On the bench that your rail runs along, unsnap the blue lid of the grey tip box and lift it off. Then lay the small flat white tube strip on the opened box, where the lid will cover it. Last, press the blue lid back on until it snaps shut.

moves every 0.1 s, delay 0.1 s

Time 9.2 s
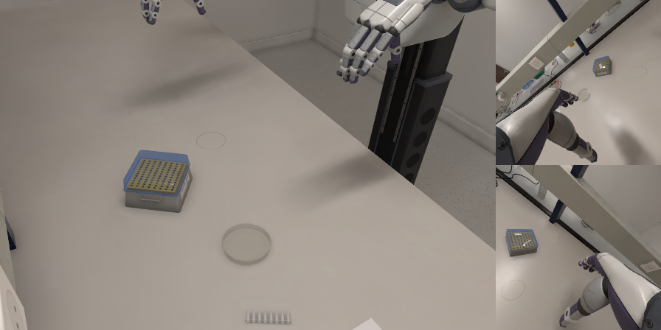C539 R467587486500600500412500453096t515488623i521606624m504606625r487607622l472604602e490545581 L559585423500600500588500547096t515512623i521394624m504394625r487393622l472396602e659545407

hold
B500504500
B500515500
B500530500
B500543500
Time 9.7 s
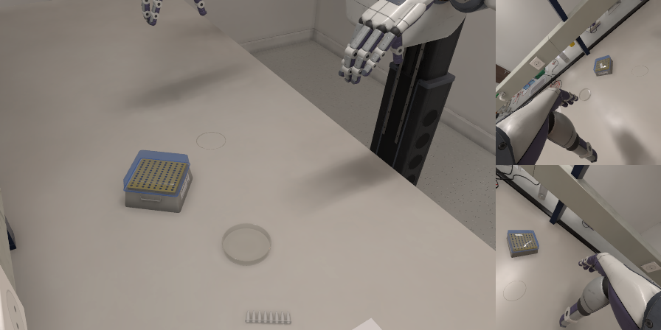C539 R468587483500600499412500453096t515488623i521606624m504606625r487607622l472604602e492545579 L560585421500600499588500547096t515512623i521394624m504394625r487393622l472396602e660545405

B500552500
B500559500
B500560500
B501556499
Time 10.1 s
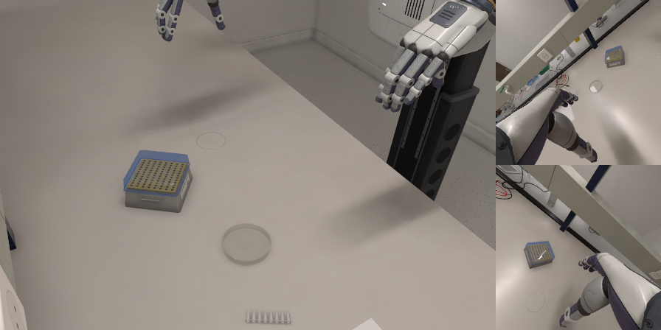C539 R481587461500600500412500453096t515488623i521606624m504606625r487607622l472604602e502545560 L572586398500600500588500547096t515512623i521394624m504394625r487393622l472396602e671545386

B501549499
B500540500
B499526500
B500512500
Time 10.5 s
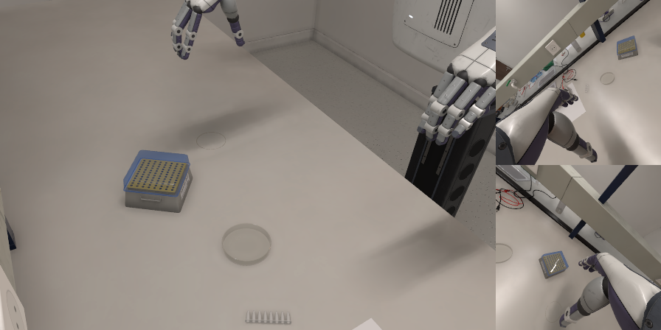C539 R491587442500600501412500453096t515488623i521606624m504606625r487607622l472604602e513545538 L582586379500600501588500547096t515512623i521394624m504394625r487393622l472396602e682545364

hold
hold
hold
hold
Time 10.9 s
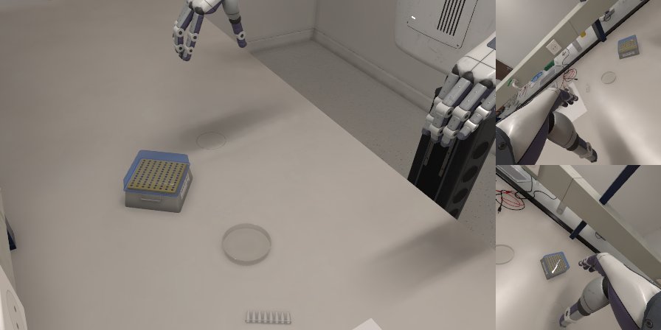C539 R490587443500600500412500453096t515488623i521606624m504606625r487607622l472604602e513545538 L581585380500600500588500547096t515512623i521394624m504394625r487393622l472396602e682545363

hold
hold
hold
hold
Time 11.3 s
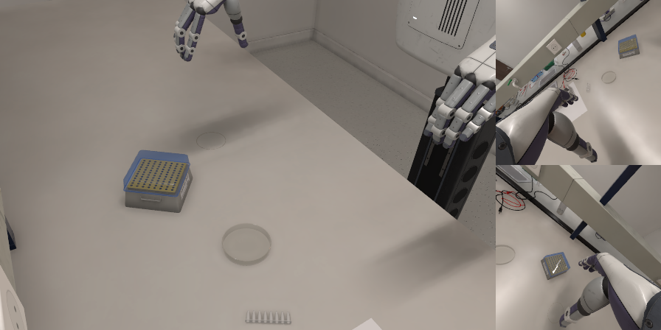C539 R490587442500600500412500453096t515488623i521606624m504606625r487607622l472604602e513545538 L582586379500600500588500547096t515512623i521394624m504394625r487393622l472396602e682545363

Ri500501500
Rt500495498i500507497m500503498r500501499
Rt497486493i500515491m500511494r500507496l500503498
Rt500480487i500520487m500515490r500516490l500508495
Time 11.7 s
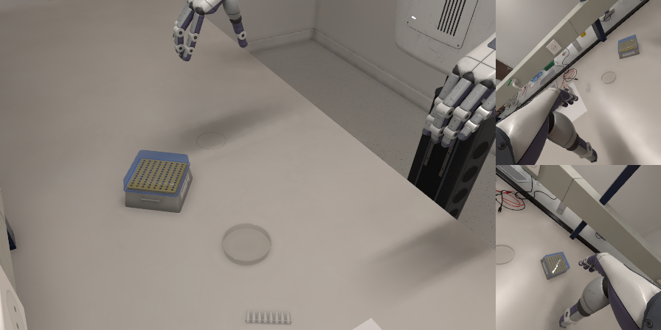C539 R490587442500600500412500453096t515483621i521611622m504610623r487608620l472605602e513545538 L582585379500600500588500547096t515512623i521394624m504394625r487393622l472396602e682545363

Rt500481486i500519486m500520486r500517489l498516487
Rt501488489i500513488m500514489r500516488l498517484
Ri500506493m500509492
Rm500503497r500506495l499506493
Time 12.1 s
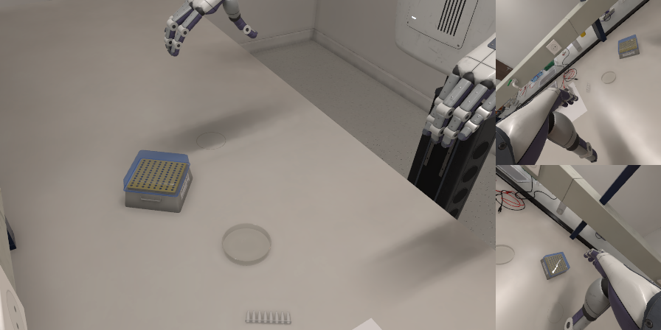C539 R490587442500600500412500453096t514464607i521629608m504628610r487627608l470621589e513545538 L581585380500600500588500547096t515512623i521394624m504394625r487393622l472396602e682545363

hold
R498503498500501500500t501506506i500489509m500490509r500489508l501495505
R493510494498504500500t500512510i500488510m500488510r500487510l502490510
R487519488497507500500t500512509i500488509m500488509
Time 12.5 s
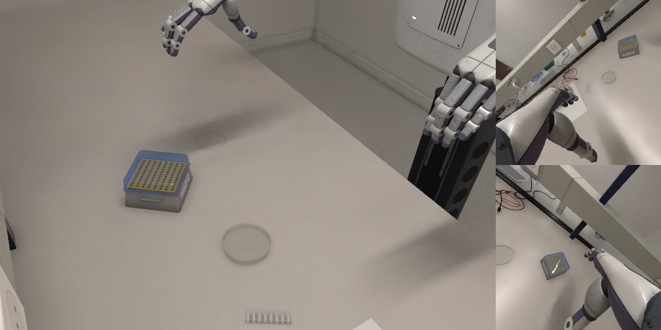C539 R490588442500600500411500454096t515466609i521625611m504626613r487625610l470621588e513545537 L582585380500600500588500547096t515512623i521394624m504394625r487393622l472396602e682545363

R481528482496511500500t500508506m500494504l501497503
R477534477495513500500t500505503i500496502m500498500l500499502
R475537476494514500500t500493495i500499500m500499500
R474536476494515500500t500497497
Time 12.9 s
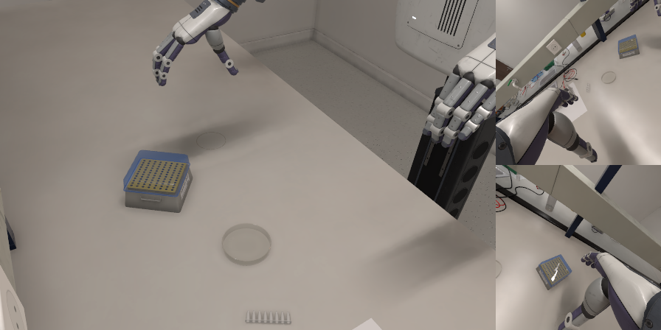C539 R481600433500600493405498469096t515477618i521616618m504617618r487617615l472615594e512551530 L582585379500600500588500547096t515512623i521394624m504394625r487393622l472396602e682545363

R474538476494515500500t500499499i500501500m500500501
R475537476494515501500l500501499
R475538475494515501500t500505503i500501500m500501500
R475536476494514501500t501520507i500490504m500494502
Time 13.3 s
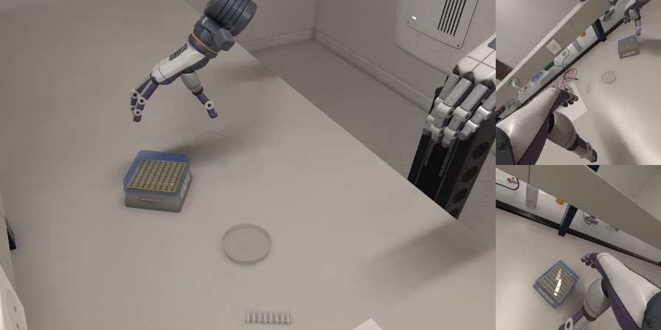C539 R469618422497599484400496494096t515476616i521616618m504617619r487617615l472612596e514564512 L582585380500600500588500547096t515512623i521394624m504394625r487393622l472396602e682545363

R478532479495513501500t500499500i500500501m501500500
R483525484496511501500t500496499i500502500m500501500
R488516489497507501500t500491497i500505498
R492510493498504500500
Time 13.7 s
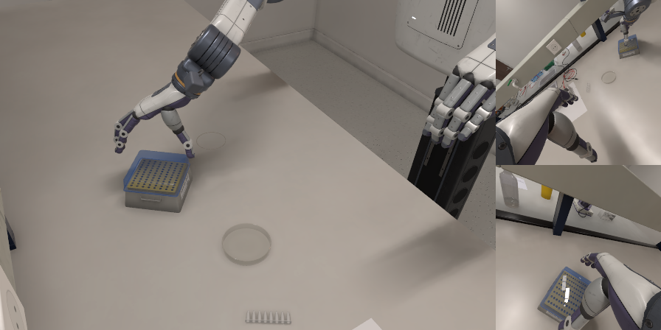C539 R461629415494598480400496509096t515478618i521616619m504616619r487617615l472612597e518571501 L581586379500600500588500547096t515512623i521394624m504394625r487393622l472396602e682545363

R496506496498503500500
R498503498
hold
hold
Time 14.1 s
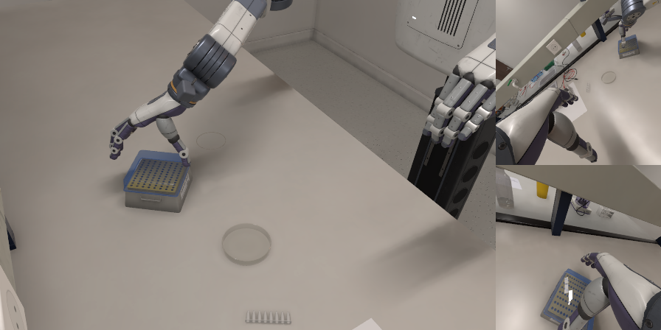C539 R459631413493597478401496513096t515477618i521616618m504617619r487617615l472612596e520573497 L582585380500600500588500547096t515512623i521394624m504394625r487393622l472396602e682545363

hold
R501508500
R501516500501500500500
R501519500
R500516500
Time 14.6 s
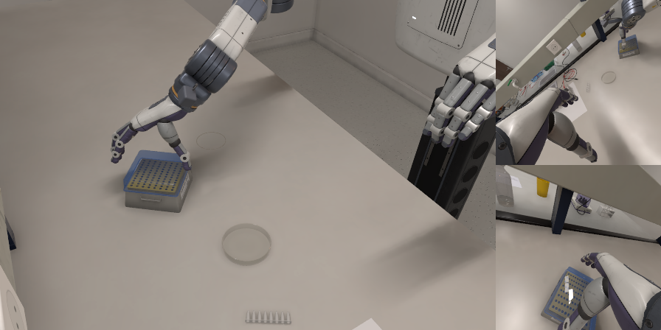C539 R460635413493597478401496513096t515477618i521616618m504617619r487617615l472612596e521575496 L582585380500600500588500547096t515512623i521394624m504394625r487393622l472396602e682545363

R500513500
R501510500
R501507500
R500504500
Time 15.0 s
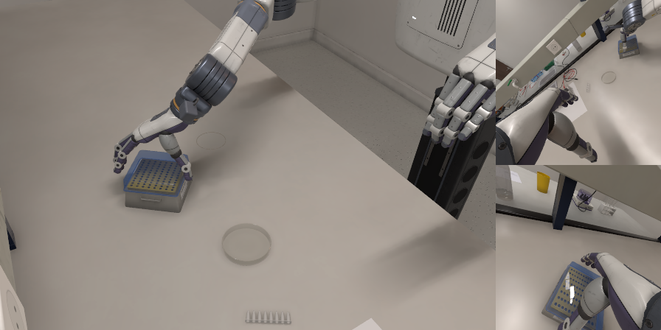C539 R460640413493597479401496513096t515477618i521616618m504617619r487617615l472612596e522578495 L582585379500600500588500547096t515512623i521394624m504394625r487393622l472396602e682545363

R500502499
hold
R500500500
hold
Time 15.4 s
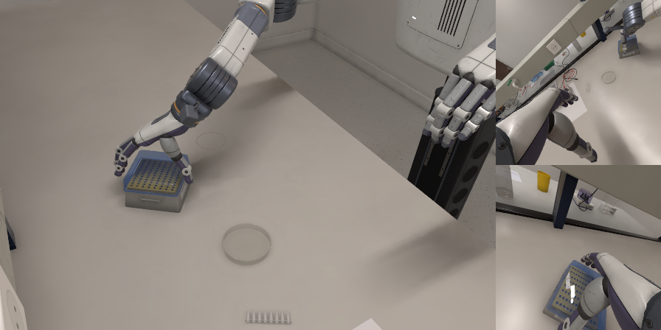C539 R460642413493597479401496512096t515477618i521616618m504617619r487617615l472612596e522579495 L582585379500600500588500547096t515512623i521394624m504394625r487393622l472396602e682545363

Rt500505502i500494503m500495503r500496503l500491506
Rt500506503l500489507
Ri500494503m500494503r500495503
Ri500496502m500495503r500495503l499501500
Rt499497498i500497502m500495503r500495503
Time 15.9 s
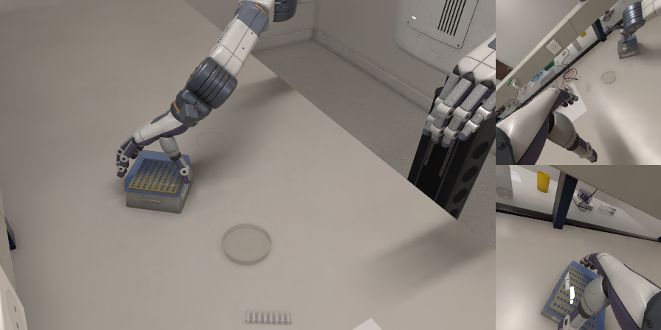C539 R460641413493597479401496512096t516481619i521610621m504611622r487613618l473601604e522579495 L582585380500600500588500547096t515512623i521394624m504394625r487393622l472396602e682545363

Rt499497498m500495502r500495503
Ri500497502m500495501r500494502
Ri500496502m500495500r500494501
Ri500496502m500494501r500495500
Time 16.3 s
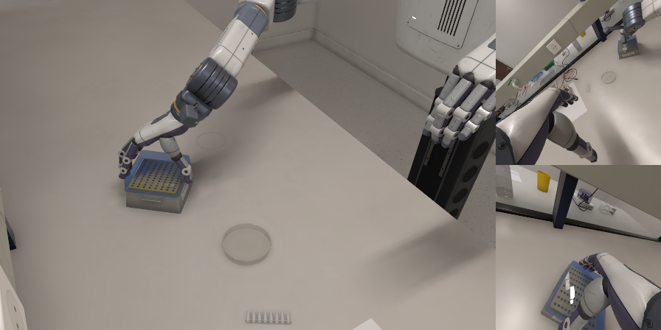C539 R460642413493597479401496512096t515478618i521607623m504605625r488606622l472603603e522579495 L582585379500600500588500547096t515512623i521394624m504394625r487393622l472396602e682545363

Ri500501500m500494501r500496500
Rm500494500r500496500
Rr500495500
Rt500510504i500494502m500499500r500497500l500499501
Rt500534507i499481504m500493500l500498501
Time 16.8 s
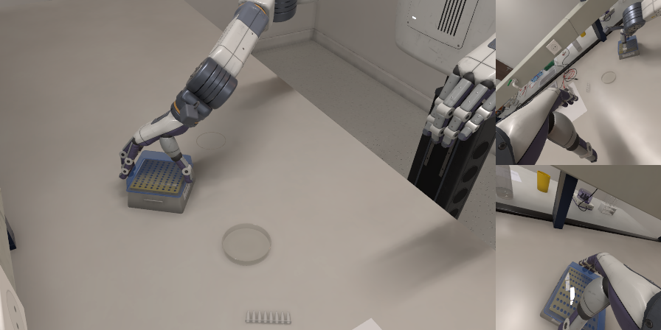C539 R460642413493597479401496512096t515478617i521607624m504599625r488599622l472603603e522579495 L582585379500600500588500547096t515512623i521394624m504394625r487393622l472396602e682545363

Rt502556504i499469505m500485500l500497502
Rt502561499i499464504m500481499r500490501l499500500
Ri499463505m500478499r501487501
Ri499462505l500496502
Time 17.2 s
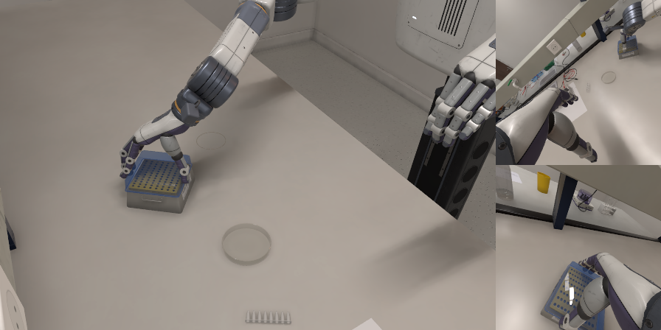C539 R460641413493597478401495512096t516486621i521606624m504600626r487600621l472602604e522579495 L582585380500600500588500547096t515512623i521394624m504394625r487393622l472396602e682545363

Rt499557498r501488501
hold
Rt497557498m501477499r501488501l500496502
R499502500
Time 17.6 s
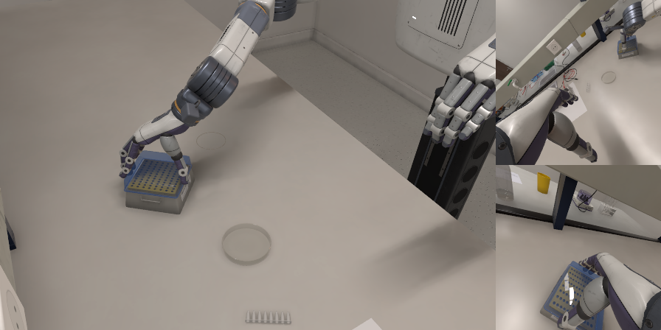C539 R460641413492597478401495512096t518485622i521606624m503600626r487599622l472600605e522579495 L582585380500600500588500547096t515512623i521394624m504394625r487393622l472396602e682545363

R500495500t495557497m502477498
R502487501
R508478503500498500500t494557497l501497501
R518474505500494500500
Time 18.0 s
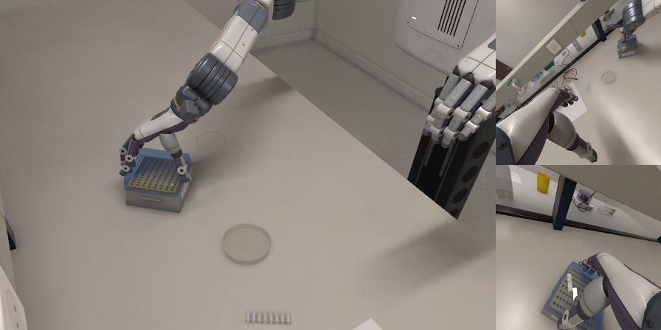C539 R460639413493597478401496512096t518484622i521606624m503601626r487599622l472600605e521577496 L581586379500600500588500547096t515512623i521394624m504394625r487393622l472396602e682545363

R533480509500489500500t493558498
R545493513500484500500
R550500515500481500500r502488501l499499501
R549500514500481500500
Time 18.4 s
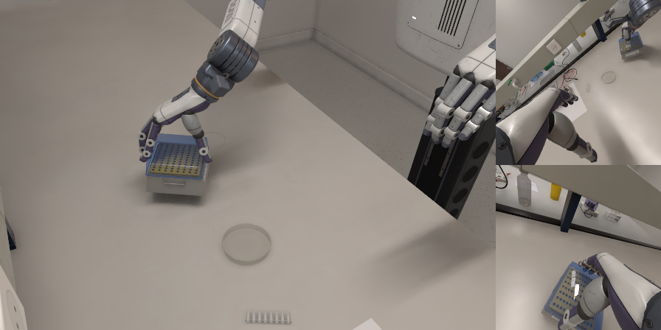C539 R473631416496597477400495497096t515483621i521603625m504600626r487599622l473599605e515570509 L582585379500600500588500547096t515512623i521394624m504394625r487393622l472396602e682545363

R550502513500481499500t509539483i500465485m500469494r500493499l499495502
R549502512501481499500t505490504i501492497m499479502r499501499l499499501
R531501508501488499500t503491506i500491497m499498501r499496499l500495502
R511500503i499499502m499500503r499495500l500495501
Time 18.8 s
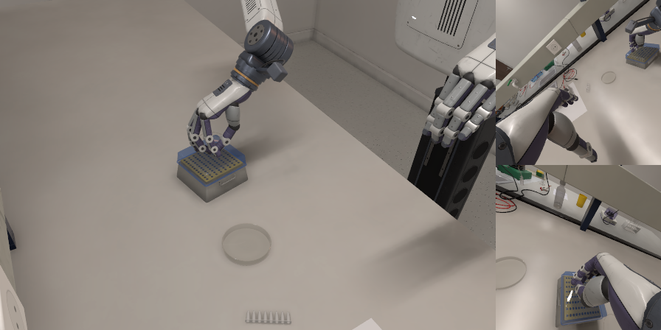C539 R494631422502597477405495470000t514550617i522552624m505559623r488585622l473592608e511568522 L582585380500600500588500547096t515512623i521394624m504394625r487393622l472396602e682545363

Rm500496500r500495500
Rt500501501i500498500m500495500r500495500l500496500
R500500500500500500500t500502500m500494499r500495500l499500499
Rt500496500i500505500m500504500r500483500l498486500
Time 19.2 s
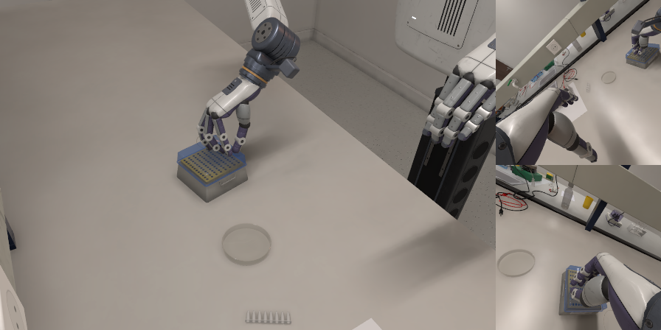C539 R497631423503597478406496467004t515536624i521551626m504558625r488581622l474584611e511568523 L581586379500600500588500547096t515512623i521394624m504394625r487393622l472396602e682545363

R498500501500497500500t500483500i500523500m500515500r500495500l499491499
R495500501500494500500t500472500i500536500m500526500r500511500l500504499
R492500502500490500500t500464500i499537500m500529501r500529500l499525495
R490500503500487500500t500464497i499537497m500537499r500531499l498531490
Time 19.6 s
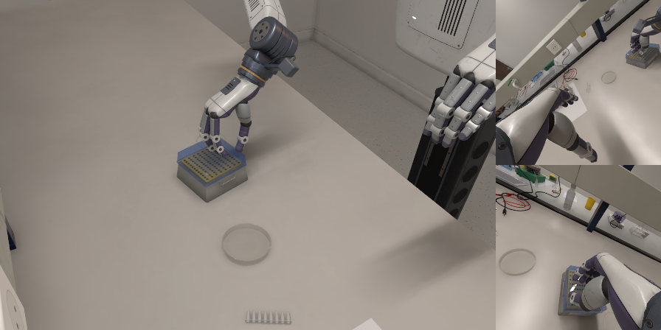C539 R497631423504597478407496462034t515522625i522571626m504572625r488574622l473575611e511568525 L582585379500600500588500547096t515512623i521394624m504394625r487393622l472396602e682545363

R489500503500485500500t500467493i500532492m500530496r500526496l500525488
R489500503500484500500t500478493i500522492m500523494r500518495l501515491
R491499502499487499500m500513494r500513494
R492499502499490499500r500508496l500505496
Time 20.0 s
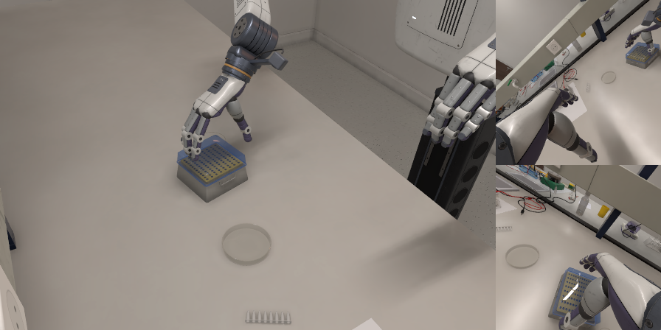C539 R493631424509598480418496443096t515481620i521613620m504610622r488609619l472608600e510567530 L582585380500600500588500547096t515512623i521394624m504394625r487393622l472396602e682545363

R494500502500492500500l499504497
R496500501500495500500t500500499
R498500500500497500500
hold
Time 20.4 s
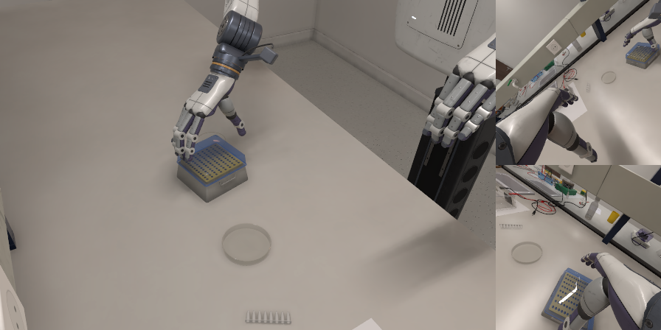C539 R490631425512597480425496434096t515477618i521616618m504617619r487617615l472613596e510567532 L582585380500600500588500547096t515512623i521394624m504394625r487393622l472396602e682545363

R500501501
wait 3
Lt500501500i500499500
Lt500506498i500493497m500496498r500499499
Lt500514493i500484491m500489494r500492496l500496497
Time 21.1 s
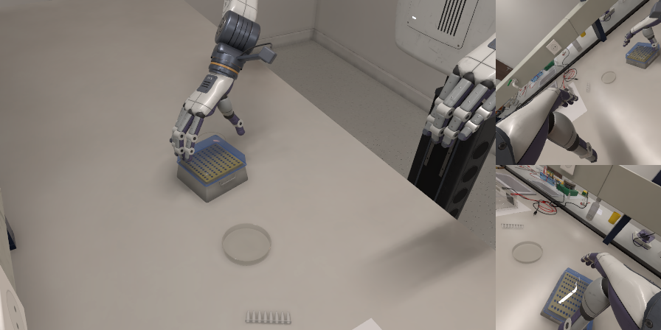C539 R490631425512597481426496433096t515478617i521616618m504617619r487617615l472614595e510567532 L582585379500600500588500547096t515512623i521394624m504394625r487393622l472396602e682545363

Lt502520487i500479485m500481487r500484490l499489492
Lt502519486i500483487m500481486r500482488l499485488
Lt499511489i500489489l498485486
Lm500493494r500493494
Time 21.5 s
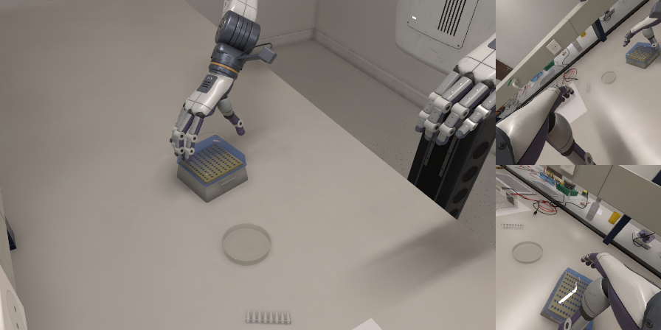C539 R490631425512597481426496433096t515478617i521616618m504617619r487617615l472614595e510567532 L582585379500600500588500547096t517534610i521374611m504374612r487376611l471384593e682545363

Lt499501498r500494495
Lr500496496l499496496
hold
L499500498501499501500l499496496
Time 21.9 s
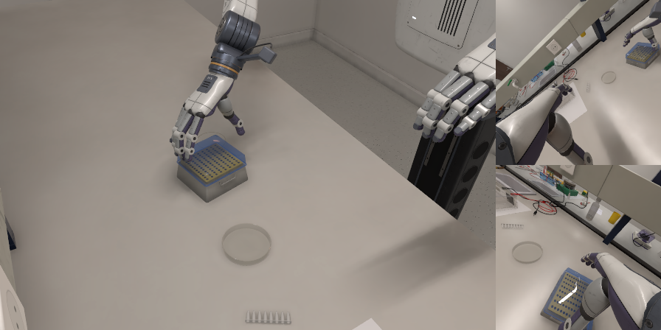C539 R490631425512597481426496433096t515478617i521616618m504617619r487617615l472614595e510567532 L582585379500600500588500547096t515536606i521370607m504369608r487370605l470378588e682545363

L497501493502497503500l499496496
L494503488504495506500e504514498
L492505483506493508500e505518498
L490507480508491510500e505525497
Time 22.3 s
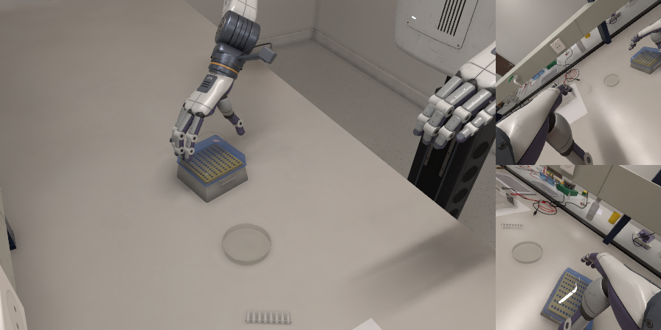C539 R490631425512597481426496433096t515478617i521616618m504617619r487617615l472614595e510567532 L579586376494600504586503552096t515536606i521370607m504369608r487369605l469376585e683549363

L487510477509489511500e504532495
L484514476510489512500e501536495
L480519476512489513500e498540497
L477522478513489513500
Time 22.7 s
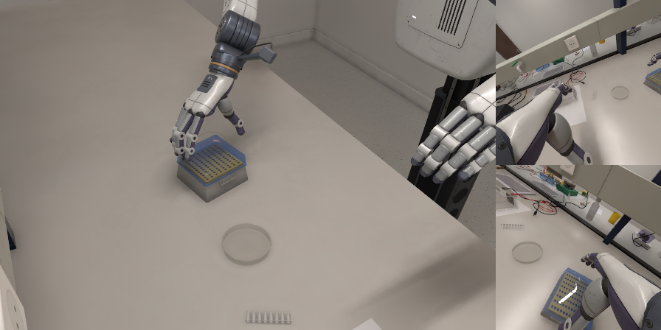C539 R490631425512597481426496433096t515478617i521616618m504617619r487617615l472614595e510567532 L571592366473595518574508567096t515536606i521370607m504369608r487369605l470376585e684565361

L472527481513490513500e488548496
L467528488512491513500e479560495
L456533498513493514500e469558495
L453535505512496512500e468544498
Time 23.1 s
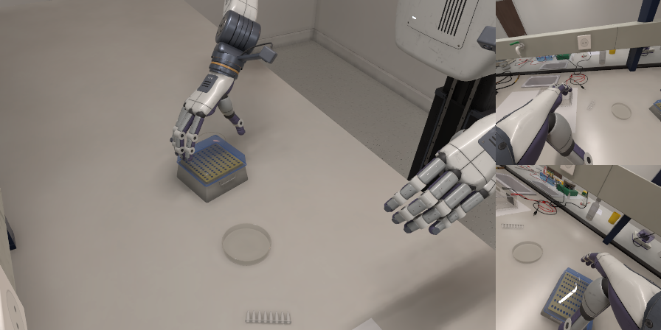C539 R490631425512597481426496433096t515478617i521616618m504617619r487617615l472614595e510567532 L559602361455584530564507576096t515536606i521370607m504369608r487369605l470376585e680580360

L451533514511498510500e464539499
L449530524510500509500e460534500
L449526532508502509500e458529502
L450523539506504508500e456523503
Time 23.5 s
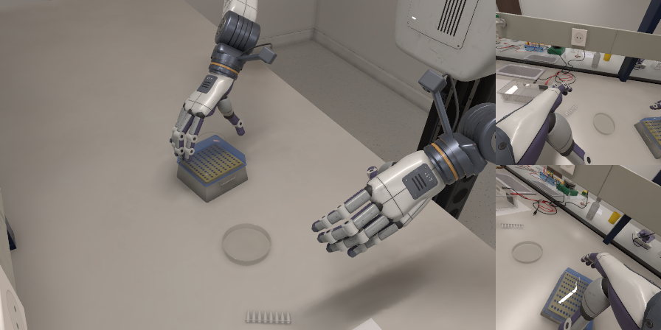C539 R490631425512597481426496433096t515478617i521616618m504617619r487617615l472614595e510567532 L538615369444571542562503578096t515536606i521370607m504369608r487369605l470376585e664597359

L453519542504505507500e457518504
L456515545503506506500e458514505
L463511544502507505500e461510506
R500500500 L470509541501507504500e466506506
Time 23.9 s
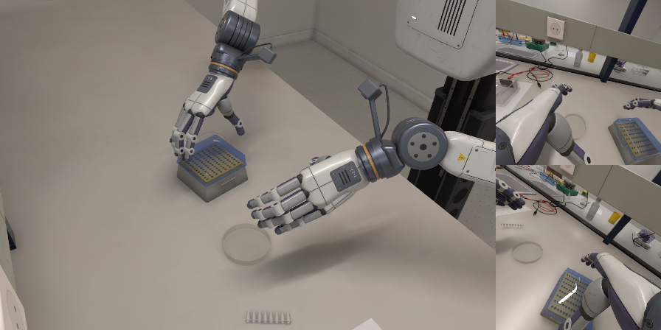C539 R490631425512597481426496433096t515478617i521616618m504617619r487617615l472614595e510567532 L518623388442563551568505573096t515536606i521370607m504369608r487369605l470376585e645605361

L476507536500506504500e471503505
L481504530500505503500e477502504
L487503522500504502500e483501504
L493502513e490500502
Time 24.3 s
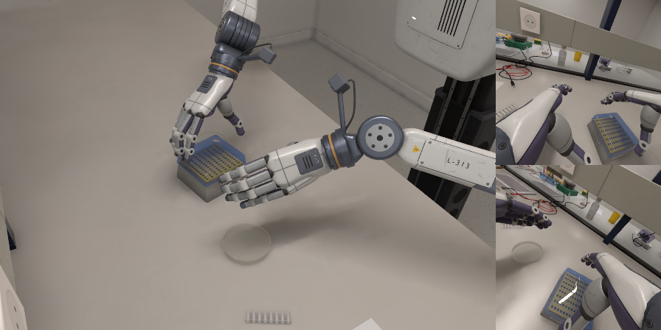C539 R490631425512597481426496433096t515478617i521616618m504617619r487617615l472614595e510567532 L508625403443560556574508566096t515536606i521370607m504369608r487369605l470376585e633607363

L497500505500501500500e496500501
Le499500500
hold
hold
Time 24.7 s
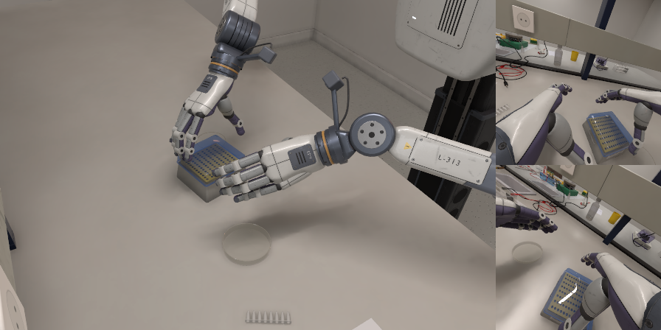C539 R490631425512597481426496433096t515478617i521616618m504617619r487617615l472614595e510567532 L507625405444560557575508565096t515536606i521370607m504369608r487369605l470376585e630607364

R500505500 L496510505t500497503i500504504m500504504r500503503l501504504
R500510500 L492521510499500501500t500495505i500506505m500505505r500505504l502504505
R501513499 L487532516i500506505m500505505r500505504
R500513499 L484537518t500497503i500504503m500504503r500504504
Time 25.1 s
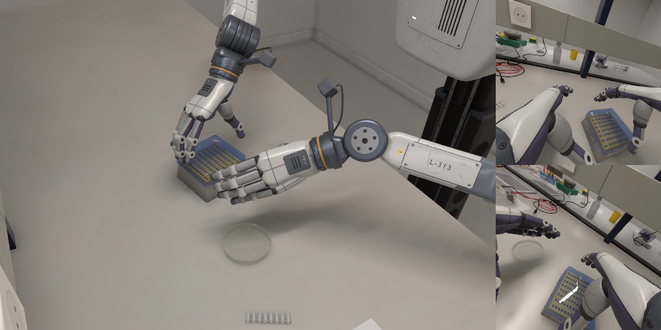C539 R490635425512597481426496433096t515478617i521616618m504617619r487617615l472614595e510569531 L504633409444560557575509565096t515532610i521375612m504374613r487374608l471381590e627613368

R500512500 L483534519t500498502i500501500m500501500
R500510500 L485527518t500495502i500505502m500503501
R500508500 L488519515t499500500i500501500m500501501e487511514
R500507500 L490513512t500497502i500502502m500502501
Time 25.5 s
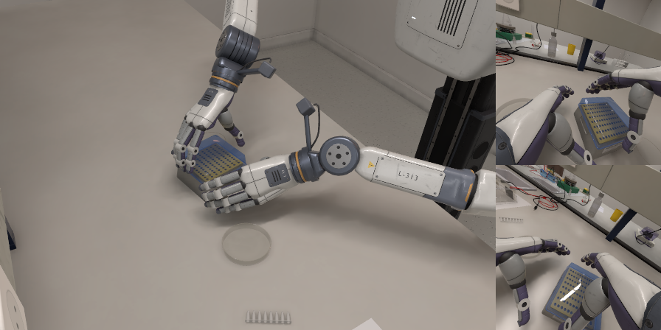C539 R490639425512597481426496433096t515478617i521616618m504617619r487617615l472614595e510571531 L498645416444560557576509565096t515529613i521379613m504376614r487376611l471380590e622620375

R501506500 L491509510t500490506i500505503m500503501
R501504500 L492508509t501479510i500511505m500507502
R500503500 L494504507t500503498i500497499m500499500
L496502503
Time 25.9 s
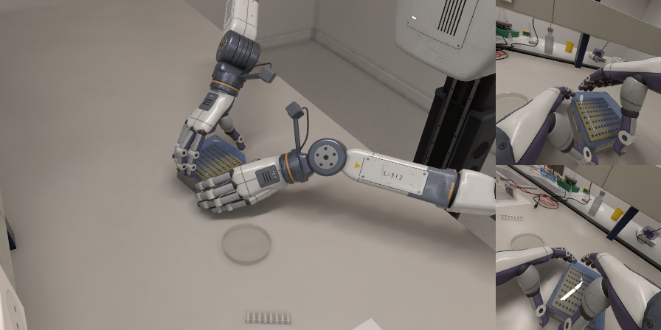C539 R490641425512597481426496433096t515478617i521616618m504617619r487617615l472614595e510573531 L494649420444560557575509565096t516516620i521385617m504381616r487376611l471380590e618623380

R500501500 L498501501t500514493i500492496
hold
L500500500t500502499
hold
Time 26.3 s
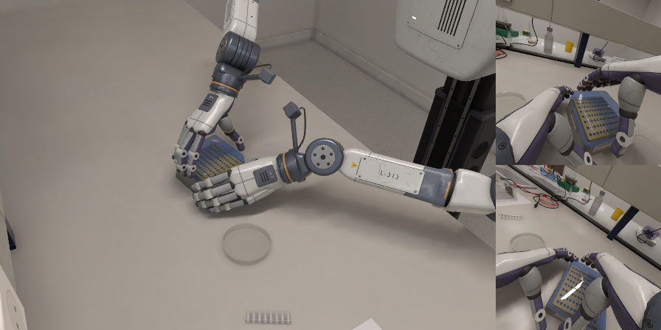C539 R490641425512597481426496433096t515478617i521616618m504617619r487617615l472614595e510573531 L494649421444560557575509565096t516530613i521378613m504377614r487376611l471380590e617623380

Rt500504503i500493504m500495504r500495503l500495504 Lt500495503i500505504m500505504r500506504l501505504
Rm500495503
Rt500504502i500493503m500495503 Li500505504m500505504r500506504l500504504
Rt500503501i500494503m500494503r500496503l500492506 Lt500498501i500506503m500505503r500505504l500503503
Rt500506503i501500500m500495503r500496503 Lt500498501i500506504m500505504r500505503l500503503
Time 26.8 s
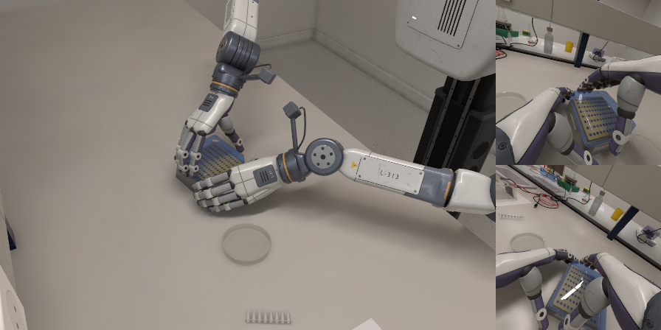C539 R490641425512597481426496433096t515481620i521610622m504613622r488613618l472609599e510573531 L494649421444560557575509565096t515526616i521382617m504382618r487382615l472385594e617623380

Rt500504502i500502499m500495502r500496503 Lt500498501i500505503m500505503r500506503l500505504
Rm500495501r500494502l500502499 Lt500496502i500504503m500505503r500506503l500505503
Rt501500499m500495500r500494501 Lt500496503i500500499m500506503l500504503
Rr500494500 Lt500496502i500499499m500505503r500504502l500505503
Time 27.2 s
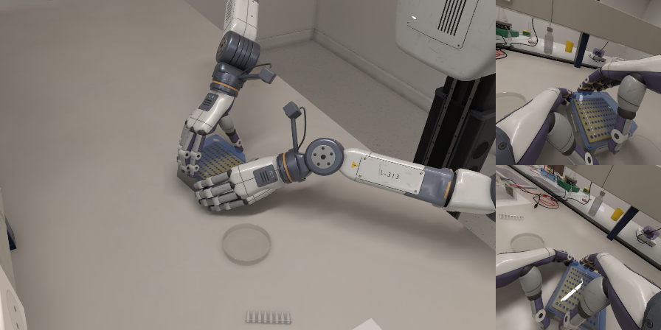C539 R490641425512597481426496433096t515483621i521610621m504606625r488608621l472604602e510573531 L494649421443560557575509565096t515522617i521387620m504388622r488388619l472390598e617623380

Rt500502501m500499501r500497500l500499500 Lt500496502m500505502r500504502l500505504
Rt500525505i500489503m500494501r500499500l500498501 Lt500494503m500506501r500504502
Rt501549503i499476505m500486501r500494501l500498501 Lm500506501r500504501
Rt503566495i499468504m500479500r500489502 Lt500496502m500501500r500506500l500503502
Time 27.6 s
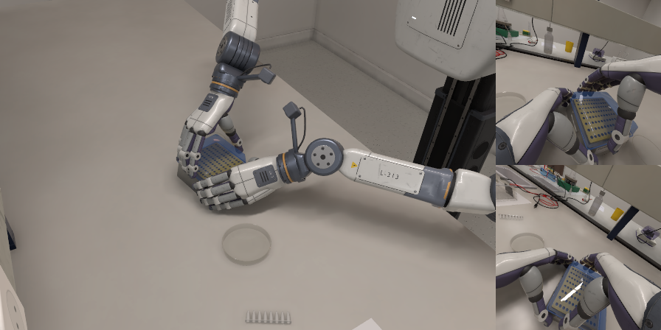C539 R490641425512597481426496433096t515485621i521609622m504604625r488604621l472605602e510573531 L494649421444560557575509565096t515517620i521386619m504394625r488393621l472395602e617623380

Rm501477500r501487502 Lt500490502i500506502m500504500r500502500l500501500
Rt501560494i500470504m501476500l500498501 Lt501466504i500518505m500512501r500506501
R499500499 Lt503444499i500529506m500520501r500504502
Ri500469504 Lt503439495i500531506m500524501r500509502
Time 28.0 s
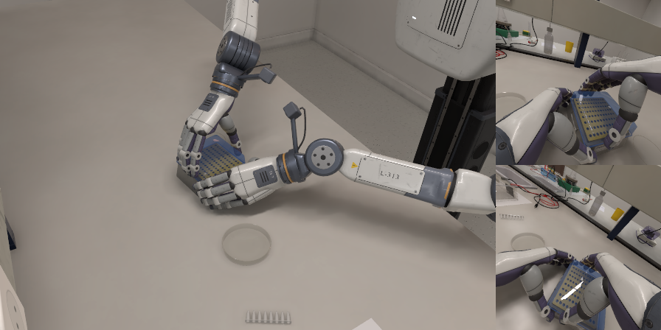C539 R490641425512597481426496433096t517490623i520607622m503606625r487605621l472605601e510573531 L494649420444560557575509565096t515512622i520388620m504393625r487394621l472399604e617623380

Lr501510502
Rt499559494 Lr501512502
Lm499526500r501503501
Lm499527500r501498500
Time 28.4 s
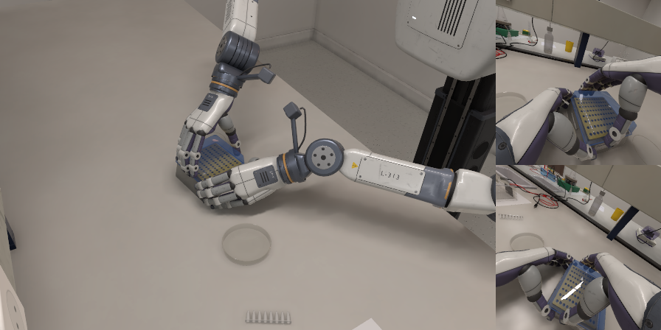C539 R490641425512597481426496433096t517491623i520607622m503606625r487605621l472605601e510573531 L494649420444560557575509565096t516509623i520391620m505392625r487398622l473400605e617623380

hold
R501499499t498559494r501486503 Lr502503501
R501497499 Lt501444494i501531506m498529500r502507501
R502496499 L499501500
R502494499 Lm498530500r501505501
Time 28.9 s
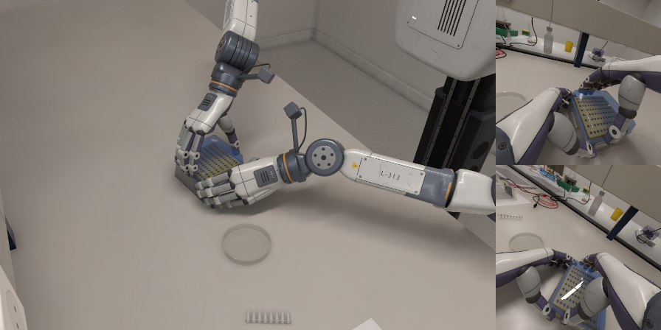C539 R489641425512597481426496433096t515491623i520607622m503606625r487605621l472606601e510573531 L494649421444560557576509565096t517508624i520389620m505391625r487397622l473400605e617623380

R501493499 Lm498528500r501498500
R501493499t499558494l501497502
R501493499 L500504501
R501492499 Lt498443494i502529505r502503501
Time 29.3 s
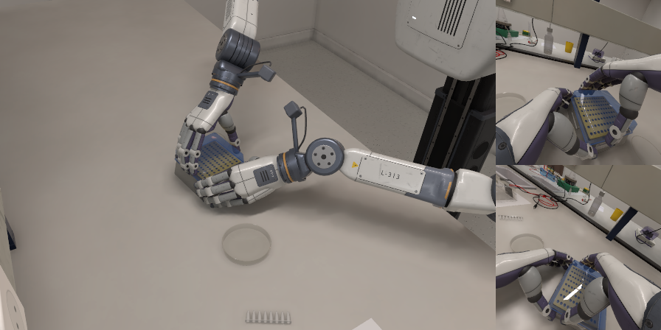C539 R490640425512597481426496433096t515491623i520607622m503606625r487606621l472606601e510572531 L494648421443559557575510565096t517509623i520391620m505392625r487397622l473400605e617623380

Rt500558495l500494503 L500505500m498529500r502505501
Lt499445494m498531500r502508502
hold
Rt499558495m502475500l499496502
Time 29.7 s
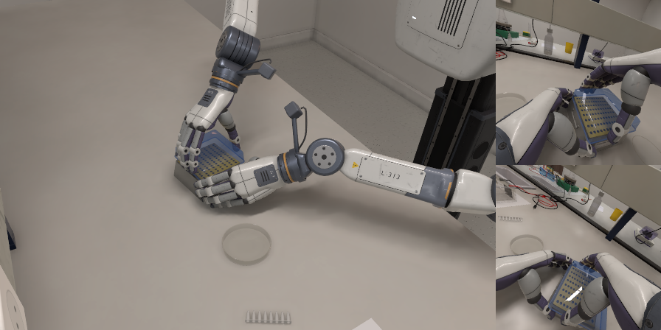C539 R490639425512598482426497433096t514490623i520607622m503606625r487605621l472605601e510571531 L494648421443560557575510565096t516507624i521391620m506390625r488396622l472400605e618624380

Lt499458499i500521504m498523501r501505501l500498499
Lt500485502i500507502m499507501r500501500l500499500
L500503502t500501500i500498499m500499499r500498500
R500497499 L500502501t500502500i500496498m500496498r500496500l500498499
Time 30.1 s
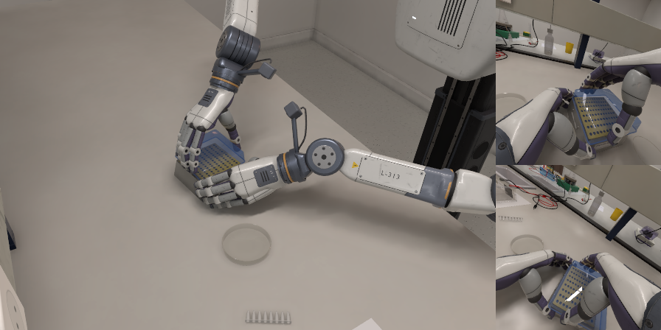C539 R490639425512598482426497433096t515491623i520607622m503606625r487605621l472605601e510571531 L494648420443560556575510565096t515509623i521391620m506391625r488397622l472399604e618624380

R500496499 Lt500504499i500495497m500495497r500495499l500496498
R499494500 Lt500515494i500484489m499488491r500485492l500486490
R500490500 Lt498516491i500481486m499491492r500487492l500489492
R500484501t497557495r502486502 Lt497511493i500487490m499496496
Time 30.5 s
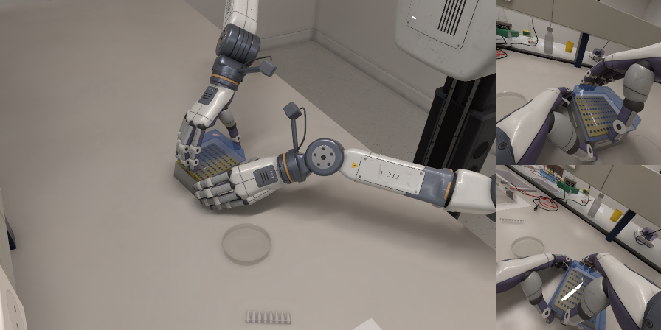C539 R490637425512597481426496433096t515490623i520607622m503606625r487605621l471605601e510570531 L494649421443560557575509565096t516515622i521383616m506384621r487390620l472394601e617624380

R499480503 L501498499t498503497i500499500m499502501l499495496
R495479515 L505494493t501500500i500507507
R489480529 L510488487i500510508
R484487542 L513482484499500499500i500509507
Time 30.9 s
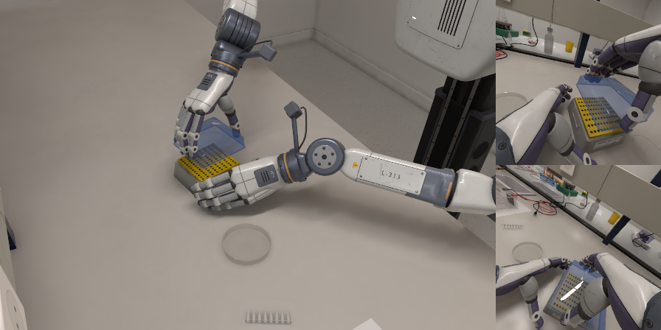C539 R489629427512597481426496433096t515490623i520607622m503606625r487605621l471605601e510566534 L495648419444560557575509565096t513525616i521373609m504381617r487380614l472386595e618623379

R482494550 L514478483498500497500
R481499553e506497546 L513474484496500492500
R480499554e509496546 L511469485494500488500
R480499552 L508472489493500488500e491465482
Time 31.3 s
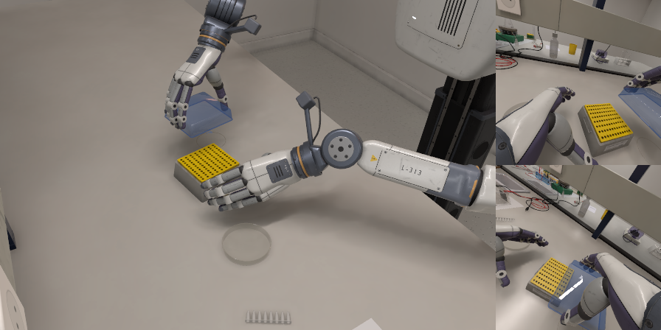C539 R482625447512597481426496433096t515491623i520607622m503606625r487605621l471605601e512564553 L500639412447565554576507565096t515525616i521381616m504381618r487380614l472384594e622614371

R481500552 L507478492494500489500
R481499549t498555495l500495503 L505483494495500492500
R484500543 L503489497497501495500
R488499532 L502494498498500497500
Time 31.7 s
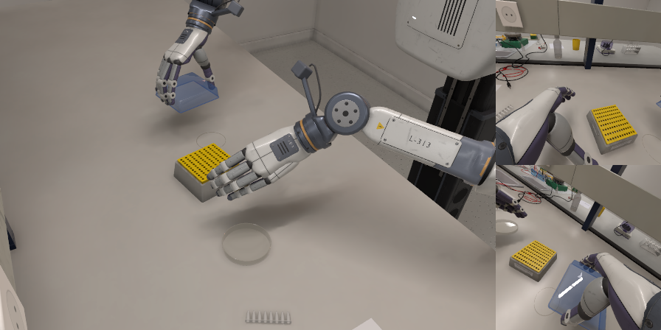C539 R474625469512597481426496433096t514490623i520607622m503606625r487605621l471605601e517564571 L504629408457577548576502565096t515525616i521382616m504381618r487380614l472384594e619603366

R492500521 L501496498499500498500
R495500511 L500499499
R497500506
hold
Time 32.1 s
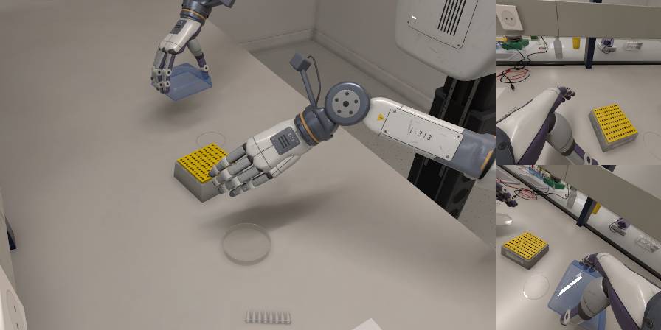C539 R470625480512597480426496433096t515490623i520607622m503606625r487605621l471605602e520565578 L504628407460579547576500565096t515525616i521382616m504381618r487380614l472384594e618601365

R500500501
hold
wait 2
Lt500499501i499502502m500507501r500502501
Lt500495503i497506504m500533501r499519504l500508506
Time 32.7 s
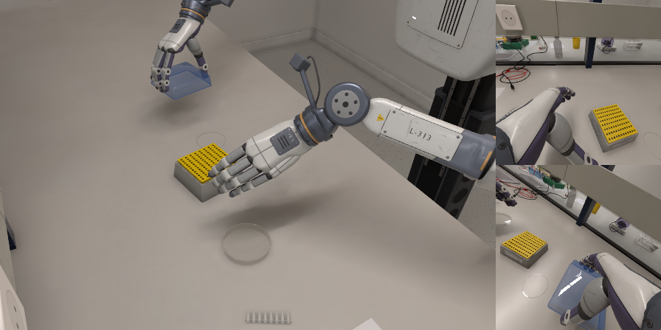C539 R470625480512597481426496433096t515490623i520607622m503606625r487605621l471605602e521565578 L504628407460579547576500565096t515525616i521382616m504381618r487380614l472384594e618601365

Rt498555496i500469504m502474500r501485503 Lt501491505i495510506m501564481r501562493l503538513
Lt502489506i495511506m502564460r502574466l506569496
Lt503492504m501539462r503554450l507566464
Lt500495502m501513474r502520460l505537455
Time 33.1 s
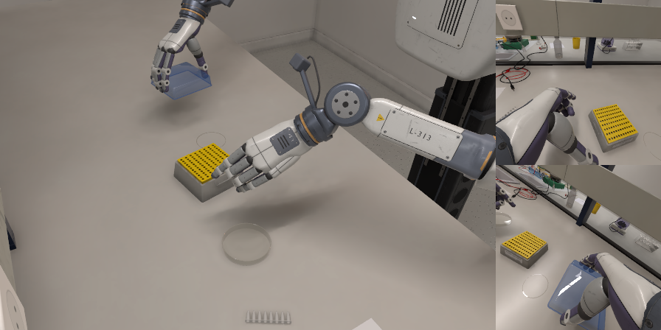C539 R470625480512597481426496433096t515490623i521606622m504605625r487605622l471604602e521565578 L504628407460579547576500565086t516517621i517390622m505443601r488440607l474424606e618601365

Lr501503482l502509472
Lm500501495
Lt499500500m500501498r500500498l501500498
hold
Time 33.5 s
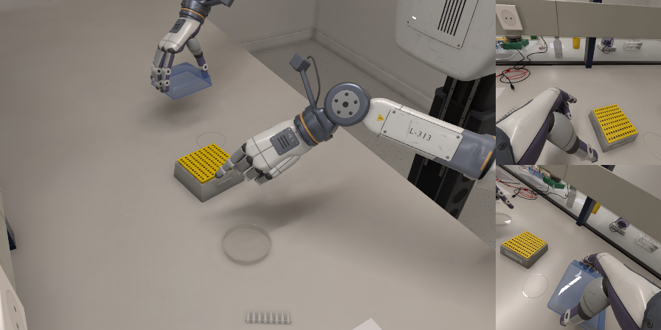C539 R470625480512597481426496433096t515490623i521606622m504605625r487605622l471604602e521565578 L504628407460579547576500565071t516512623i515396624m506456575r490460568l479462564e618601365

Ll500500498
L500500498500499499500t500486502i500508501l500500497
L501501492499497498500t500483500i500512501
L503502484497494495500t500484497i500511500
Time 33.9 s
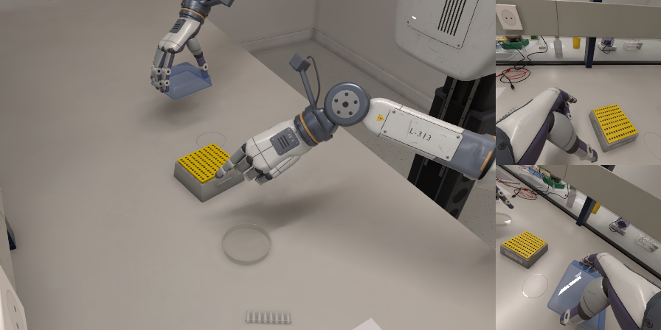C539 R470625480512597481426496433096t515490623i521606622m504605625r487605622l471604602e521565578 L504628407460579546576500565062t516506624i515402626m506457574r490460566l479461561e617600365

L504503476496490492500t499489491
L505503472496488491500t500488484i500508489
L505504469495487490500t501489486i501512482
L505504467495486489500t501488491i501511484e492489499
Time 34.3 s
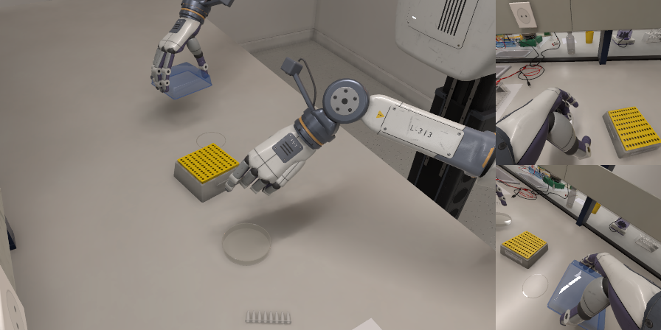C539 R470625480512597481426496433096t515490623i521606622m504605625r487605622l471604602e521565578 L506629398463585538567496574040t516490616i515412624m506457574r490460566l479461560e617599365

L505504468495486489500t500496496i501509491e491489500
L505504467495486489500t500495499i500503498e490490501
Rt498556496m500475501r501487502l501495502 L505504468494486489500t500498500i500503500
L504504468494486489500t500492498i501508497m500500498r500500498l500499499
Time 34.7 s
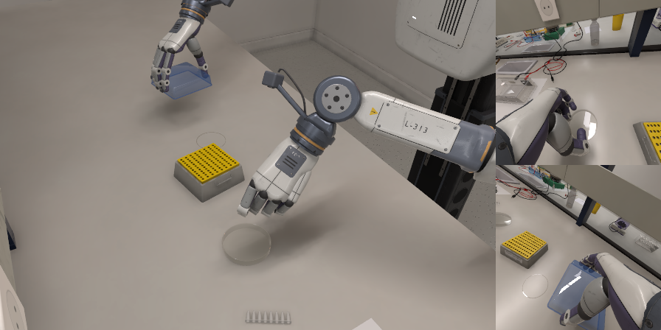C539 R470625480512597481426496433096t516490623i521606622m504605625r487604622l471604602e521565578 L508631383471592524549493587024t516480606i516426608m506457574r490460566l479461560e613594364

L504504467495486489500t500499500i500501500m501500500r500501500l500499500
L504504468495487490500t501493498i502510497m500500498r500500498l500499499
L505505468495486490500t500503501i499498501m500500501r500500501l500500501
L505505467494486489500
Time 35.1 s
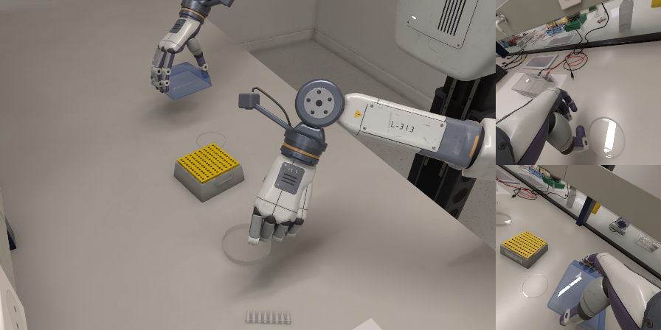C539 R470625480512597481426496433096t516490623i520606622m503605626r487605622l472604602e521565578 L511633369482598512529494595017t516475606i517430607m506457574r490460566l479461559e608592366

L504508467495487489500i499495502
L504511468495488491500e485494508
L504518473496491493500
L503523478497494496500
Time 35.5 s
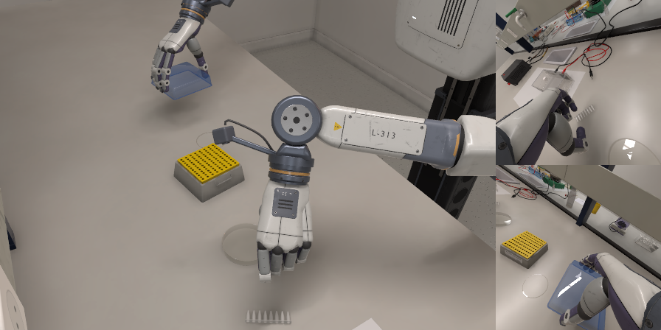C539 R470625480512597481426496433096t516490623i520606622m503605626r487604622l472604602e521565578 L513637354496600502509498600020t516477606i517429608m506457574r490460566l478461560e601589370

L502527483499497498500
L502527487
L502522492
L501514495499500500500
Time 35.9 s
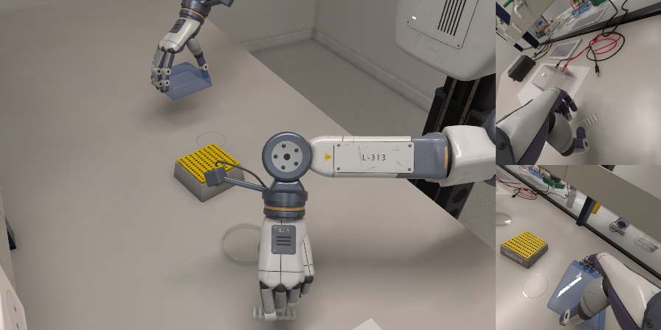C539 R470625480512597481426496433096t516490623i520606622m503605626r487604622l472604602e521565578 L514647346500600500503500600020t516478606i517428608m506457574r490460566l478461560e599593373

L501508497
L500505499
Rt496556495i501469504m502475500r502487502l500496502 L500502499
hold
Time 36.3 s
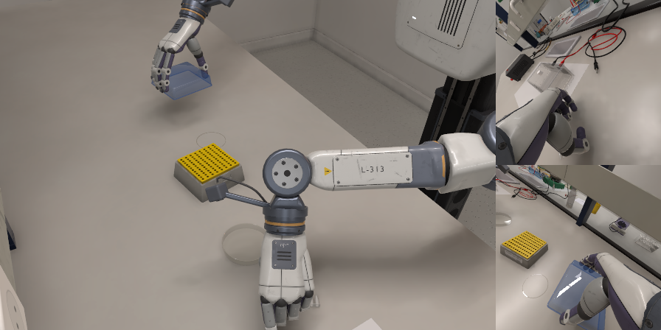C539 R470625480512597481426496433096t516491623i520606622m503605626r487604622l472604602e521565578 L515652344500600500503500600020t516478606i517428608m506457574r490460566l478461560e599594373

hold
L506491504
L514483509
L523487515501501500500e524496483
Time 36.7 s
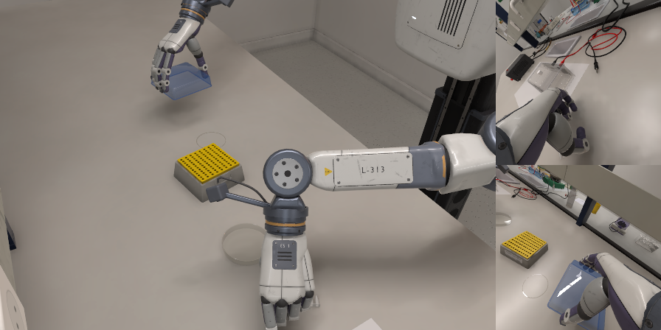C539 R470625480512597481426496433096t516490623i521607622m504606626r488605622l472604602e521565578 L515651345500600500503500600020t516478606i517428608m506457574r490460566l478461560e600594372

L528498518501502500500e526501484
L522508514e520505490
L511513507
L504511503
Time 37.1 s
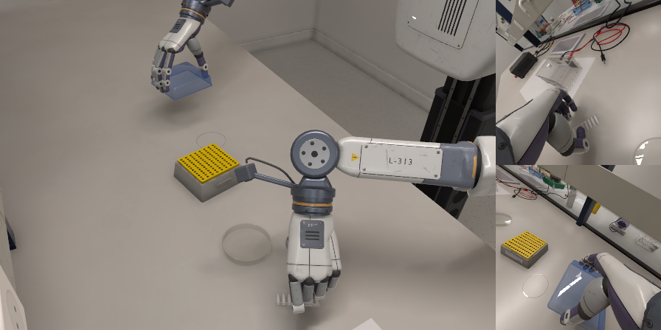C539 R470625480512597481426496433096t515490623i521607622m504606626r488605622l472604602e521565578 L526649351500600500505500600020t516478606i517428608m506457574r490460566l478461560e610595366

L502507502
hold
hold
hold
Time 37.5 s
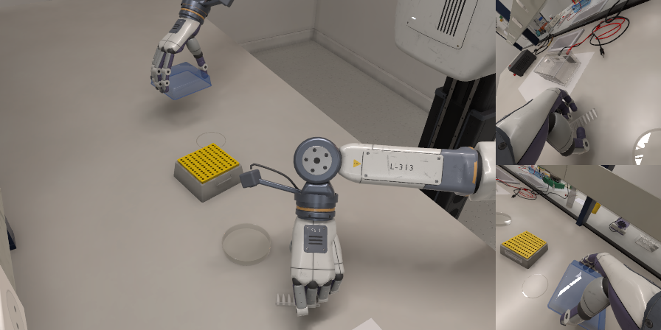C539 R470625480512597481426496433096t515490623i521606623m504605626r488605622l472604602e521565578 L527652352500600500505500600020t516478606i517428608m506457574r490460566l478461560e611596366

hold
L499506500
L500511501500498500500
L501512501
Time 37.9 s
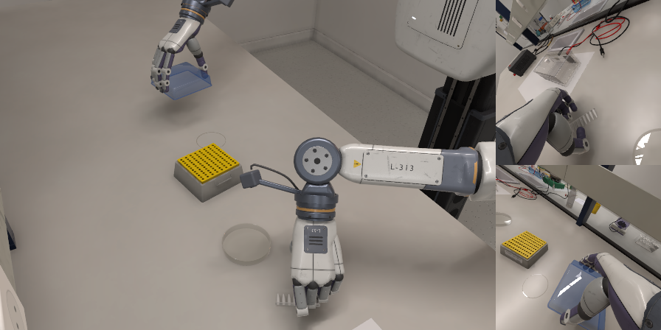C539 R470625480512597481426496433096t515491623i521607622m504605626r488605622l472604602e521565578 L526653352500600500505500600020t516478606i517428608m506457574r490460566l478461560e611596366

L500509500
L500507500
L500504500
Rt499556495i499469504l500494503 L500502500
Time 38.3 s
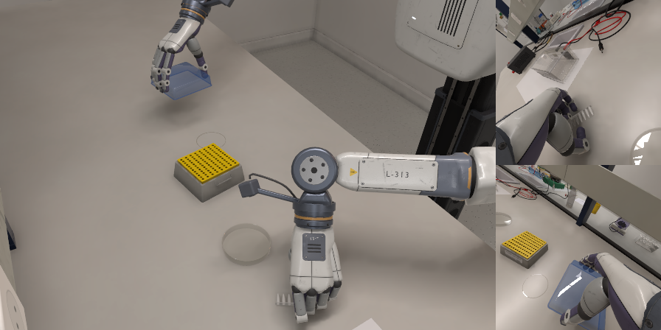C539 R470625480512597481426496433096t515490623i521607622m504606626r488605622l472605602e521565578 L527657352500600500503500600020t516478606i517428608m506457574r490460566l478461560e610598367

Lt501495500i501505500
hold
hold
Li500504501
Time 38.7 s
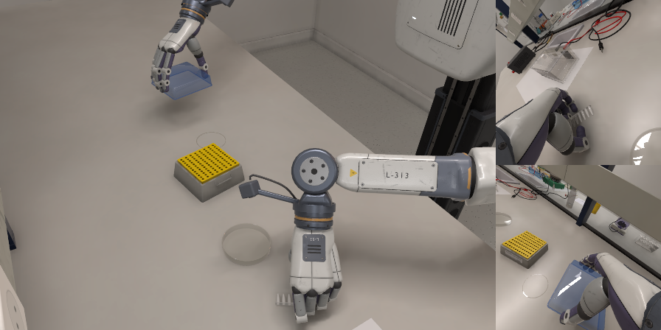C539 R470625480512597481426496433096t516491623i521607622m504605626r488605622l472604602e521565578 L527657352500600500503500600015t517474606i517432607m506457574r490460566l478461560e610598368

Lt500499500i500504501
Lt500498500i500504501
Lt500497500i500505500
Lt500496500i500505500
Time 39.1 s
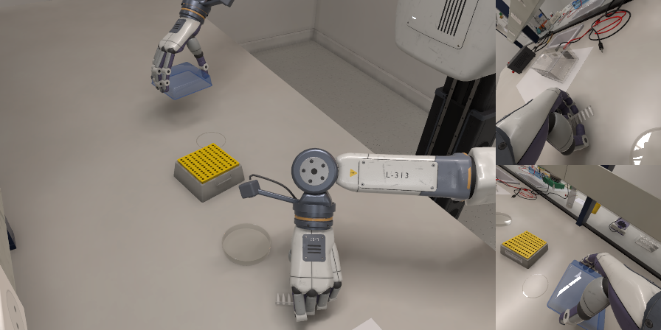C539 R470625480512597481426496433096t517490623i521607622m504605626r488605622l472604602e521565578 L527657352500600500503500600010t517472606i518436608m506457574r490460566l478461560e610598368

Lt500496500i500505500
Lt500501500i500501500
Lt501498498i501503498m500500499r500500499l500500499
Lt501497498i501504498m500500497r500500497l501500497
L500500500t501496498
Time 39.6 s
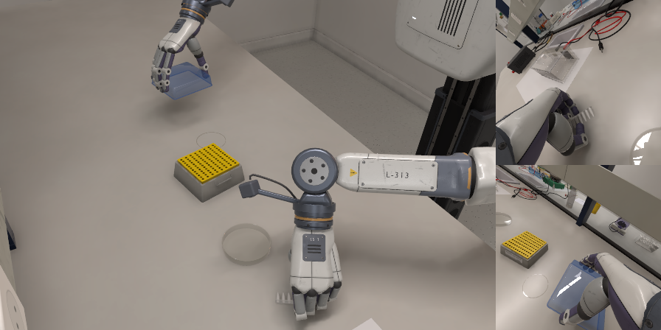C539 R470625480512597481426496433096t517490623i521607622m504605626r488605622l472604602e521565578 L527657352500600500503500600008t517471607i518439608m506457574r490460566l478461560e610598368

Rt496557495i500469504m501476500l501495503 L500497500m500500497r500500497
L500494500t500497498m500500497r500500497l501500498
L500491499m500500497l500500498
L500490499m500500497r500500497l500500498
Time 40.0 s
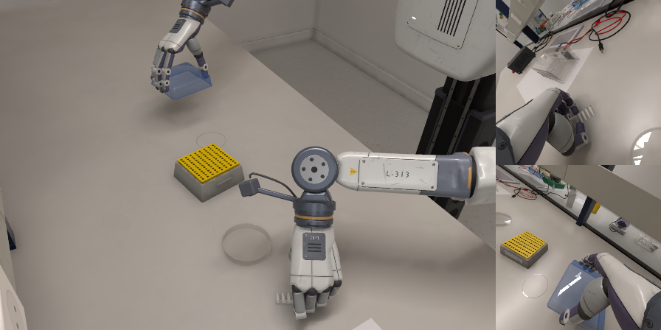C539 R470625480512597481426496433096t516490623i521607622m504605626r488605622l472604602e521565578 L527656352500600500503500600007t518469607i518438608m506457570r490460562l479461557e610598367

Rl500493503 L500490500m500500497r500500497l500500498
L500490500
L500488500m500499498r500499498l500499498
Rl500495503 L500487500
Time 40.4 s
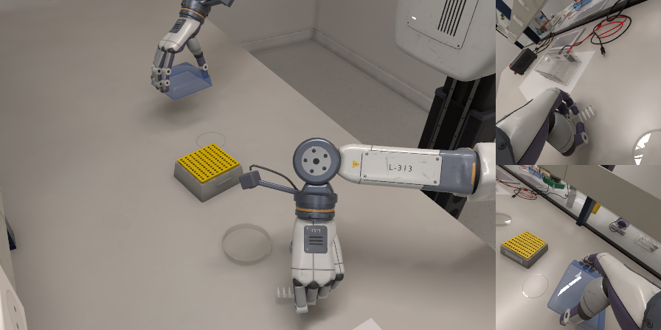C539 R470625480512597481426496433096t516490623i521607622m504605626r488605622l472604602e521565578 L527652352500600500503500600007t518469607i518438608m506457566r490460559l479461554e610597367

L500492500
Lm500500499r499499499l500499499
Rl500493504 L500500500
hold
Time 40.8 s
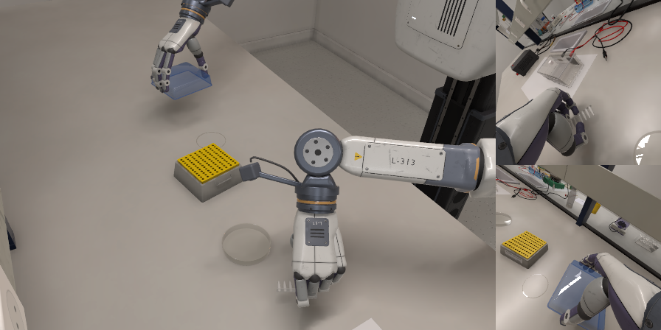C539 R470625480512597481426496433096t515490623i521607622m504605626r488605622l472604602e521565578 L527648352500600500503500600007t518469607i518438608m506456565r490459558l478459552e611595366

L499499501
Rl501490505 L496493507
L492485515e490493503
L486477524500501500500e484489505
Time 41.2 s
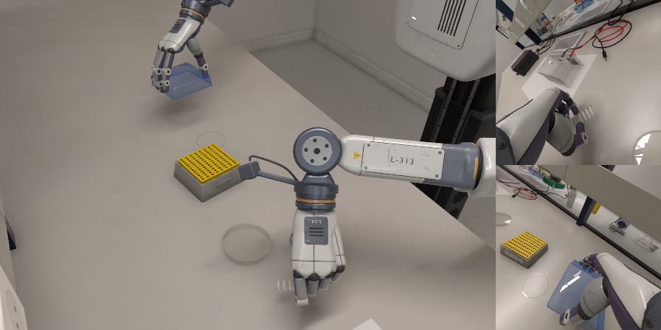C539 R470625480512597481426496433096t516490623i521606623m504605626r488604622l472603603e521565578 L526646354500600500503500600007t518469607i518438608m506456565r490459557l478459552e609594367

L482474531500503499500
L479477537500506499500
L476481541500510500500
L475488544500513500500
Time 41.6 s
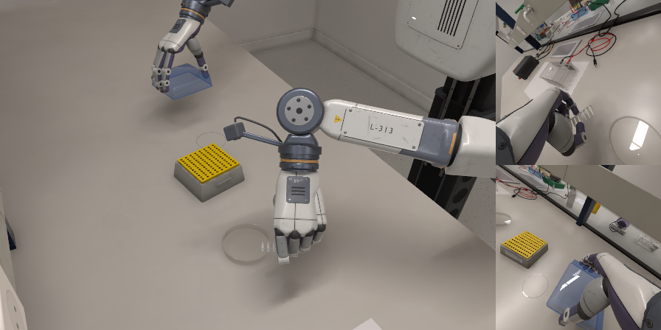C539 R470625480512597481426496433096t517489623i521607622m504605626r488605622l472603603e521565578 L519637366501600500508500600007t518469607i518438608m506456565r490459557l478459552e602591370

L476495544500516500500e480496514
L475499544500518500500e481497515
L475499544500518500500e482498516
L476500543500518500500t499498498i501505497r500499500e482499517
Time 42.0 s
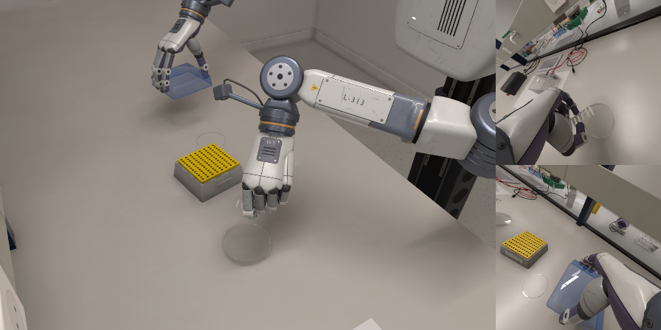C539 R470625480512597481426496433096t517490623i521607622m504605626r488604622l472603603e521565578 L508634385501600500530500595007t518469607i518438608m506456565r490459557l478459552e593590376

L475500544500518501500e482499518
L475500544501518501500e482499519
Rt494558495i501468504 L475500544501518500500e482499521
L476500543500518500500e482498522
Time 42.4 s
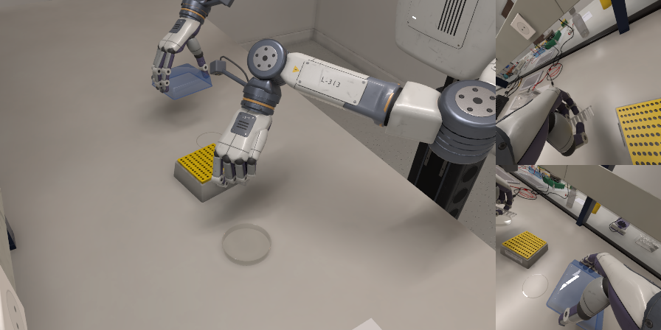C539 R470625480512597481426496433096t517489623i521607622m504605626r488604622l472603603e521565578 L498634404500600500554500584007t518469607i518438608m506456565r490458557l478459552e585589384

L477501541500517501500e483499522
L479504537500515501500e486499520
L483508530500512500500e488502519
L488515521500507500500
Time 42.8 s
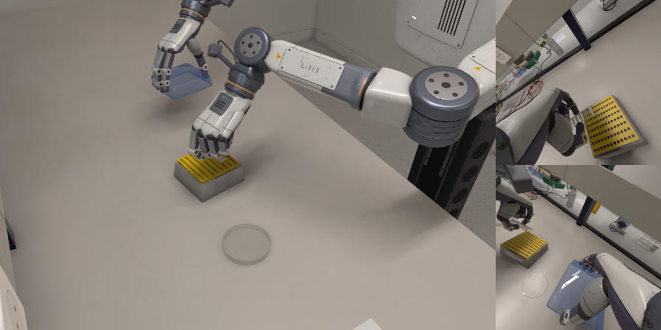C539 R470625480512597481426496433096t516490623i521606623m504605626r488604622l472603603e521565578 L488635421500600500574500568007t518469607i518438608m506456565r490458557l478459552e578589394

L494522512
L497521505
L499516502
L500509501
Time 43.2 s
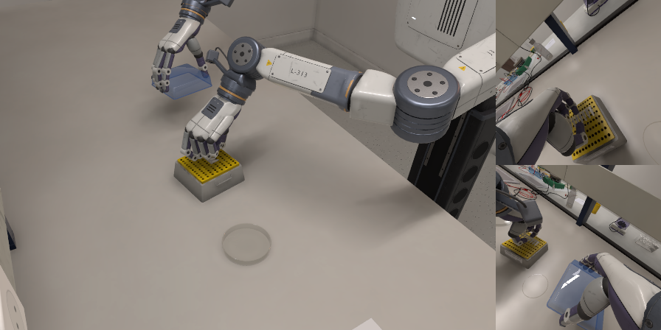C539 R470625480512597481426496433096t516488623i521606623m504605626r488605622l472603603e521565578 L485642428501600499578500563007t518469607i518438608m506456565r490458557l478459552e575592400

L500505500
hold
hold
hold
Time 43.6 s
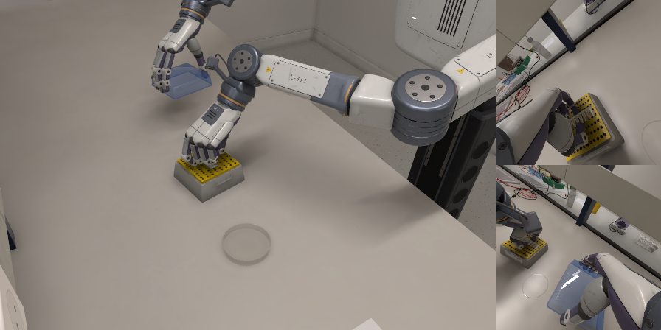C539 R470625480512597481426496433096t515490623i521606623m504605626r488604622l472603603e521565578 L485645428500600500578500563007t518469607i518438608m506456565r490458557l478459552e576594400

Lt499499499i500503499
Lt501500500i500501500
Lt500502500i500498500
Lt500505501i500495500
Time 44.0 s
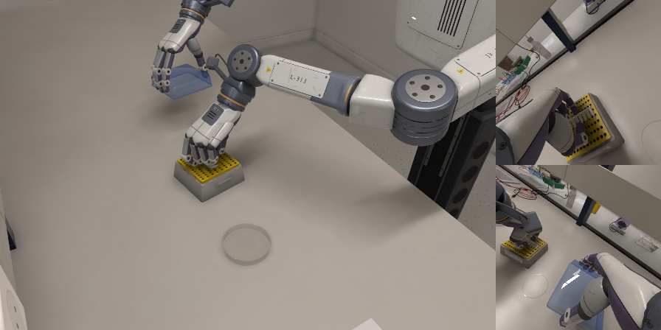C539 R470625480512597481426496433096t515488623i521606623m504605626r488605622l472603603e521566578 L485645428500600500578500563007t518469607i518438608m506456565r490458557l478459552e576594400

Lt499509500i499490500m500500502r500500502l500500502
Lt499506500i499492500m500501506r500500503l500501504
Lt499503499m500501507r500500504
Li499499500m500500506r500500504l500500503
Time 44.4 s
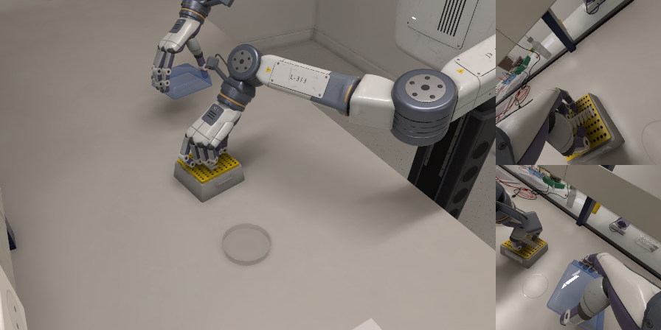C539 R470625480512597481426496433096t515490623i521606623m504605626r488604622l472603603e521566578 L485645428500600500578500563019t517477607i517429608m506457568r490458560l478459555e576594400

Rt497557495l501492504 Lm500500504r500500502l501501503
Lr500500502l501501503
Lr500500502
Lm500500501
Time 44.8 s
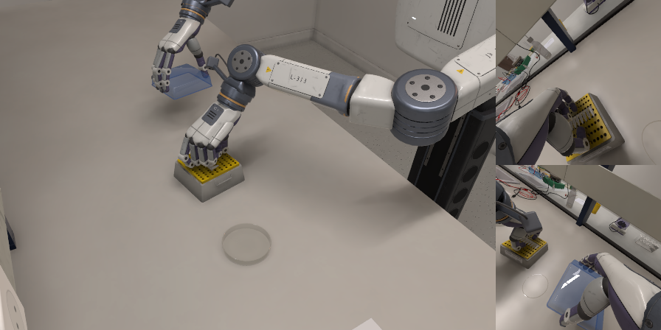C539 R470625480512597481426496433096t515488623i521606623m504605626r488605622l473603603e521566578 L485645428500600500578500563019t517477606i517429608m506457574r490458563l478461558e576594400

Lr500501501
L500496500r500501501
L500488500
L502478497r500501501
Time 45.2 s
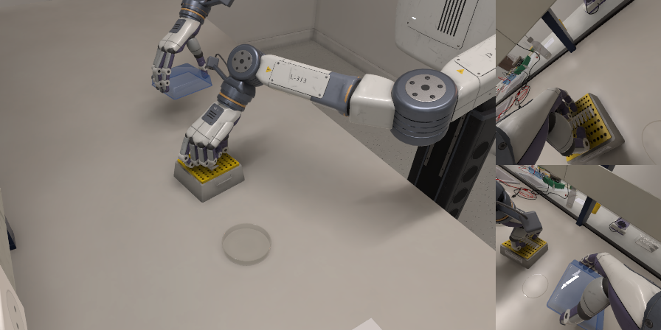C539 R470625480512597481426496433096t516490623i521606623m504605626r488605622l473603603e521566578 L485645428500600500578500563019t517477606i517429608m506457574r490459565l479461559e576593400

L505469494501500501500
L513468485504501503500e514488472
L524474471509501507500e531495453
R503500493t497558496m500475500r501486503l500493504 L532482460513501510500
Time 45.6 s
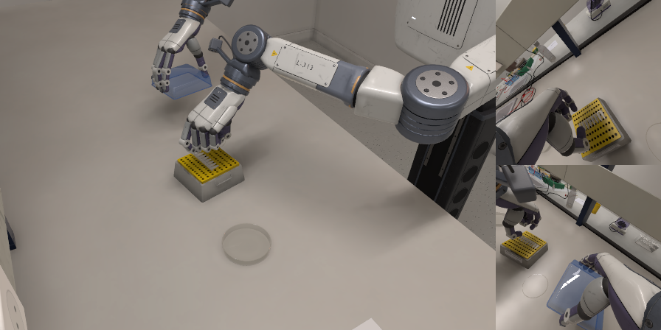C539 R470625480512597481426496433096t516488623i521606623m504605626r488605622l473603603e521565578 L487633425498600502578500563019t517477606i517429608m506457574r490460566l479461559e578589394

R507501482 L536488456515501511500
R511502469501500501500 L535490458514501511500
R514504459501500501500r501488502l500495502e487494470 L530492463512501510500
R516505453501500501500 L524494471510501508500
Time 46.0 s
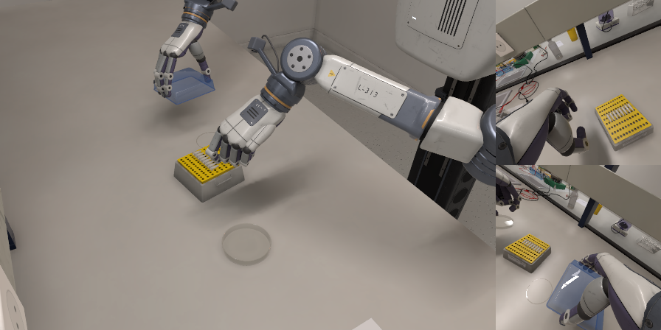C539 R472625473512597481426496433096t516490623i521606623m504605626r488604623l473602603e518565573 L501627408483596521579501562019t517477606i517429608m506457574r490460566l479461559e600593372

R517504449501500502500 L517496480508501505500
R518504448501500502500l500497502 L510498488505500503500
R518504447501500501500 L505499493e510497495
R517505450501500501500 L502500497501500501500
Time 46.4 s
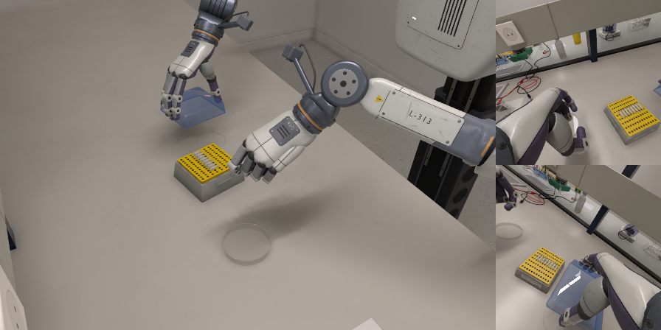C539 R480627452510598483426496433096t516488623i521606623m504605626r488604623l473602603e512564556 L508624399475591532579500561019t517477606i517429608m506457574r490460566l479461559e615595364

R517505451501500501500t496558496i500468504l500493503
R515508459501500501500 L500500500
R511512470
R506515481500500501500l500497501
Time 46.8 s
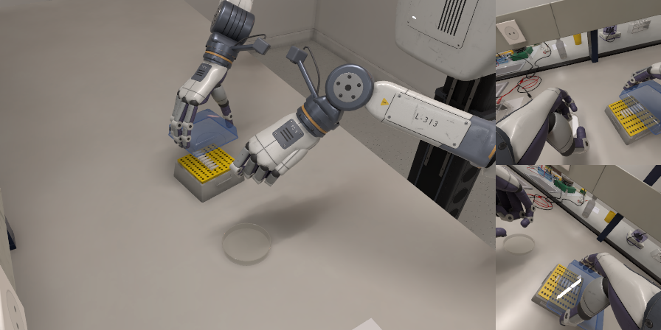C539 R487631430509598485426496433096t516490623i521606623m504605626r488604623l473602604e510567534 L509624398474591533579500561019t517477606i517429608m506457574r490460566l479461559e616594363

R504515488
R503513494
R501508497
R500504499
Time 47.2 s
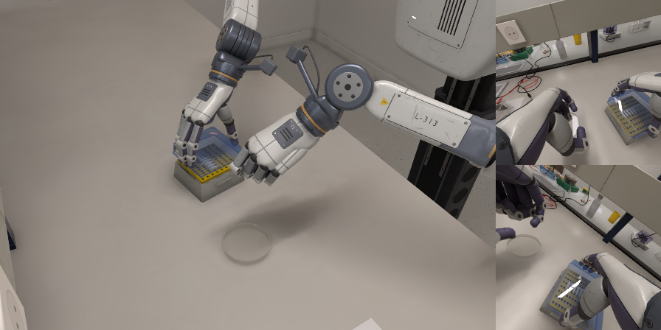C539 R489636425508599485426496433096t516488623i521606623m504605626r488604623l473602603e510569530 L509624399474591533579500561019t517477606i517429608m506457574r490460566l479461559e616594363

hold
R500500500
hold
hold
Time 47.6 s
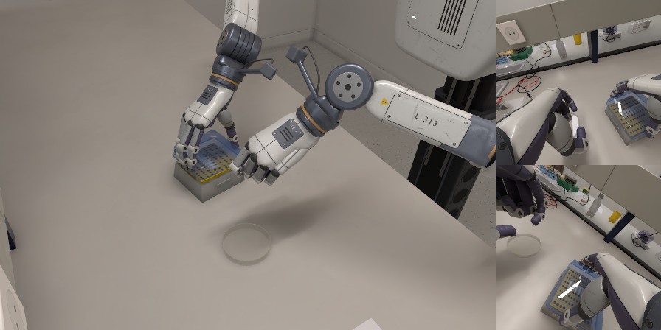C539 R489637425508598485426496433096t516489623i521606623m504605626r488604623l473602603e510570530 L509624398474591533579500561019t517477606i517429608m506457574r490460566l479461559e616594363

R499500500501500499500
R499501500502500499500
R499502500502500499500
R500503500
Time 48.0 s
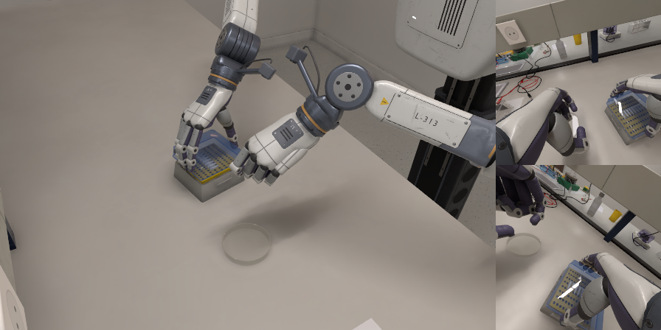C539 R488637425509599486426497433096t515489623i521606623m504605626r488604623l473602603e510570529 L509624399474591533579500561019t517477606i517429608m506457574r490460566l479461559e616594363

R500504500
R500506500
R500506500
R500506500
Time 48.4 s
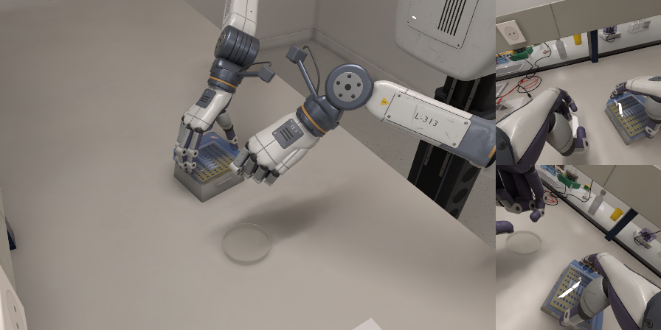C539 R488639425510599487426498433096t516489623i521606623m504605626r488604623l473602603e511571528 L509624399474591533579500561019t517477606i517429608m506457574r490460566l479461559e616594363

R500507500i500467504l499498501
R500508500
R501511500
R500515500
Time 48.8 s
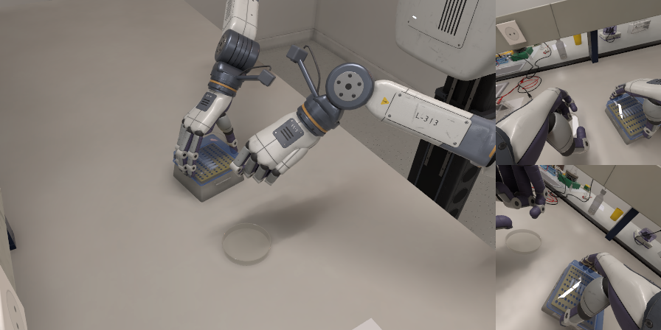C539 R488641425509599486426497433096t515489623i521606623m504605626r488604623l473603603e511572528 L509624399474591533579501561019t517477606i517429608m506457574r490460566l479461559e616594363

R500517500l499496502
R500519500t503565494i499470504m500479500r500493501l500498501
R500520500
R500518500
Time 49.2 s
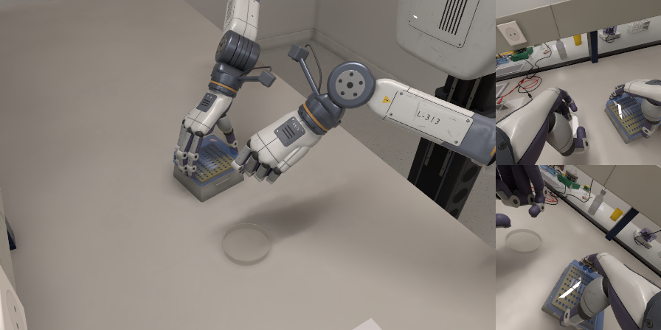C539 R488641425508599486426497433096t516489623i521606623m504605626r488604622l473603603e511572528 L509624399474591533579501561019t517477606i517429608m506457574r490460566l479461559e616594363

R500512500t502562493l499497502
R500506500
R500502500l499495503
R500498500i500467504r500491502l500496502
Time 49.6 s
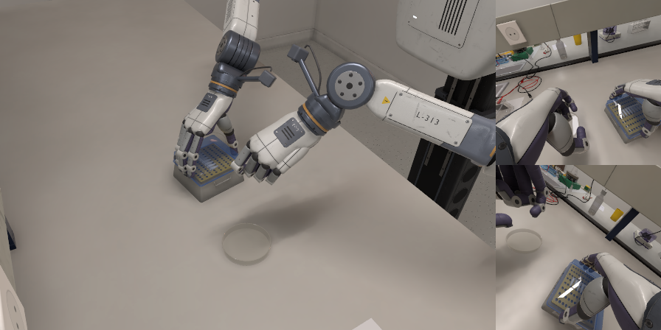C539 R488641425509599486426497432096t519491623i520608622m504607625r487606622l472604603e511572528 L509624399474591533579501561019t517477606i517429608m506457574r490460566l479461559e616594363

R500495500e500492500
R500493500t497560493m501476500r501491502l501496502
R500494500
Rt496560492m501477500l501498501
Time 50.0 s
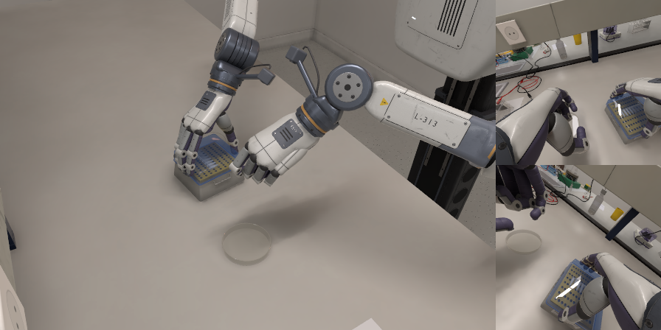C539 R488640425509599487426498433096t520492623i520608622m503606625r487605622l472603603e511570528 L508624398474591533579500561019t517477606i517429608m506457574r490460566l479461559e616594363

R500499500
Rt495561492
Rl501496502
hold
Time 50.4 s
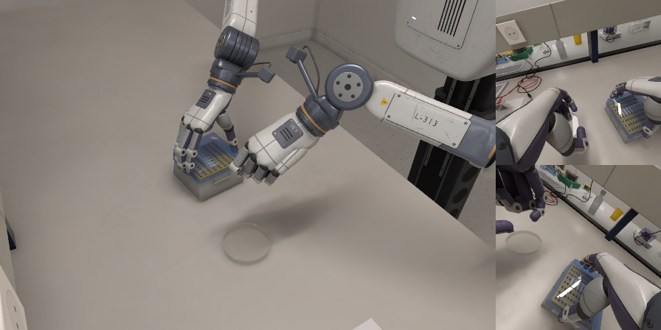C539 R488639425510599487426498433096t520492624i520609622m503607625r487606622l472603603e511570528 L508624398474591533579500561019t517477606i517429608m506457574r490460566l479461559e616594363

hold
R499499500500501500500t496559493i501466505r502491502
R494496498500503500500
R488493495500506500500
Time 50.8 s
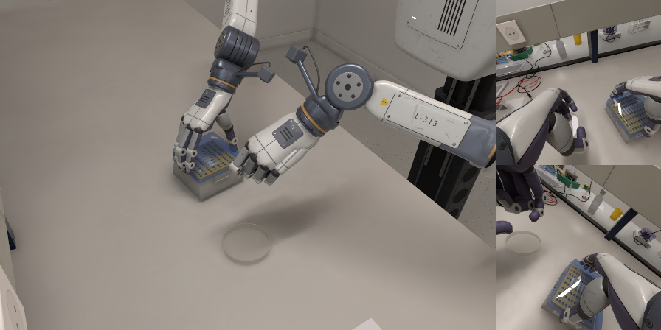C539 R488639425509599487425498433096t517492623i520608622m504607625r488606622l473603603e511569528 L509624398474591533579500561019t517477606i517429608m506457574r490460566l479461559e616594363

R485494493500510500500
R483497492500515500500
R482499492500518500500
R481500492500519501500t499562493i500468504
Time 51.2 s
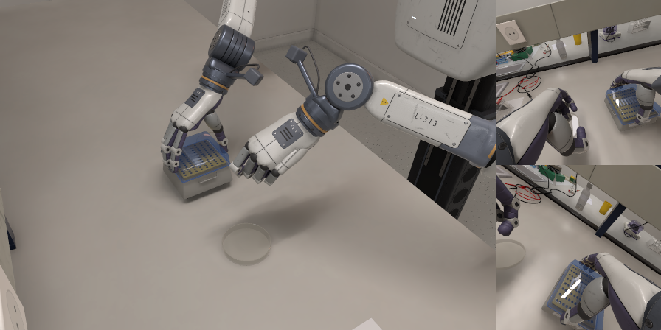C539 R481637422507599485415499448096t515491623i521607622m504606625r488606622l473603603e511569523 L509624398474591533579500561019t517477606i517429608m506457574r490460566l479461559e616594363

R482500492501518501500
R482500492501518500500
R481500491500518500500
R481500491500518500500
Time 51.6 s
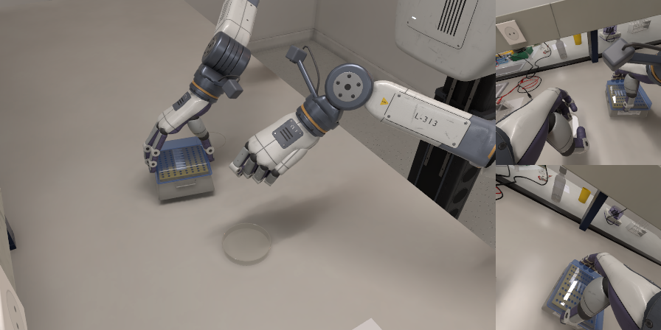C539 R473637419503599484404499473096t516492623i521607622m504606625r488606622l473603603e513570514 L509624398474591533579500561019t517477606i517429608m506457574r490460566l479461559e616594363

R481499491500519501500
R482499492500519501500
R484500493500516501500t501561493r500492502l499496502
R486501494500513500500
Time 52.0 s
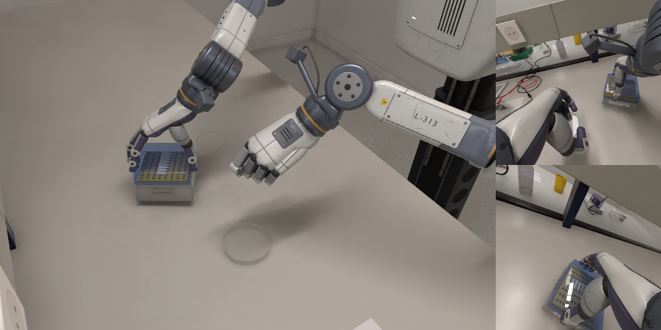C539 R464637415499599484400498500096t516491623i521607622m504606625r488606622l473603603e518572502 L508624398474591533579500561019t517477606i517429608m506457574r490460566l479461559e616594363

R489505495500508500500
R493509497l500498501
R496509499500501501500
R498505500
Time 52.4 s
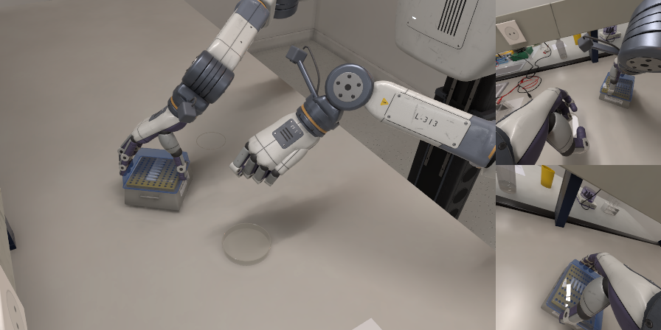C539 R460640413497599484400499509096t518491623i521608622m504606625r487606622l472603603e523576493 L509624398474591533579500561019t517477606i517429608m506457574r490460566l479461559e616594363

R500502500
hold
hold
hold
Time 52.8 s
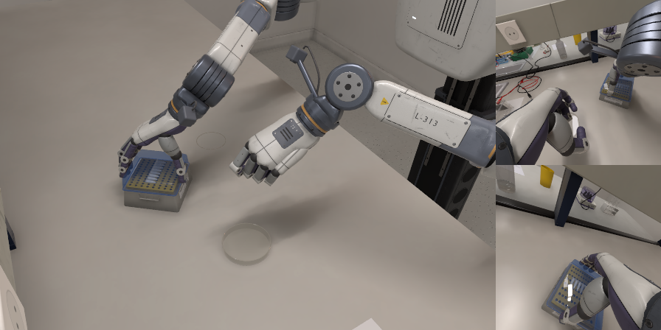C539 R460641413496599484401498510096t517491623i521608622m504606625r487606622l473603603e523577492 L509624399474591533579500561019t517477606i517429608m506457574r490460566l479461559e616594363

Rt498532502i500484504m501488501r501496501l500499501
Rt500499500i500499500m500499500r500499500l500500501
Rt500498500i500502499m500502499r500502499l500502499
Rt500497500i500504498m500505498r500505498l500502499
Rt499493497i500512492m500511493r500506496l501506496
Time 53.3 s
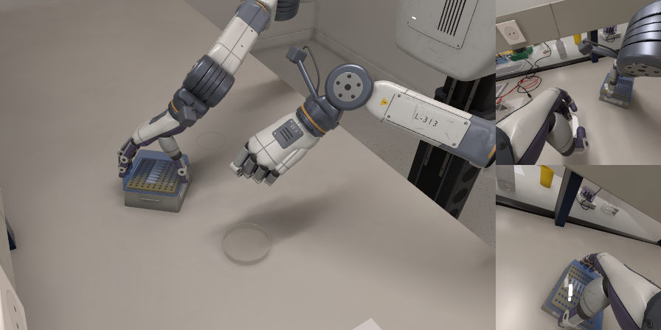C539 R460641413496599484401498510096t518487622i521609621m504608625r488607622l473605602e523577492 L509624398474591533579500561019t517477606i517429608m506457574r490460566l479461559e616594363

Rt498485491i500518487m500514491r500510494l500511492
R499500500t497486490i500513491m500507495r500509494l499509493
Rt497494495i500503499
Rt499500500i500494505
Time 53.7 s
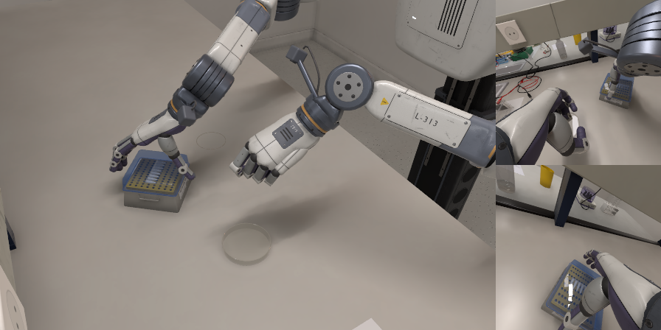C539 R460641413496599484401498510096t515472614i521626610m504620617r488617615l473613596e523577492 L509624398474591533579500561019t517477606i517429608m506457574r490460566l479461559e616594363

Ri500492506
Rt501502501
hold
R500495500
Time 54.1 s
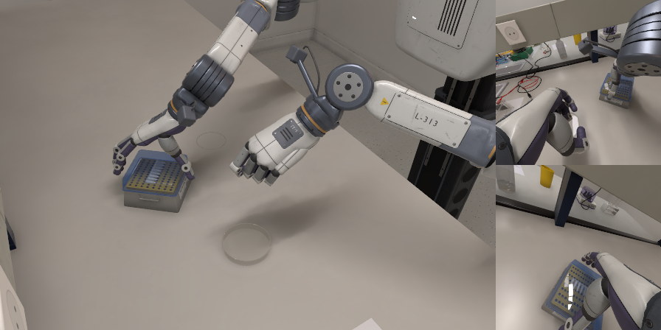C539 R460641413496599484401498510096t515475616i521618616m504619618r488619614l472614595e524577492 L509624398474591533579500561019t517477606i517429608m506457574r490460566l479461559e616594363

R500486500
R502475502
R505466505
R511463510
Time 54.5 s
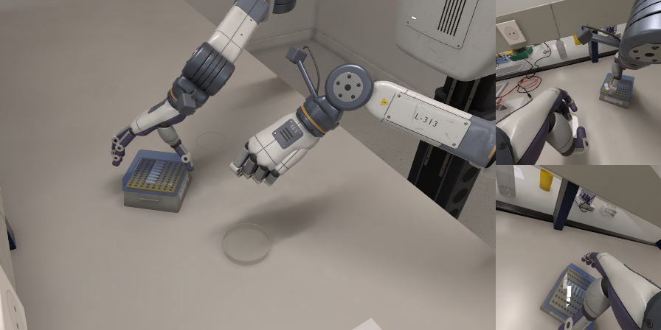C539 R461633414496599484401498510096t515475616i521618617m504619618r488619614l472614595e522573494 L509624398474591533579500561019t517477606i517429608m506457574r490460566l479461559e616594363

R517464516
R519468518 L500500500
R517474516
R513481512
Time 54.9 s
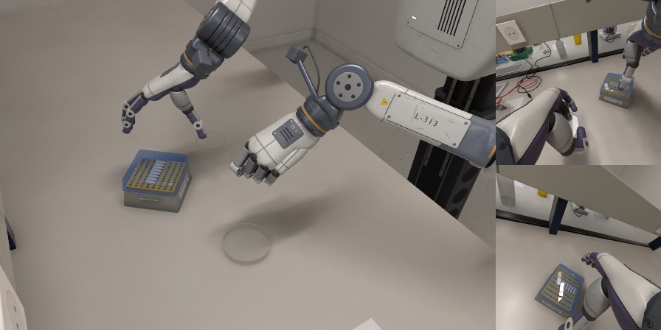C539 R467619420496599484401497510096t515475616i521618617m504619618r488619614l472614595e517562504 L509624399474591533579500561019t517477606i517429608m506457574r490460566l479461559e616594363

R508488508
R505493504501500499500
R503496502
R502498501
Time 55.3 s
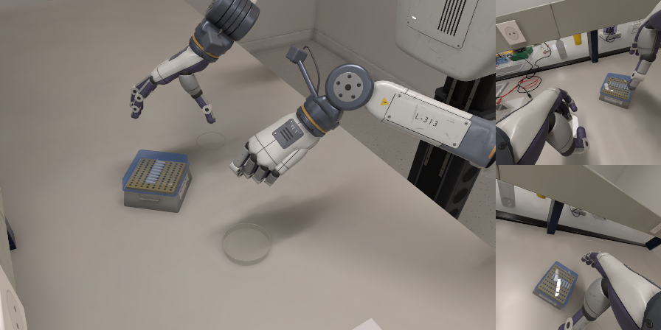C539 R471614423497599484401498510096t515475616i521618617m504619618r488619614l472614595e515558510 L509624398474591533579500561019t517477606i517429608m506457574r490460566l479461559e616594363

R500499501
hold
hold
hold
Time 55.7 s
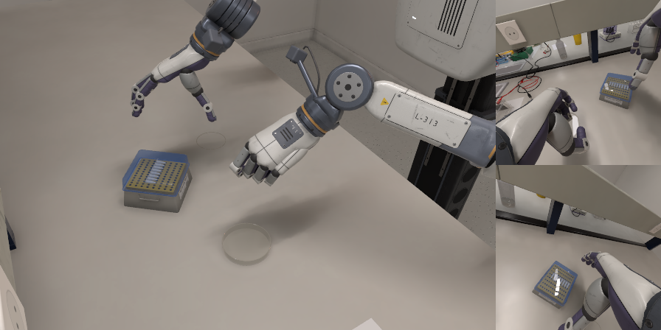C539 R471613423497599484401498510096t515475616i521618617m504619618r488619614l472614595e515558510 L509624398474591533579500561019t517477606i517429608m506457574r490460566l479461559e616594363

hold
hold
hold
hold
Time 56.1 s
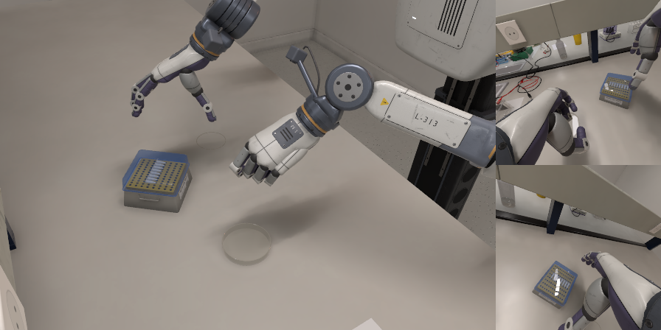C539 R471613423497599484401498510096t515475616i521618617m504619618r488619614l472614595e515558510 L509624398474591533579500561019t517477606i517429608m506457574r490460566l479461559e616594363

done
